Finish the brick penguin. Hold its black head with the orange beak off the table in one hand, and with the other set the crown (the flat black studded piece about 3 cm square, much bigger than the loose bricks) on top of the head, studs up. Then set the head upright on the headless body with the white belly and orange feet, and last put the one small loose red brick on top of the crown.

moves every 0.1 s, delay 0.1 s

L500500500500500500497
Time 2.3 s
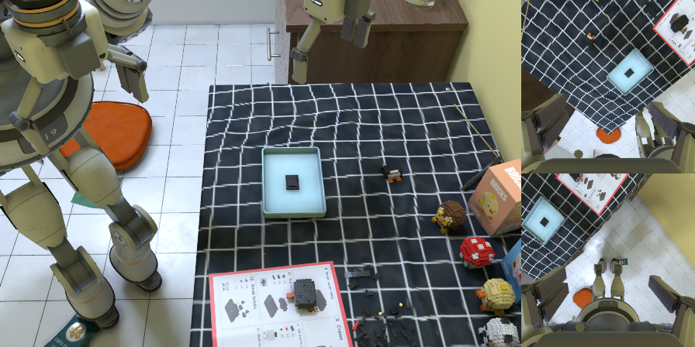C552 R449606352500600500430500429120e393574325 L527621398500600500430500429120e461578393

R503503499500499499500 L500502499500501500500
R508507497499497497491 L499504498500502500490
R517516492497494494500 L498509496500504500500
R527524488496491490484 L497513494500507500487
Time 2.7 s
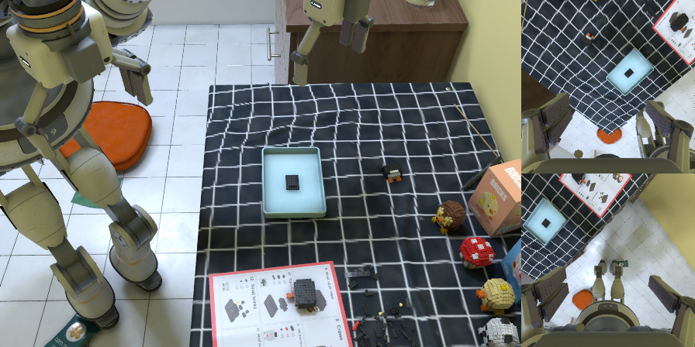C552 R451608352503600499432501427120e393575324 L527622398500600500429500430110e461578392

R534530485496489487500 L495519491500510500500
R538533484495488486492 L494524489500512500487
R539535484495487485500 L493527488500513500500e490502494
R540535484494487485492 L493528487500514500486e490495500
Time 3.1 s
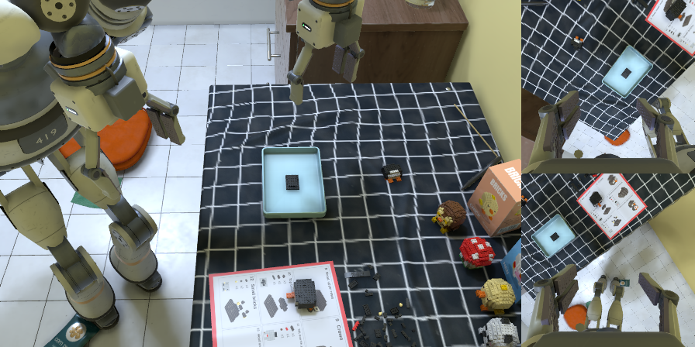C552 R464620346519598494444506417096e395580320 L524630394500600500419500441088e458580390

R539534484495487485500 L493528487500515500500e491492504
R539534484495487485493 L492529487500515500486e493494503
R539535484495487484500 L492529487500515500500e495496502
R539534483494487484493 L492529486500515500487e496498500
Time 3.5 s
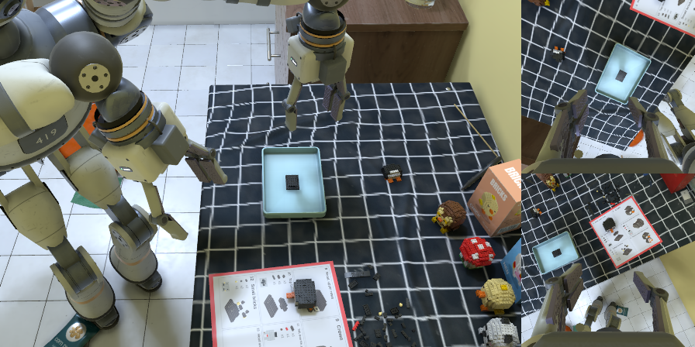C552 R480634339539592493462509408082e398589314 L521642389500600500409500459064e455578390

R538534484494487484500 L493529487500515500500e498500499
R539535484494487485492 L493529487500515500487e499502498
R539535484495486485500 L493528487500514500500e500503498
R540534484495486484493 L493528487500514500492e500504497
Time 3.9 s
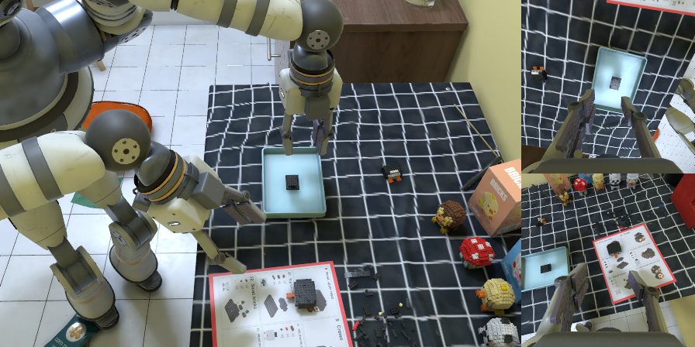C552 R495648333557582495480507402067e400600309 L519654384500600500402500479041e454578390

R538533483495487484500 L493525489500513500500e502502499
R536532485495488485500 L495521491500511500497e504499502
R529526488495490488500 L496515494500508500500e505497505
R521519491496493491500 L498510495499505500500e505496505
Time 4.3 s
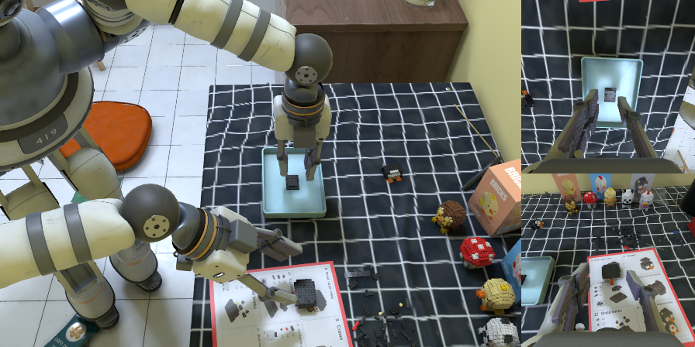C552 R510661327572569501499503400060e404614307 L516663379500600501400500496032e455579389

R512510494 L499505497e503496505
R505504497499499497497 L499502499500501500500e503496505
hold
hold
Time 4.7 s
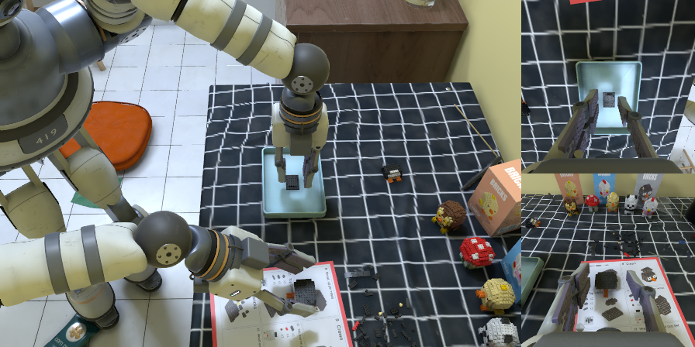C552 R515665325576565503504500400060e406619307 L515666378500600501400500499032e457578391

hold
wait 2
R500504501 L500505501
R500508502 L499511502
R500511503501499500500 L499516502
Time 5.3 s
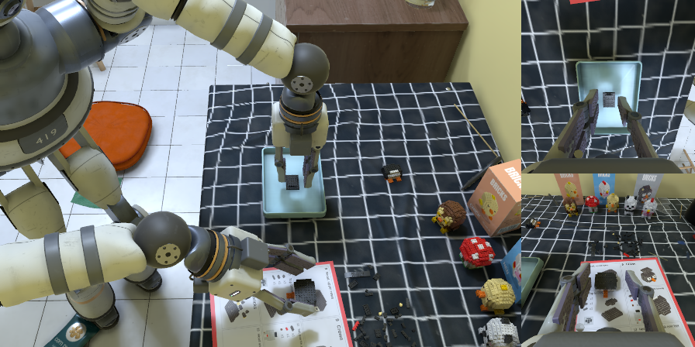C552 R515665325577564503504500400057e405620307 L515666379500600501400500499032e457578391

R500511502 L500516502499500499500
R500510501 L500512501
R500508500 L500507500
hold
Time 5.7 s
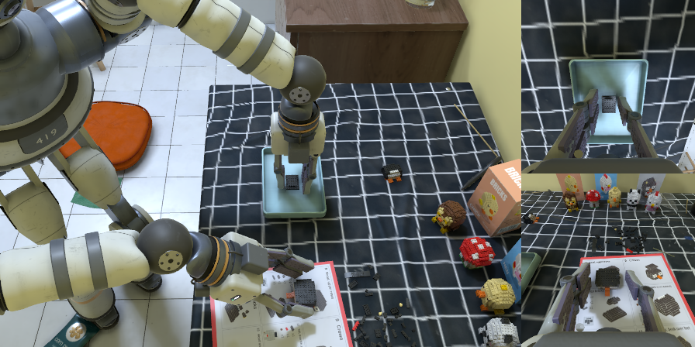C552 R515670326577564504505501400057e406622307 L515672379501600500400501499032e459579391

hold
R500500500
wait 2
L500501500
R500500500500500500468 L500500500500500500490
L500500500500500500490
L500500500500500500490
hold
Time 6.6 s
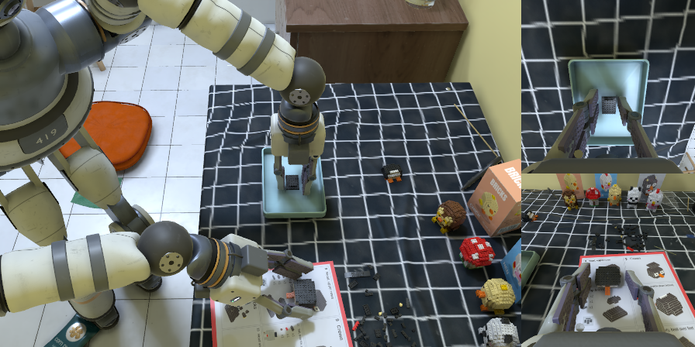C552 R514671326577564504505501400057e406623307 L515672379500600500400500499032e459579391

hold
hold
hold
hold
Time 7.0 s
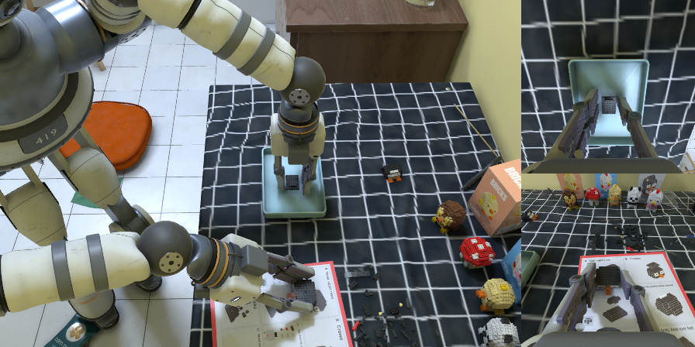C552 R514671326577564504505501400039e406623307 L515672379500600500400500499031e459579391

L500500500500500500485
hold
R500499500 L500499500
R500496500 L500495500
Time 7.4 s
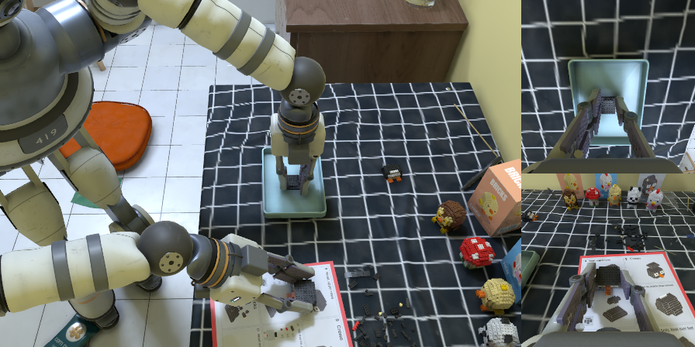C552 R514671326577564504505501400039e406623307 L515672379500600500400500499023e459579391

R500490502 L500489499
R501482509 L503479496500499500500
R502477518 L507470492500497500500
R504477531500499500500 L513462485500495500500
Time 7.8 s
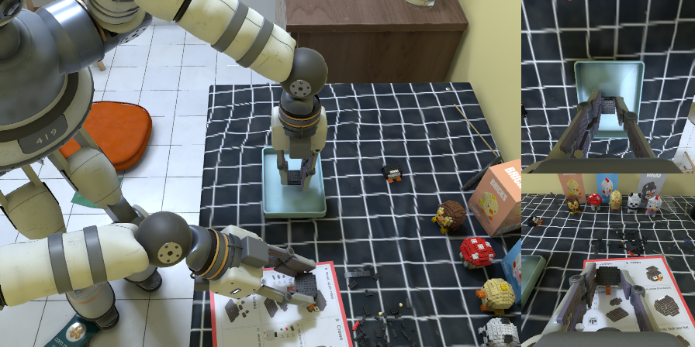C552 R515666328577564504505501400039e406620307 L516666378501600500400501498023e458578392

R505481540500498500500 L518459479500493500500
R506487548500495500500 L522458474499491501500e513508498
R506494550499493500500 L522461473499490501500
R506498550500492500500 L516471475499492500500
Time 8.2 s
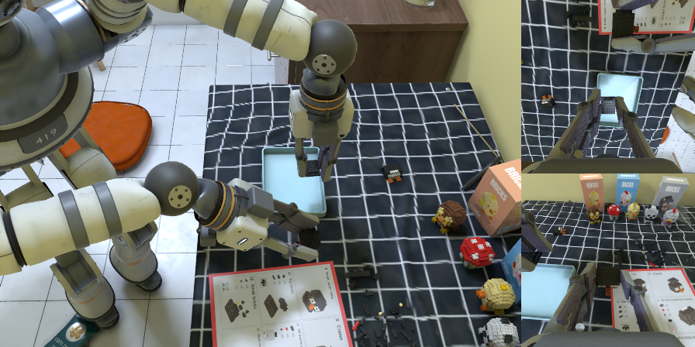C552 R517659344576564507509500400039e410615313 L523650370500600500401500488023e460578392

R506500547500492500500 L509484480499494499500
R504500536500493500500 L499502486499496500500
R503500524500495500500 L491514492
R501500511 L489518496
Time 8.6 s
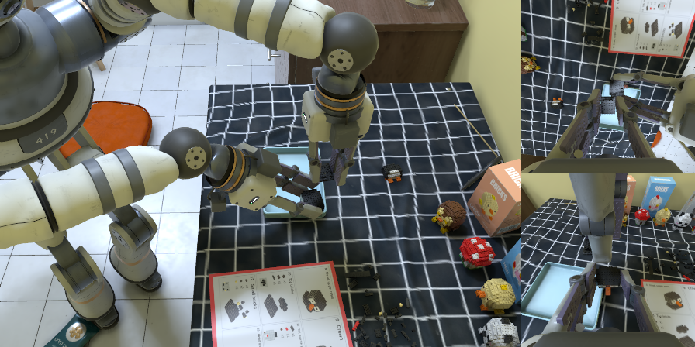C552 R519659361575565514519499402039e417614320 L525645363500600499402500480023e464582391

L492512498
L496507499
R500500500
hold
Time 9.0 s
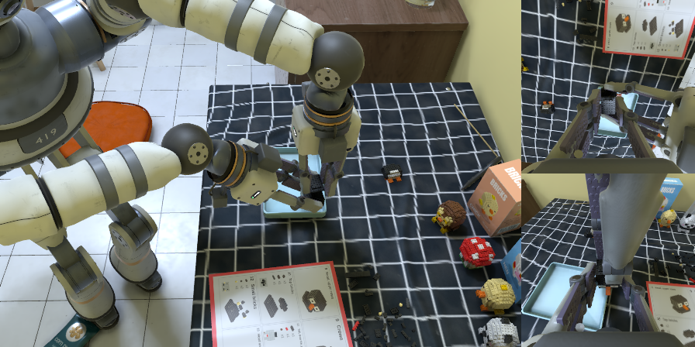C552 R519659363575565515520500402039e417614321 L522650362500600499402500480023e461582389

hold
hold
L500502500499500500500
L499505500
L499509500499501500500
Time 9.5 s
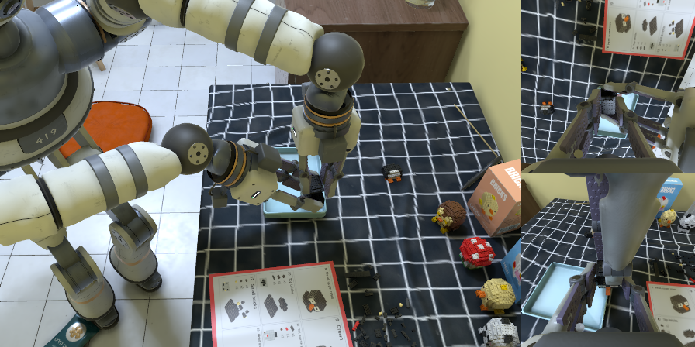C552 R519659363575565515520500402039e417614321 L522651362500600499402500480023e461582389

L500511500
L500511500
L500508500
L500505500
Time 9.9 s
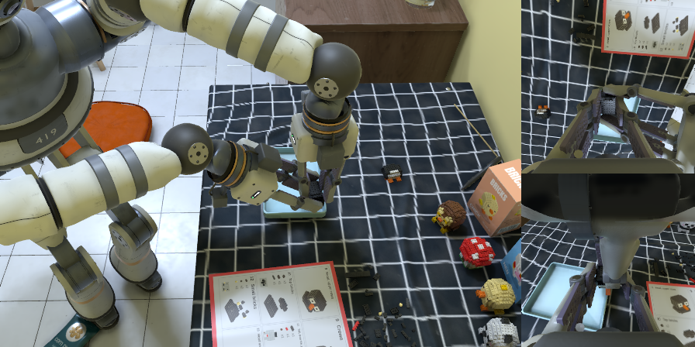C552 R519659363575565515520500402039e417614321 L522655362500600498402499481023e462583389

L500503500
hold
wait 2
L500501500500500500518
hold
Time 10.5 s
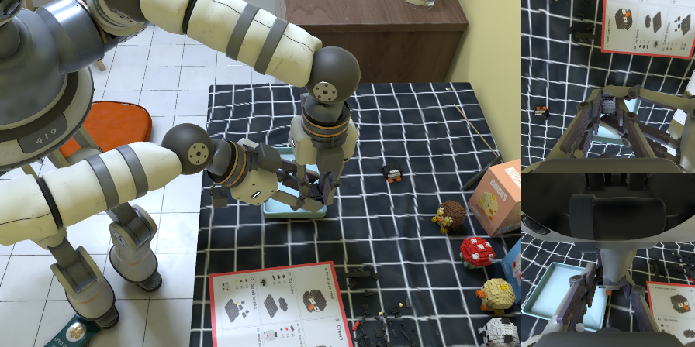C552 R519659363575565515520500402039e417614321 L522656362500600498402500481023e462583389

hold
R500499500500500499500
hold
L500500500
L500501500498500499500
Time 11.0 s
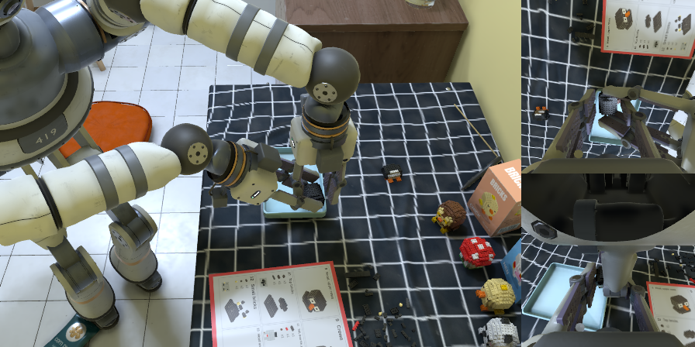C552 R519659363575564515520500402039e417614321 L522656362500600498402499481041e462583389

L500503501495499499500
L500504501494499499500
L500504501494499499500
L500503500496500499500
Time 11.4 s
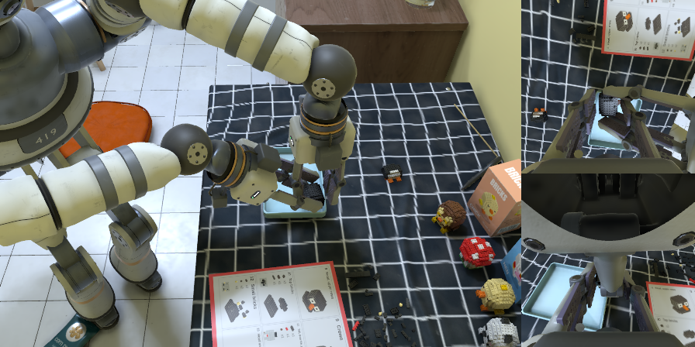C552 R519659363575564515520500402039e417614321 L522657362501600493402499480041e461581390

hold
hold
hold
L500500500500500500483
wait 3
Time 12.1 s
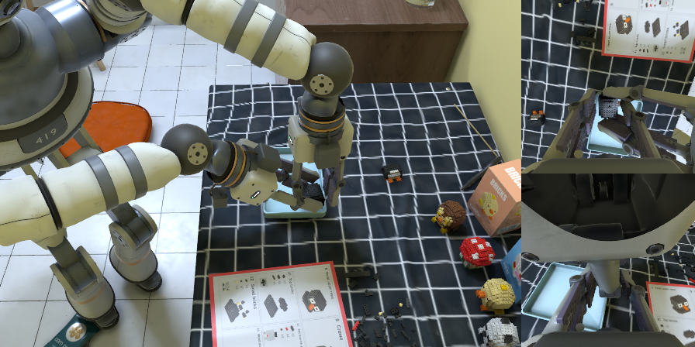C552 R519659363575564515520500402039e417614321 L522658362502599489402500480041e461580391

hold
hold
hold
hold
L500500500500500500490
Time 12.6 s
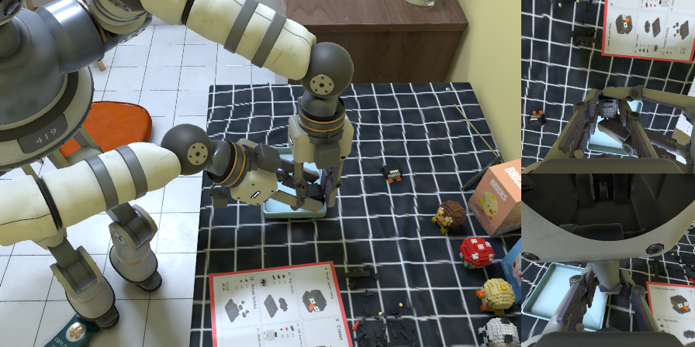C552 R519659363575564515520500402039e417614321 L522658362502599489402499480031e461580391

hold
hold
R500500500500500500515
hold
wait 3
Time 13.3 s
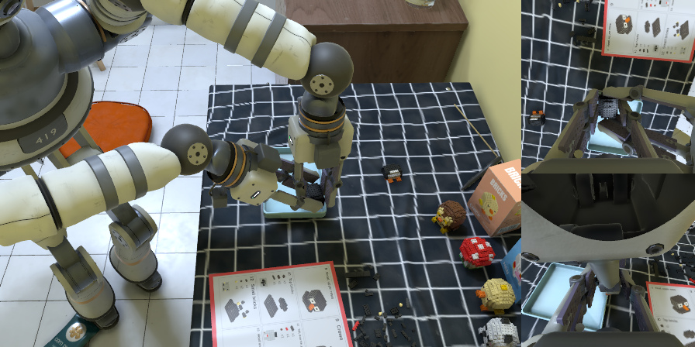C552 R519659363575564515520500402040e417614321 L522658362502599489402499480031e461580391

hold
hold
hold
R498498500
R495496499 L501499500
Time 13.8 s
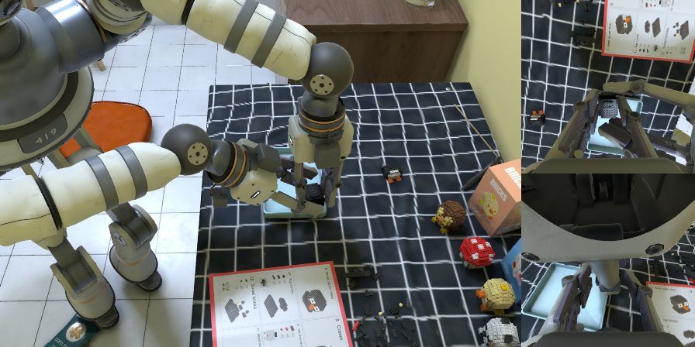C552 R519659363575564515520500402054e417614321 L522658362502599489402499480031e461580391

R489490497e492495491 L503499501
R480483495e487490486 L505500502500499499500
R470480491500502501503e479485480 L507500503500496499500
R462481485500504501500 L510499505500493500500
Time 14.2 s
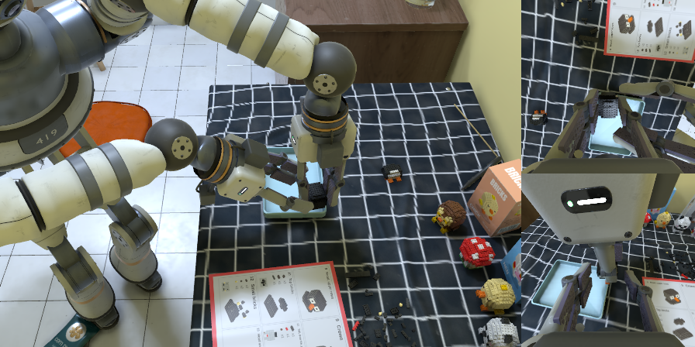C552 R513654361575564515520500402054e414612318 L524658363502599489402500479031e461581391

R456487479500507500500 L513500508500489500500
R454496473500509500500 L516502511500485500500
R452501469500511501503e462496473 L517500512500482499500
R451503467500512501500e462499476 L517500511500481500500
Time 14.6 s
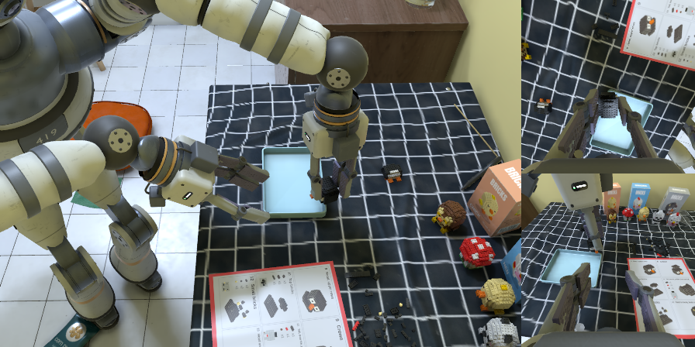C552 R496650352577563507509500400058e401606307 L529658366504599490407500463031e465582391

R451504467500512501500e460500478 L517501511500481500500
R451504468500512501500e459500481 L517501510500480500500
R452504468500512502500e458501483 L516502510500480499500
R453503469500512501500 L517501510500481499500
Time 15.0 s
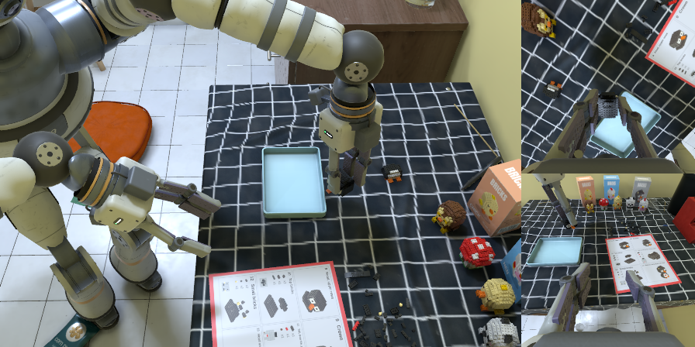C552 R476651340577563495493500400058e385606298 L536658370506599491421499439031e469584392

R460503473500510501500 L517501511500481499500
R471503480500507501500 L516501511500481500500e509510499
R483502488500505502500 L516501510500481500500
L517501510500481500500
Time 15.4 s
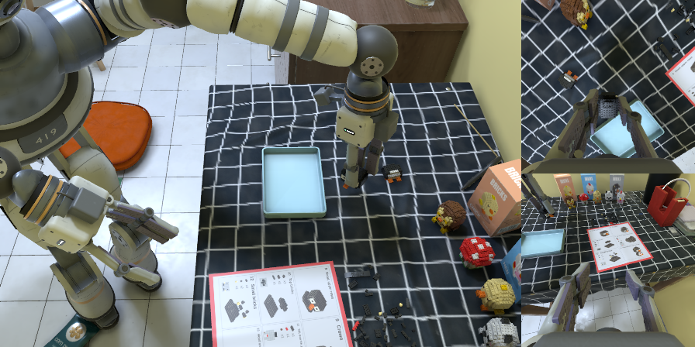C552 R462651330576564486482500402058e369607294 L543658374508599493440500420031e472587392

L517501510500481500500
R500501500 L517502510500481499500
L516502510500481499500
L516502510500481500500
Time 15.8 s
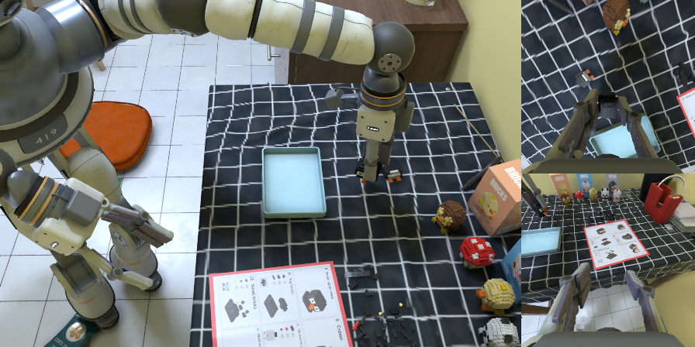C552 R461652330575564484480500402058e368606293 L549659378510599496463500407031e478591393

L517501511500481500500
L517501511500481500500
L516501510500481499500
L515503510500481499500
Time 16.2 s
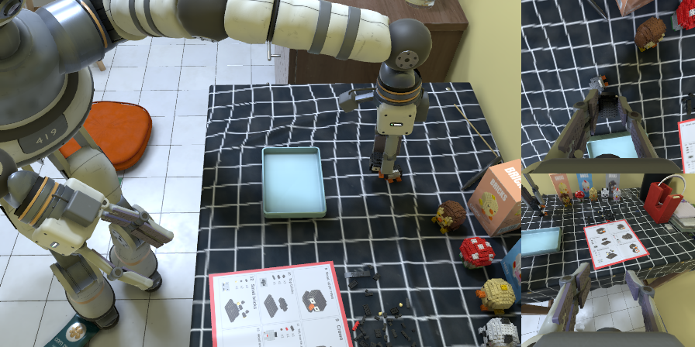C552 R461652330575564484480500402058e368607293 L556659383510599499489500401031e483596395

L515504509500482500500
L513507508499483500500
L510507506499486500500
L507505504500490500500
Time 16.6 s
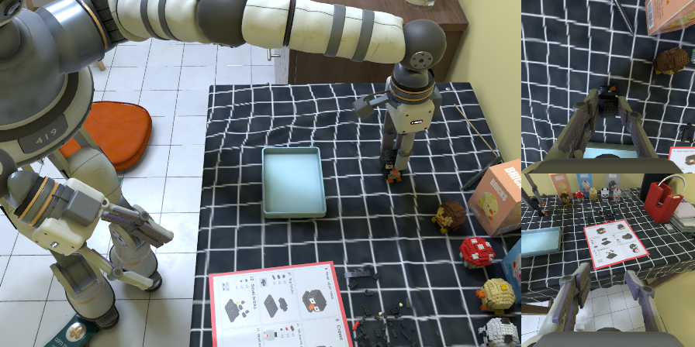C552 R461652330575565484480500402058e368607293 L562662386510600501514500401031e489601399

L504503503500494500500
hold
L500501500500499500500
hold
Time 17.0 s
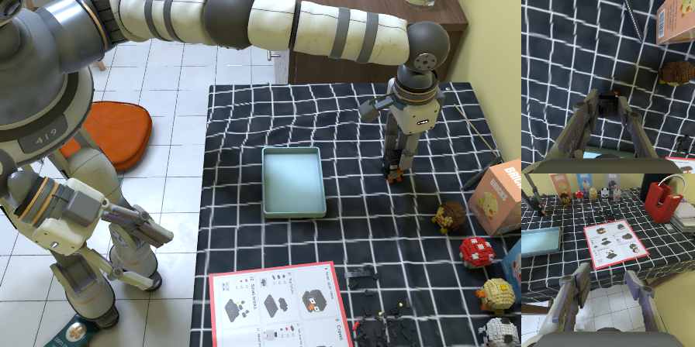C552 R461652330575564484480500402058e368606293 L563663387510600502522499402031e491603400

hold
hold
L500502500
L500504500
L500506500499500500500
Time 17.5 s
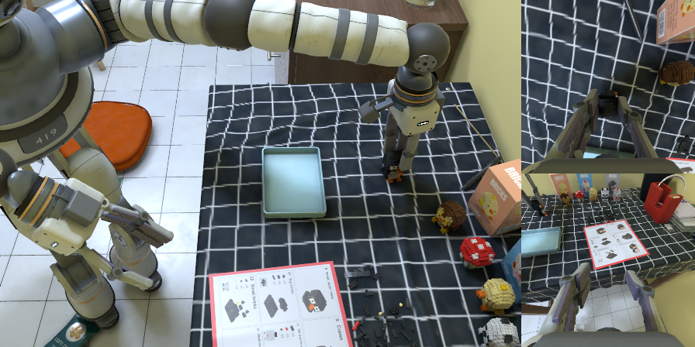C552 R461652330575564484480500402058e368606293 L563663387510600502522500402031e491603400

L500505500
L501504500
L501503500
hold
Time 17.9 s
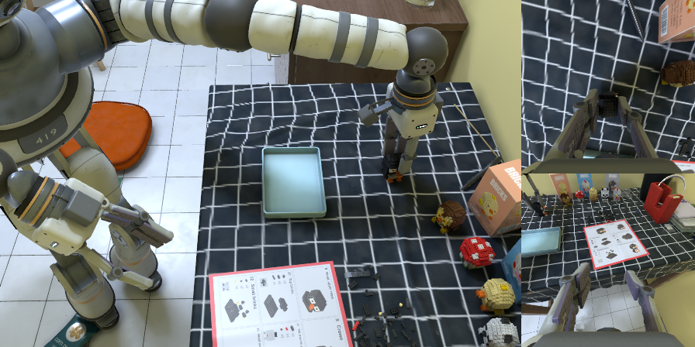C552 R461652330575564484480500402058e368606293 L563665387510600501522499402031e491604400

hold
L500500500500500500513
hold
hold
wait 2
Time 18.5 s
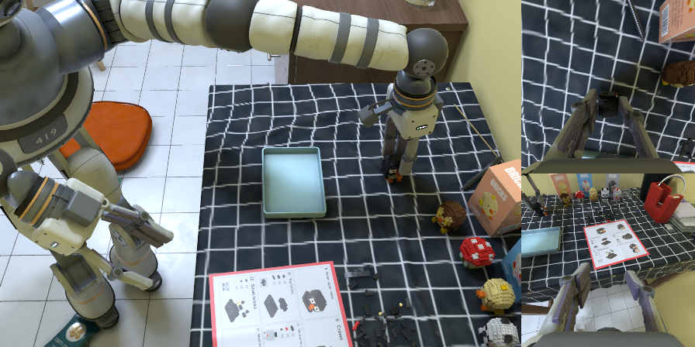C552 R461652330575564484480500402058e368607293 L563665387510600501522499402043e492604400

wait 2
L499496500
L499491500
L497484496500501499500
L494479489500503498497
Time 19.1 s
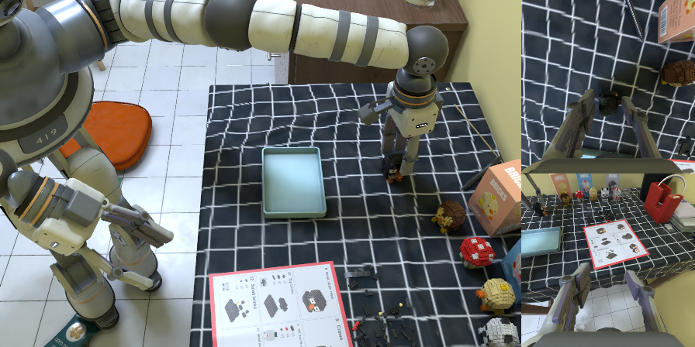C552 R461652330575564484480500402058e368606293 L563664387510600501522499402044e491603400

L490481475499507495500e481488484
L486488464499510492496e474490475
L484494454498513490500
L483497451498515489500
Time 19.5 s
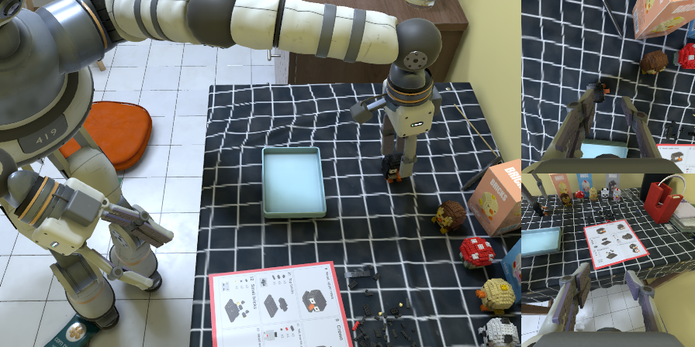C552 R461652330575565484480500402058e368606293 L559657378516599499513497401044e484598394

L482500448498516489497
L482502448498515489494
L482503448498515488500
L483503452498514489500e477496489
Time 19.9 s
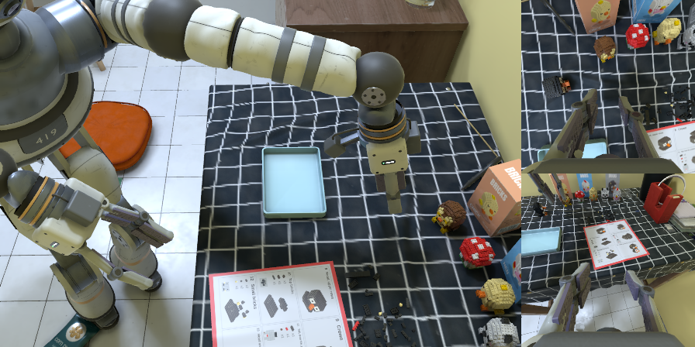C552 R461652330575565484480500402058e368606293 L552657358530595492492494401034e471597385

L489502468498509493500e491489501
Le504484511
L500499499499501500500e511483516
R500500500 Le513485517
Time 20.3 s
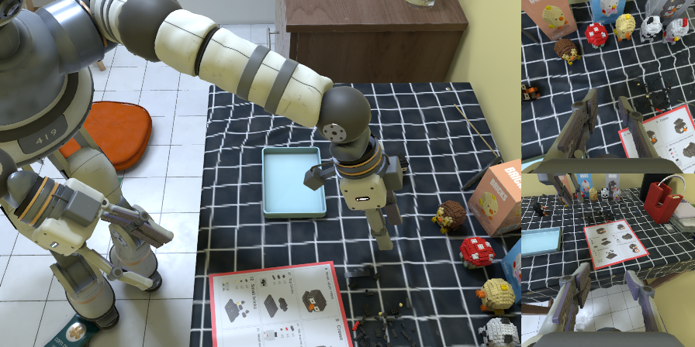C552 R461652330575564484480500402058e368606293 L548658345539591485478494403034e466593384

Le514487518
Le515489518
Le515491518
Le515493517
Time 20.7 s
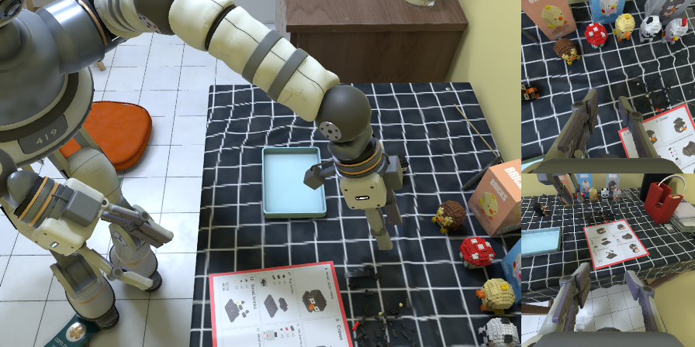C552 R461652330575564484480500402058e368607293 L548658345538591485478493403034e472588391

L497501489500503497496e509497509
L490502470499509493500e497502495
L484503454498514490493
L481504448498515489500
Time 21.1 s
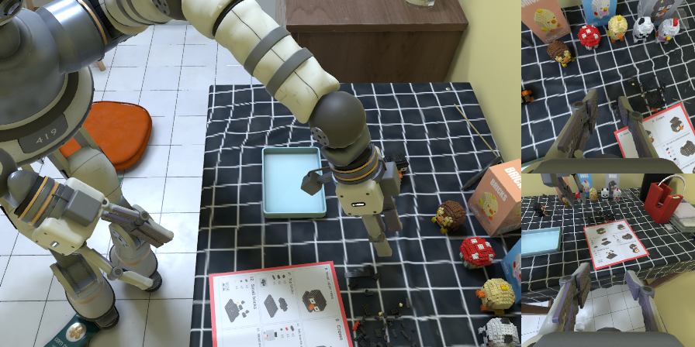C552 R461652330575564484480500402058e368606293 L546658340541589482473494404034e475587394

L482504448498515488495
L482504449497515488500
L484507454497514490500
L487513463498511492500
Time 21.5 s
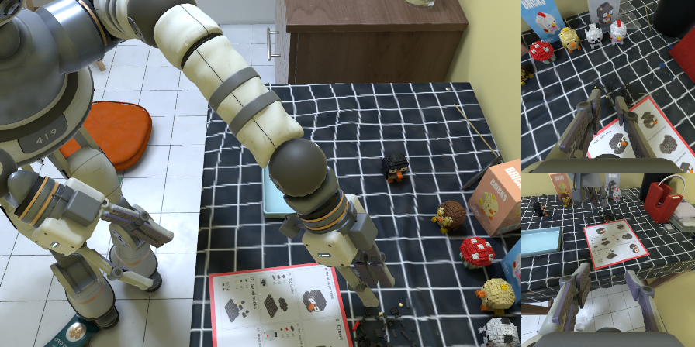C552 R461652330575565484480500402058e368606293 L539659319550582471453497412024e468592385

L492517476499508494500
L496520488
L499517496499502499497
L500512500
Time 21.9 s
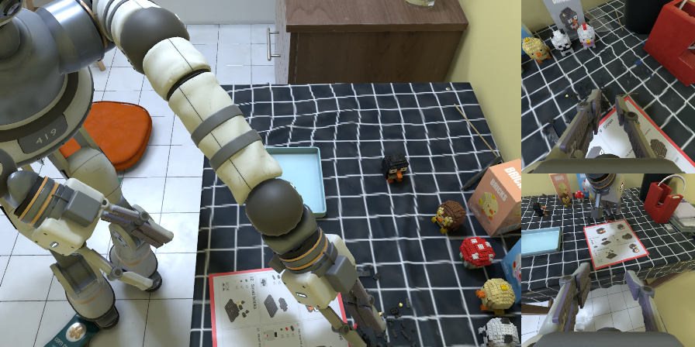C552 R461652330575565484480500402058e368606293 L535666308553577464443500418024e466599381

L501505501
L500502500
hold
L500501500
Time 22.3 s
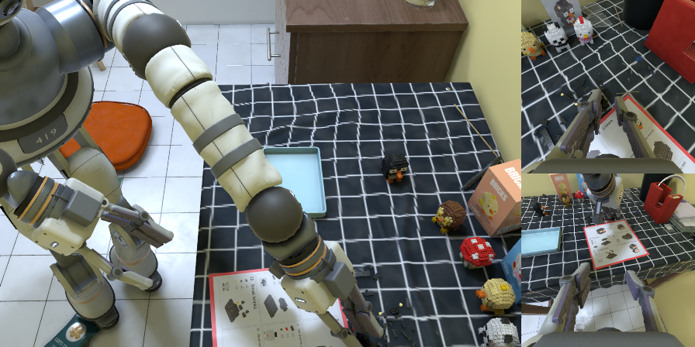C552 R461652330575564484480500402058e368606293 L535669308552577463442500418021e466601380

hold
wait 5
Le507498505
Le512498507
Le514498509
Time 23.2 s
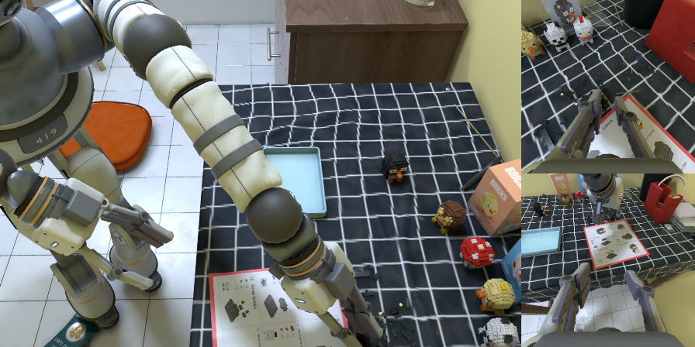C552 R461652330575564484480500402058e368606293 L535669308552577463442500418021e467601381

Le515499509
Le515500509
Le515501509
Le516503509
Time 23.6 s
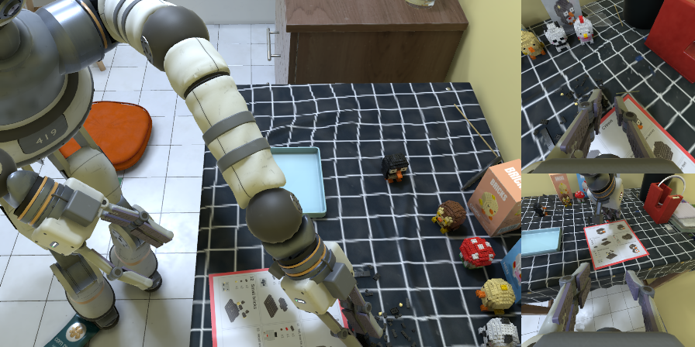C552 R461652330575564484480500402058e368606293 L535669308552577463442500418021e473600384

L501501500e513504507
L501503500500500499500e508504504
L500504500
L500503500
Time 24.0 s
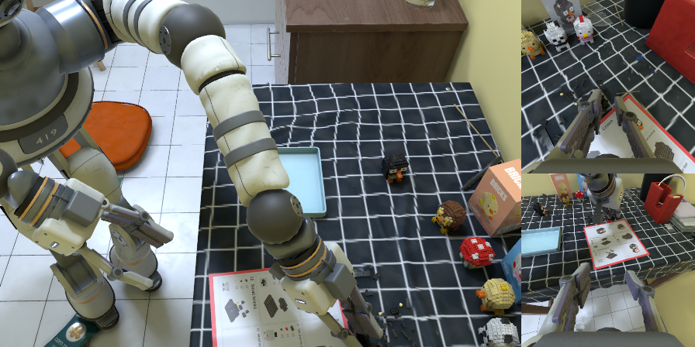C552 R461652330575565484480500402058e368607293 L535670308553577463442500418021e478602387

hold
L500502500
L499501501
L499500502
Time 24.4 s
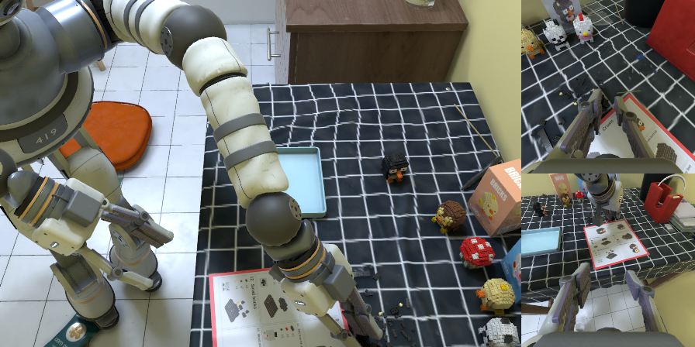C552 R461652330575565484480500402058e368606293 L535670308553576463442500418021e478602387

L500499503500495500500
L502500505500488500500
L503501506500484501500
L503500506498484501500
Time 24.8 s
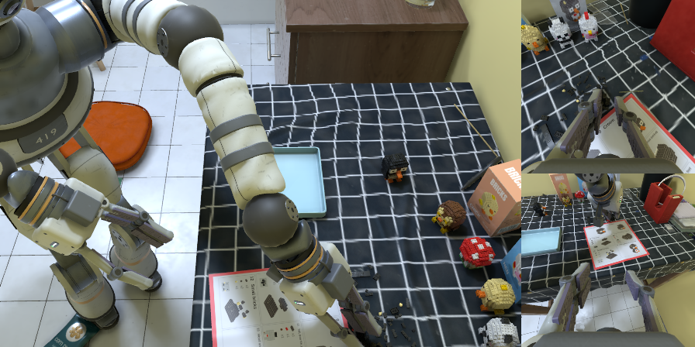C552 R461652330575565484480500402058e368606293 L535670310555576467449500414021e476602386

L503500507497485501500
L503500507496485501500
L502499507496485501500
L501499506496486501500
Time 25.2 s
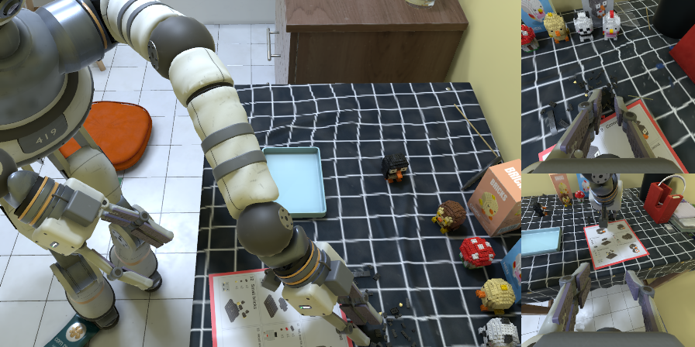C552 R461652330575565484480500402058e368606293 L536670312560576476468496405021e474604383

L501500506496486501500
L501500506495487500500
L500499506496488500500
L500499506496488500500
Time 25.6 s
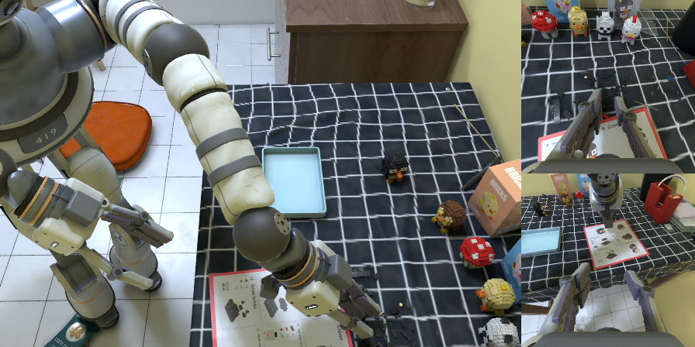C552 R461652330575565484480500402058e368606293 L537670315563576484487489401021e472605381

L500498504497491500500
L501496502
L501495500501502501500
L501497498504508503500
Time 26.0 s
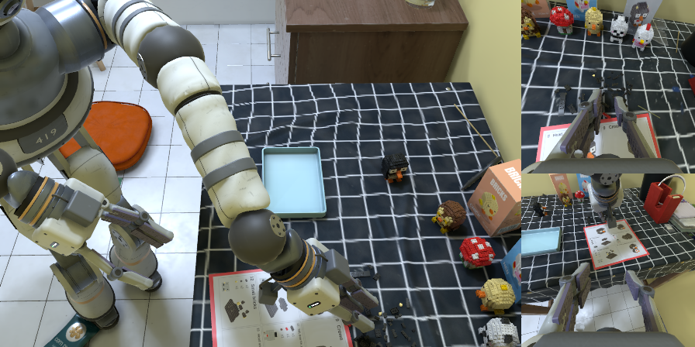C552 R461652330575565484480500402058e368606293 L537669316565575488499485401021e470605381

L499498497506516505500
L498499496508523507500
L497499496508527507500
L497499496508528507500
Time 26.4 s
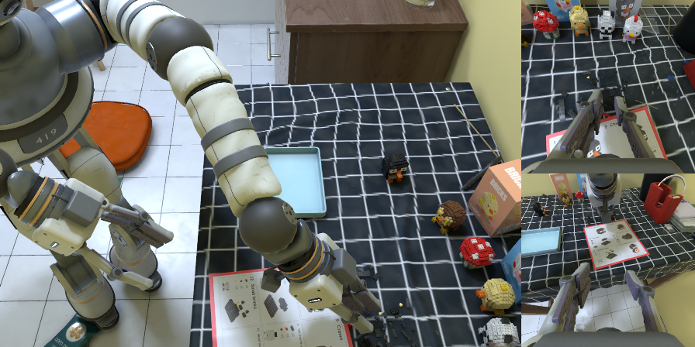C552 R461652330575564484480500402058e368606293 L536668315557580482480492402021e474604384

L496499496507529505500
L495499497505530504500
L495500498504530503500
L495500499503530502500
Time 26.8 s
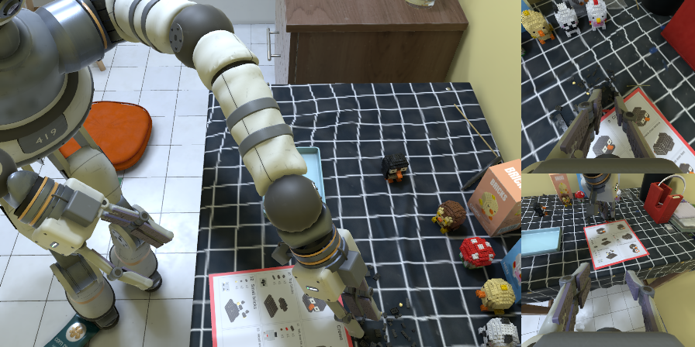C552 R461652330575564485480500402058e368606293 L535668314541586471444499417021e482603390

L494501499502530500500
L494502500500531499500
L494502501499531498500
L494502503498530498500
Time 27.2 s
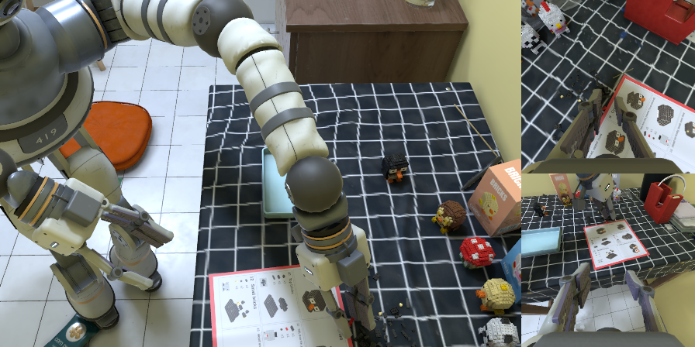C552 R461652330575564485480500402058e368606293 L532668313526587459415501447021e489603396

L494501503496529497500
L495502504495529496500
L496502504495524496500
L497502503496519497500
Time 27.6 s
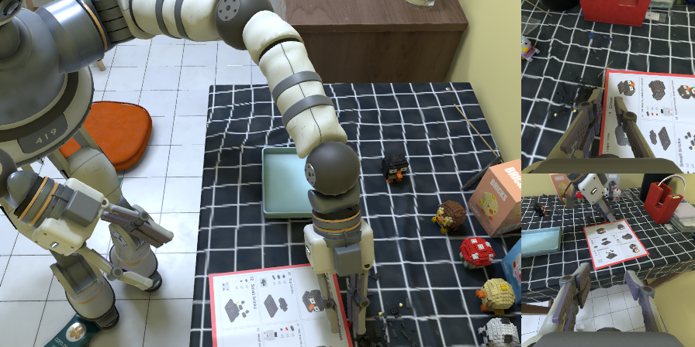C552 R461652330575564485480500402058e368606293 L530669315511584447401503485021e496606405

L498502501497511499500
L500501501498505500500
hold
hold
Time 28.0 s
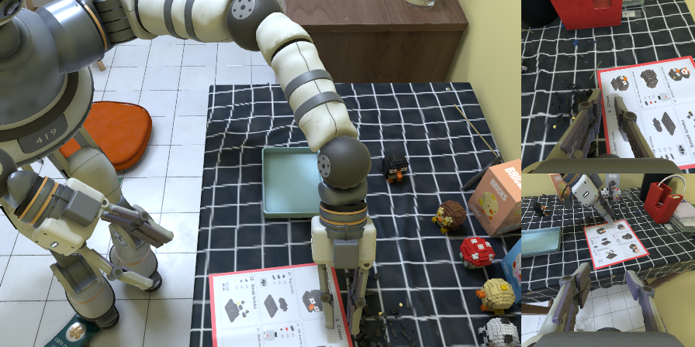C552 R461652330575565484480500402058e368606293 L529670315503582442400505503021e499610408

hold
L501500498502495501500
L502499496503488502500e495498493
L503498494504480504500e489492486
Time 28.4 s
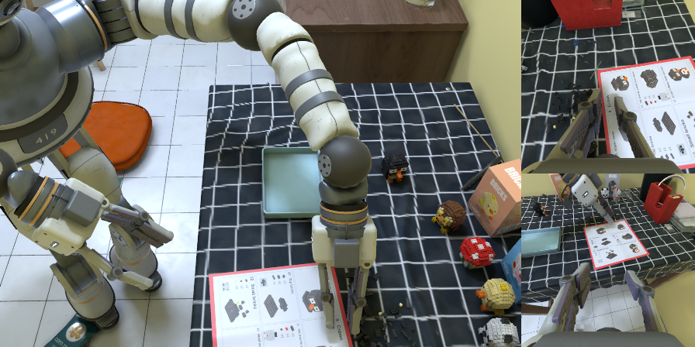C552 R461652330575565484480500402058e368606293 L530669315503582443400505502021e499609408

L505498494504475505500e486491482
L506497493504471504500
L506498493503470504500
L506499494501470503500
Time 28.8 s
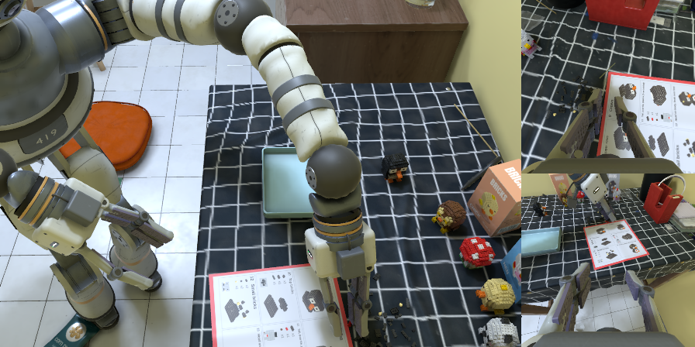C552 R461652330575564484480500402058e368607293 L531669313515585450405500470021e494606401

L507500496500470502500
L506501497499470501500
L506501497498471501500
L505501497497476500500
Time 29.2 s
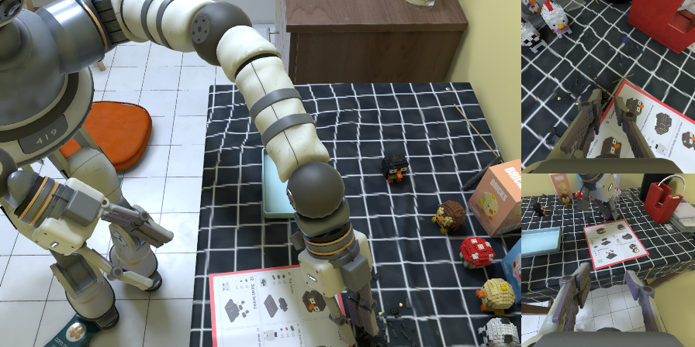C552 R461652330575564484480500402058e368606293 L534669311531587461425497434021e486605393

L503501498497483499500
L502503500499491499500
L501504500500496500500
L501505500
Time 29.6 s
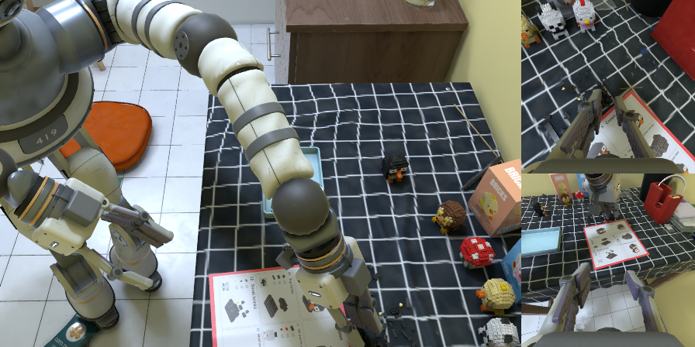C552 R461652330575564484480500402058e368607293 L535669310540585467444494417021e482606388

L500504500
hold
L500502500
L500501500
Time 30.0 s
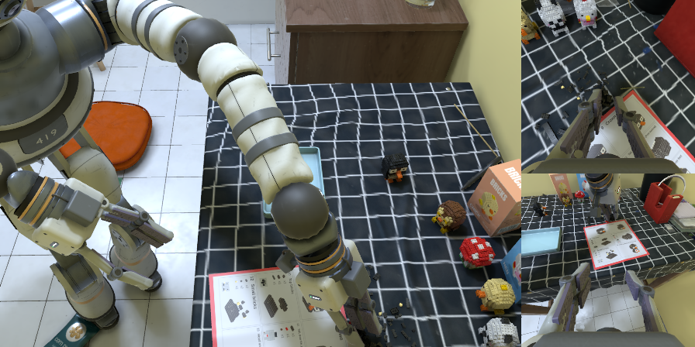C552 R461652330575564484480500402058e368607293 L535671310540586467445494417021e481607388

L499501501
L498500501
L498500501500500501500
L498500501501500502500
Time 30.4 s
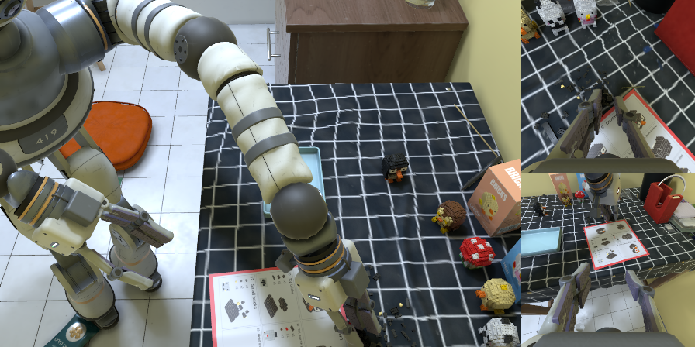C552 R461652330575564484480500402058e368607293 L535671311540586468445494417021e481607388

L498500502
L497500503501500502500
L497500503501500502500
L496500503502500503500
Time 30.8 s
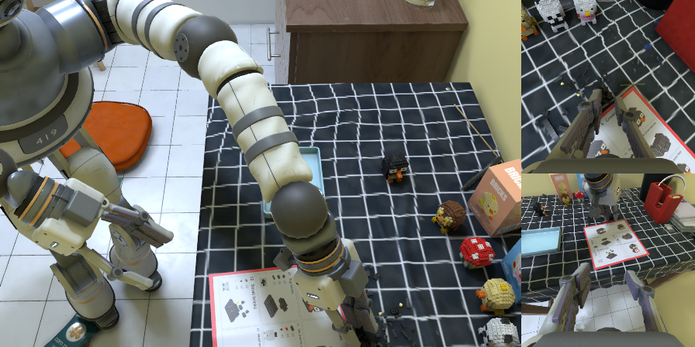C552 R461652330575564484480500402058e368607293 L534671311538587468445494417021e482607388

L496500503502500503500
L496500504502500503500
L496500504502500503500
L496500504
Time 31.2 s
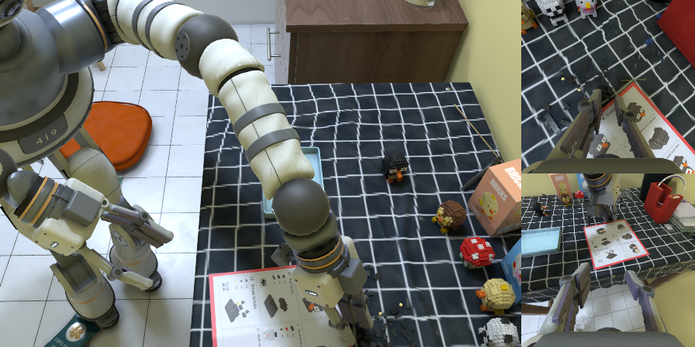C552 R461652330575564484480500402058e368607293 L533671313535589471445494417021e482606388

L496500503501500502500
L498500502501500502500
L499501501
hold
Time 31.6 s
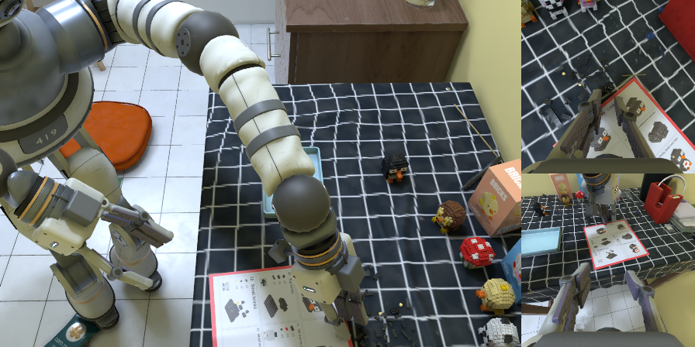C552 R461652330575564484480500402058e368607293 L531671314532590472445494417021e482606389

hold
hold
L499500501
L497500502501500501500
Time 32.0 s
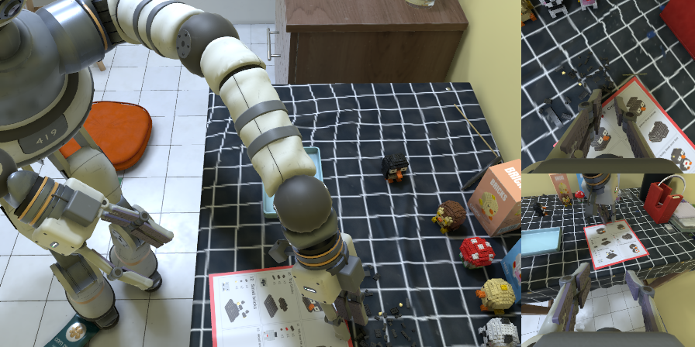C552 R461652330575564484480500402058e368607293 L531671314532591472445494416021e482606389

L495500504502500503500
L493500506503500505500
L491501508504500506500
L489501510504500507500
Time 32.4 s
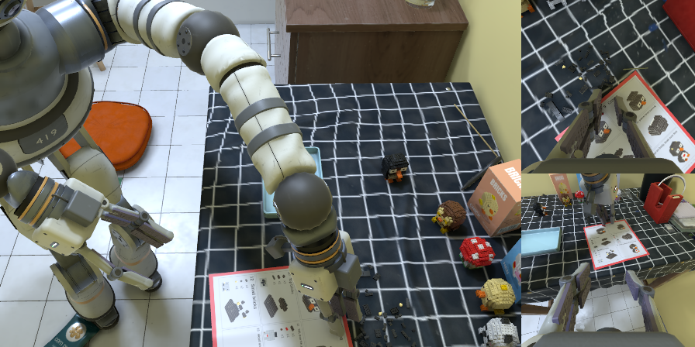C552 R461652330575564484480500402058e368607293 L529671316528593475446494416021e482606389

L487502512505500508500
L487501512505500509500
L487501511505500509500
L488501510504500507500
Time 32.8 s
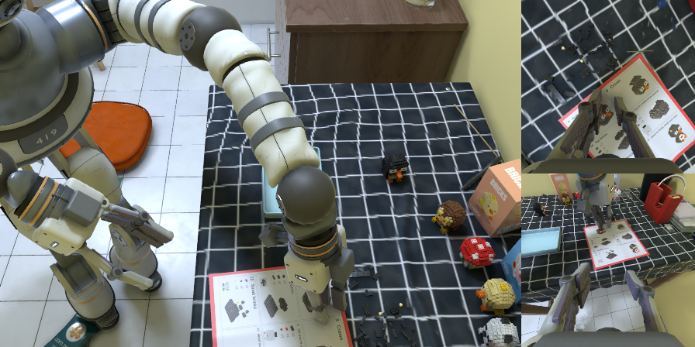C552 R461652330575564484480500402058e368607293 L524672320517597481446493416021e483605390

L490502509503500505500
L492501507502500503500
L495500505
L497499503e504498504
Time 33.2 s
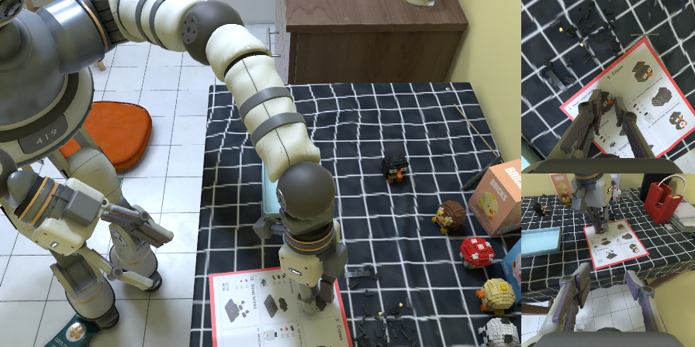C552 R461652330575564484480500402058e368607293 L520672324511598485447493416021e484603392

L499498501
L500496500501500501505
L498496503502501502500
L496497507504501503500
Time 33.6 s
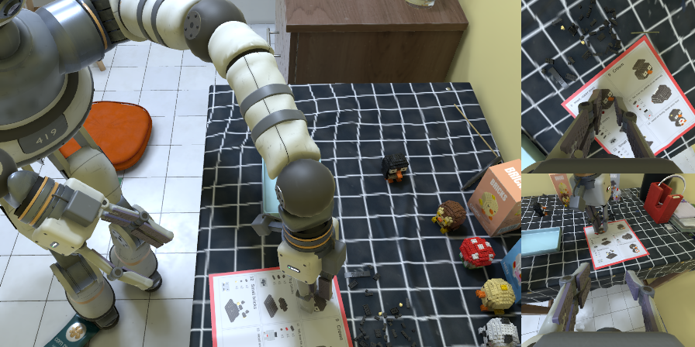C552 R461652330575565484480500402058e368606293 L520671324511598486447493416021e485603393

L493500512507502505500
L491502515510502507500
L492503514509501506500
L493503510506501504500
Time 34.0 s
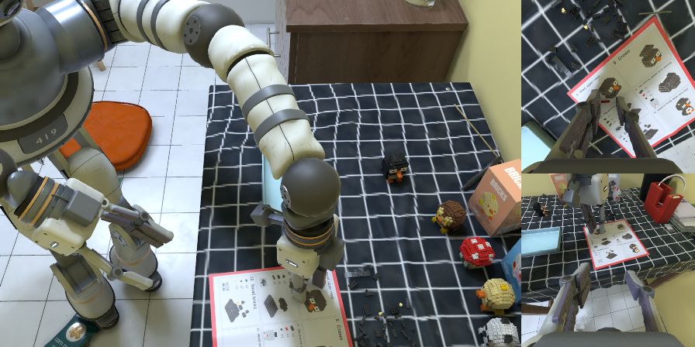C552 R461652330575565484480500402058e368606293 L517671329503600496445498416026e485604392

L496502506503501502500
hold
L500500501501500501500
hold
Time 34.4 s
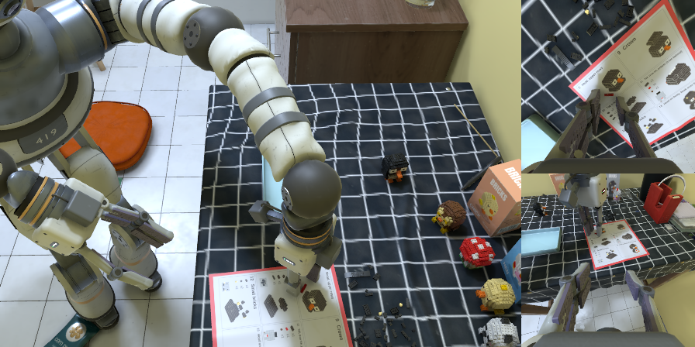C552 R461652330575564484480500402058e368606293 L516672331500600499444500417026e485605391

hold
hold
L501502499500497500500
L501503498500495500500
L500505498
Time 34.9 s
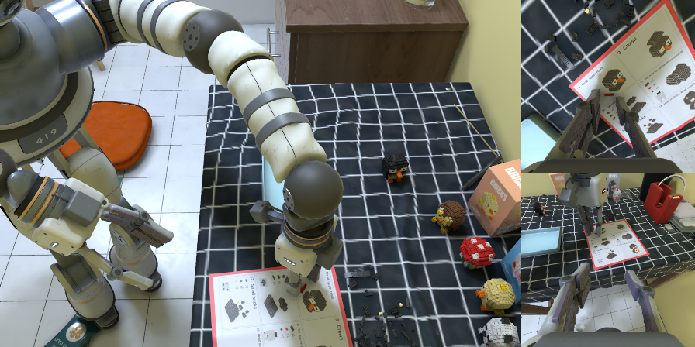C552 R461652330575564484480500402058e368606293 L516672331500600500445500416026e484607390

L500505499500498499500
hold
L500502500
hold
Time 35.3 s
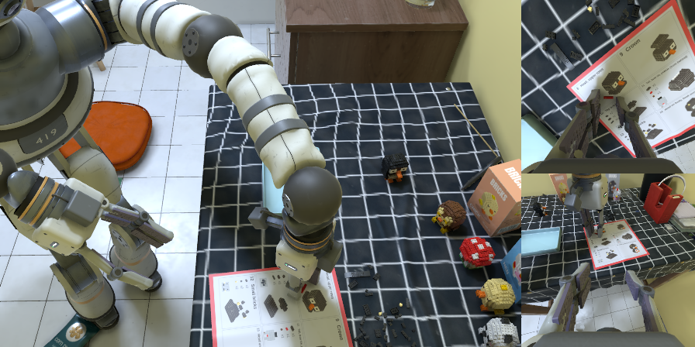C552 R461652330575564484480500402058e368606293 L516673331501600500449500414026e484607390

L500501500
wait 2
L500501500500500500490
L500501500500500500490
L500501500500500500490
hold
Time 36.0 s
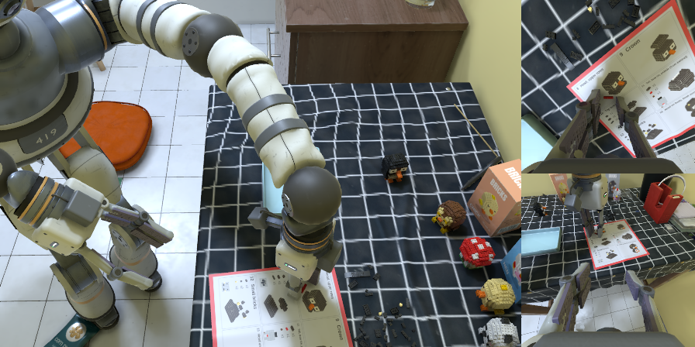C552 R461652330575564484480500402058e368606293 L516674331501600500449500414020e484607390

L500500500500500500494
hold
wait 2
L501499500
L501495501
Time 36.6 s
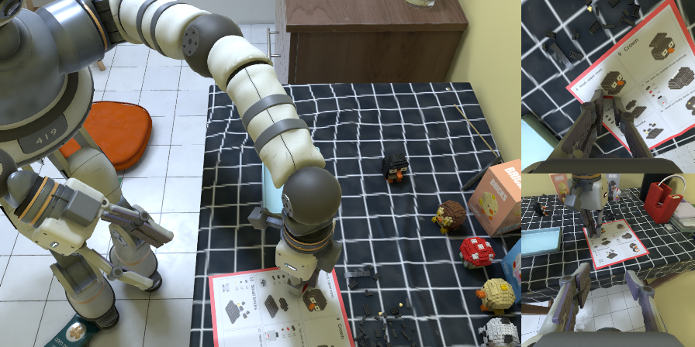C552 R461652330575564484480500402058e368606293 L516674331501600500449500414015e484607390

L503488504500501500500
L508479511500502500500
L515473520500504500500
L521470528500505500500
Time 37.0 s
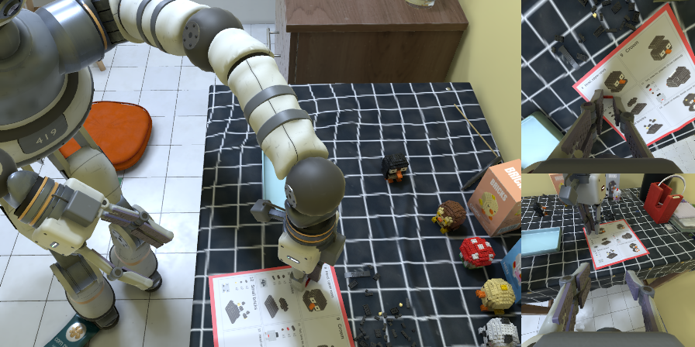C552 R461652330575564484480500402058e368606293 L517669332501600500448500415015e485605392

L526473534500506500500
L530481539500507500500
L532489543500508500500
L534495545500508500500
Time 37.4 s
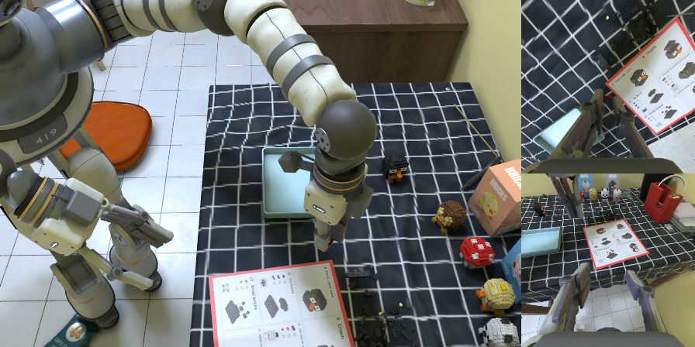C552 R461652330575564485480500402058e368606293 L527659345501600499441500420015e490596402

L535497545500508500500
L535498545500508499500e516502531
L535497545500508499500
L534497545500508499500
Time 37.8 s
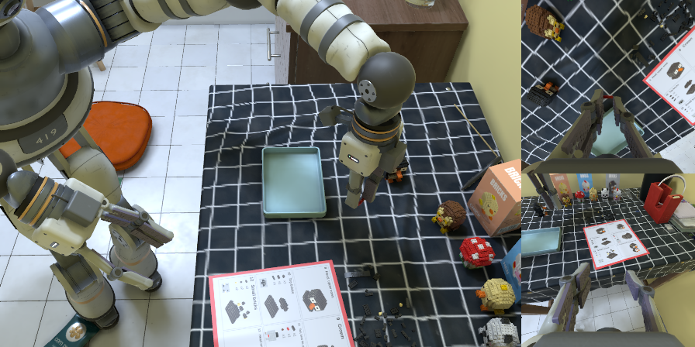C552 R461652330575564485480500402058e368606293 L541657363501600498432499427015e497595415

L533498543500508499500
L530500539500507499500
L525504532500505499500
L519507523
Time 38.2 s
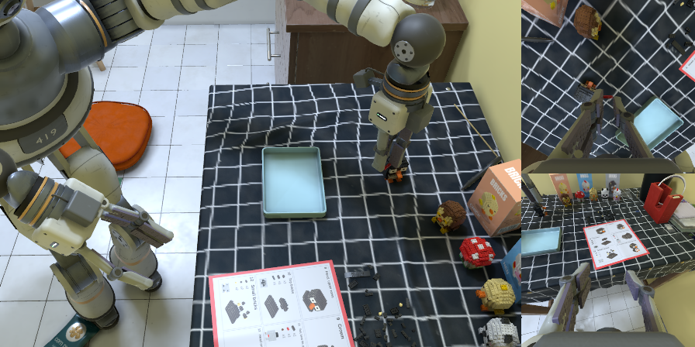C552 R461652330575564485480500402058e368606293 L554656380501600497424499435015e501598425

L512508515
L507506509
L503503505
L502501502
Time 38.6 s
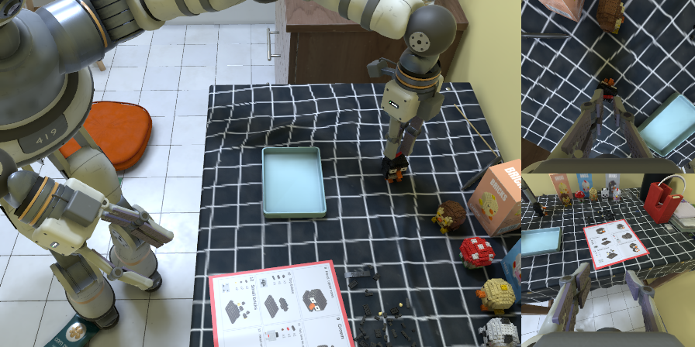C552 R461652330575564484480500402058e368606293 L560659388502600497423499437015e503601427

hold
hold
hold
L499502500
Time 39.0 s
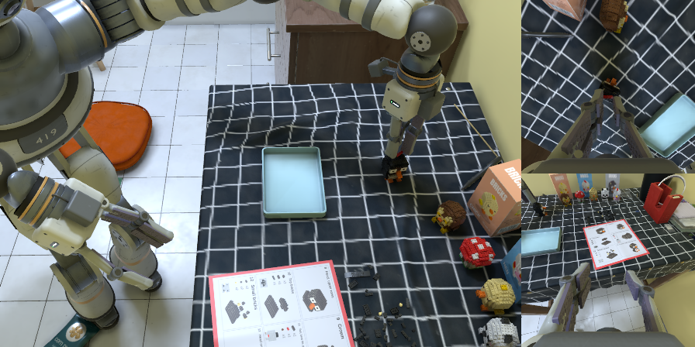C552 R461652330575564484480500402058e368606293 L561659388502600497423499436015e503601427

L499504500
L500504501
L500504500
L500504500
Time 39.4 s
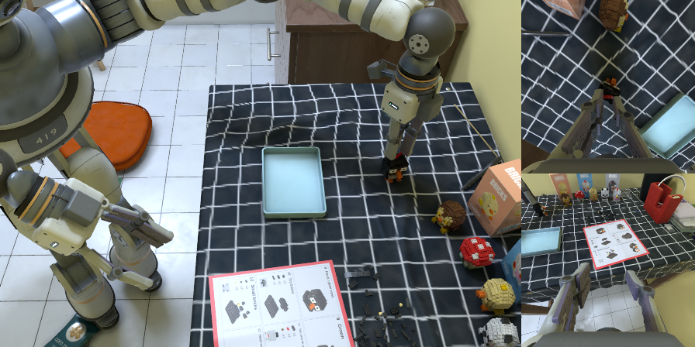C552 R461652330575565484480500402058e368606293 L561660388502600497423499436015e503601428

hold
hold
L500501500
hold
hold
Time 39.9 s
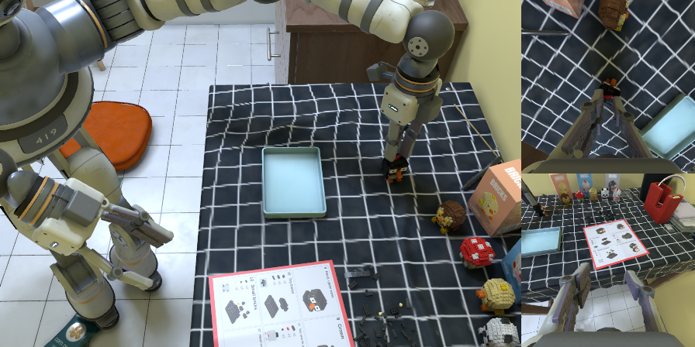C552 R461652330575564484480500402058e368606293 L561661388502600497423499436015e503601428

hold
hold
L500499500500500500510
L500499500500500500508
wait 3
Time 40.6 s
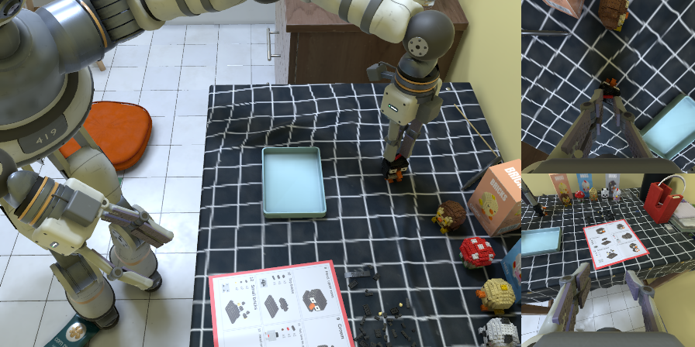C552 R461652330575564484480500402058e368606293 L561661388502600497423499436023e503601428

hold
hold
L500498500
L499496501
L497491501
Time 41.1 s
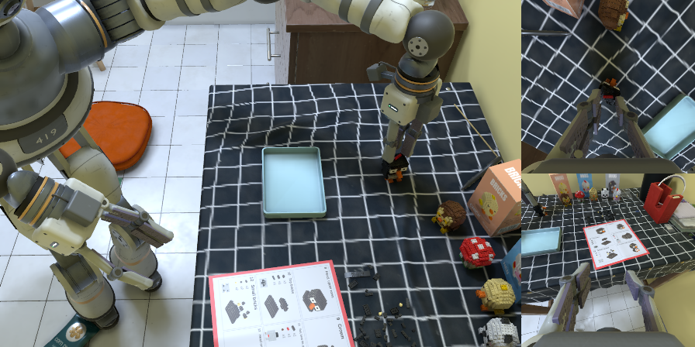C552 R461652330575565484480500402058e368606293 L561661388502600497423499436023e503601428

L494486503500500500505
L486479506
L478475510500500500510
L469472513e489472535
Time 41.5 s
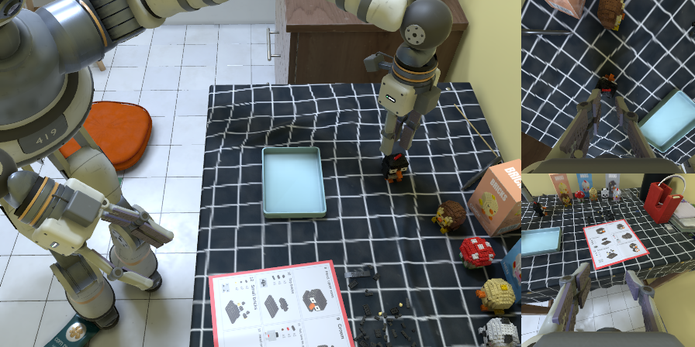C552 R461652330575565485480500402058e368606293 L558656389502600497423500436026e502596431

L463473516501500501505e488478541
L460476516e495495546
L462479515e502512545
L471483513e504517534
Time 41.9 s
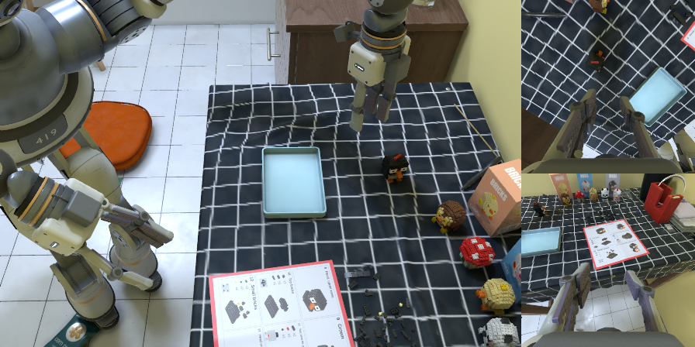C552 R461652330575564485480500402058e368606293 L544645395503600497423500436038e498588448

L481488509500500501500e502512520
L490495505e501506508
Le501503502
L500500500
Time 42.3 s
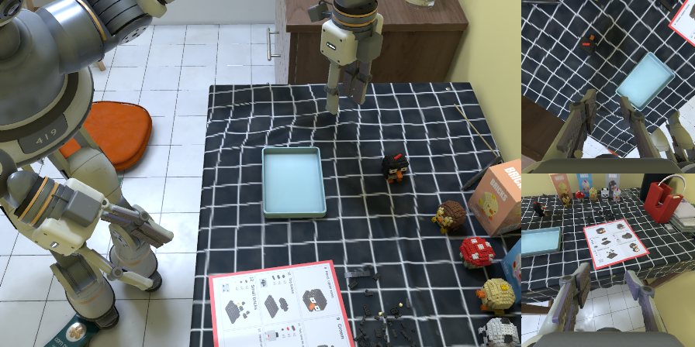C552 R461652330575564485480500402058e368607293 L535640399503600497423500436038e499593458

hold
hold
hold
hold
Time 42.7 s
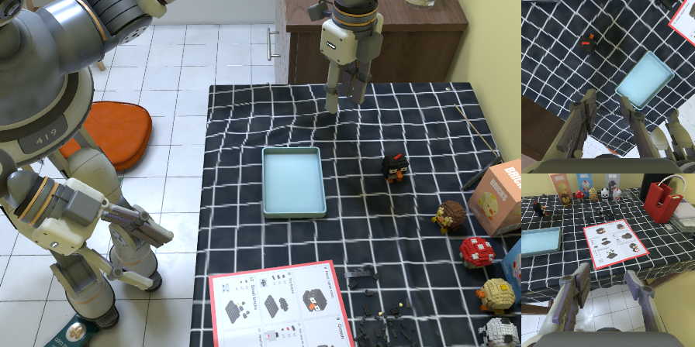C552 R461652330575564484480500402058e368606293 L535640399502600497423500436038e499593458

hold
hold
hold
hold
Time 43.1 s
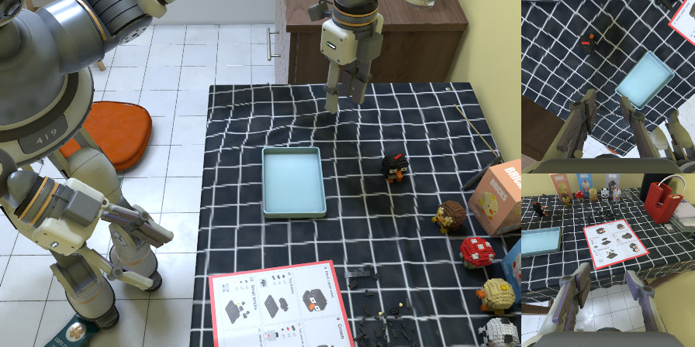C552 R461652330575564484480500402058e368606293 L535640399502600497423499437038e499593458

hold
hold
hold
hold
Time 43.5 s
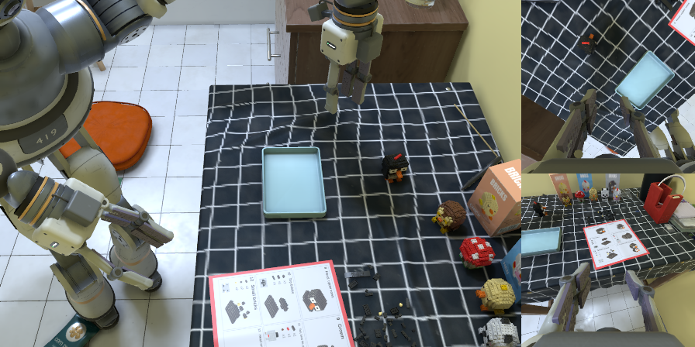C552 R461652330575565484480500402058e368606293 L535640399502600497423499437038e499593458

done
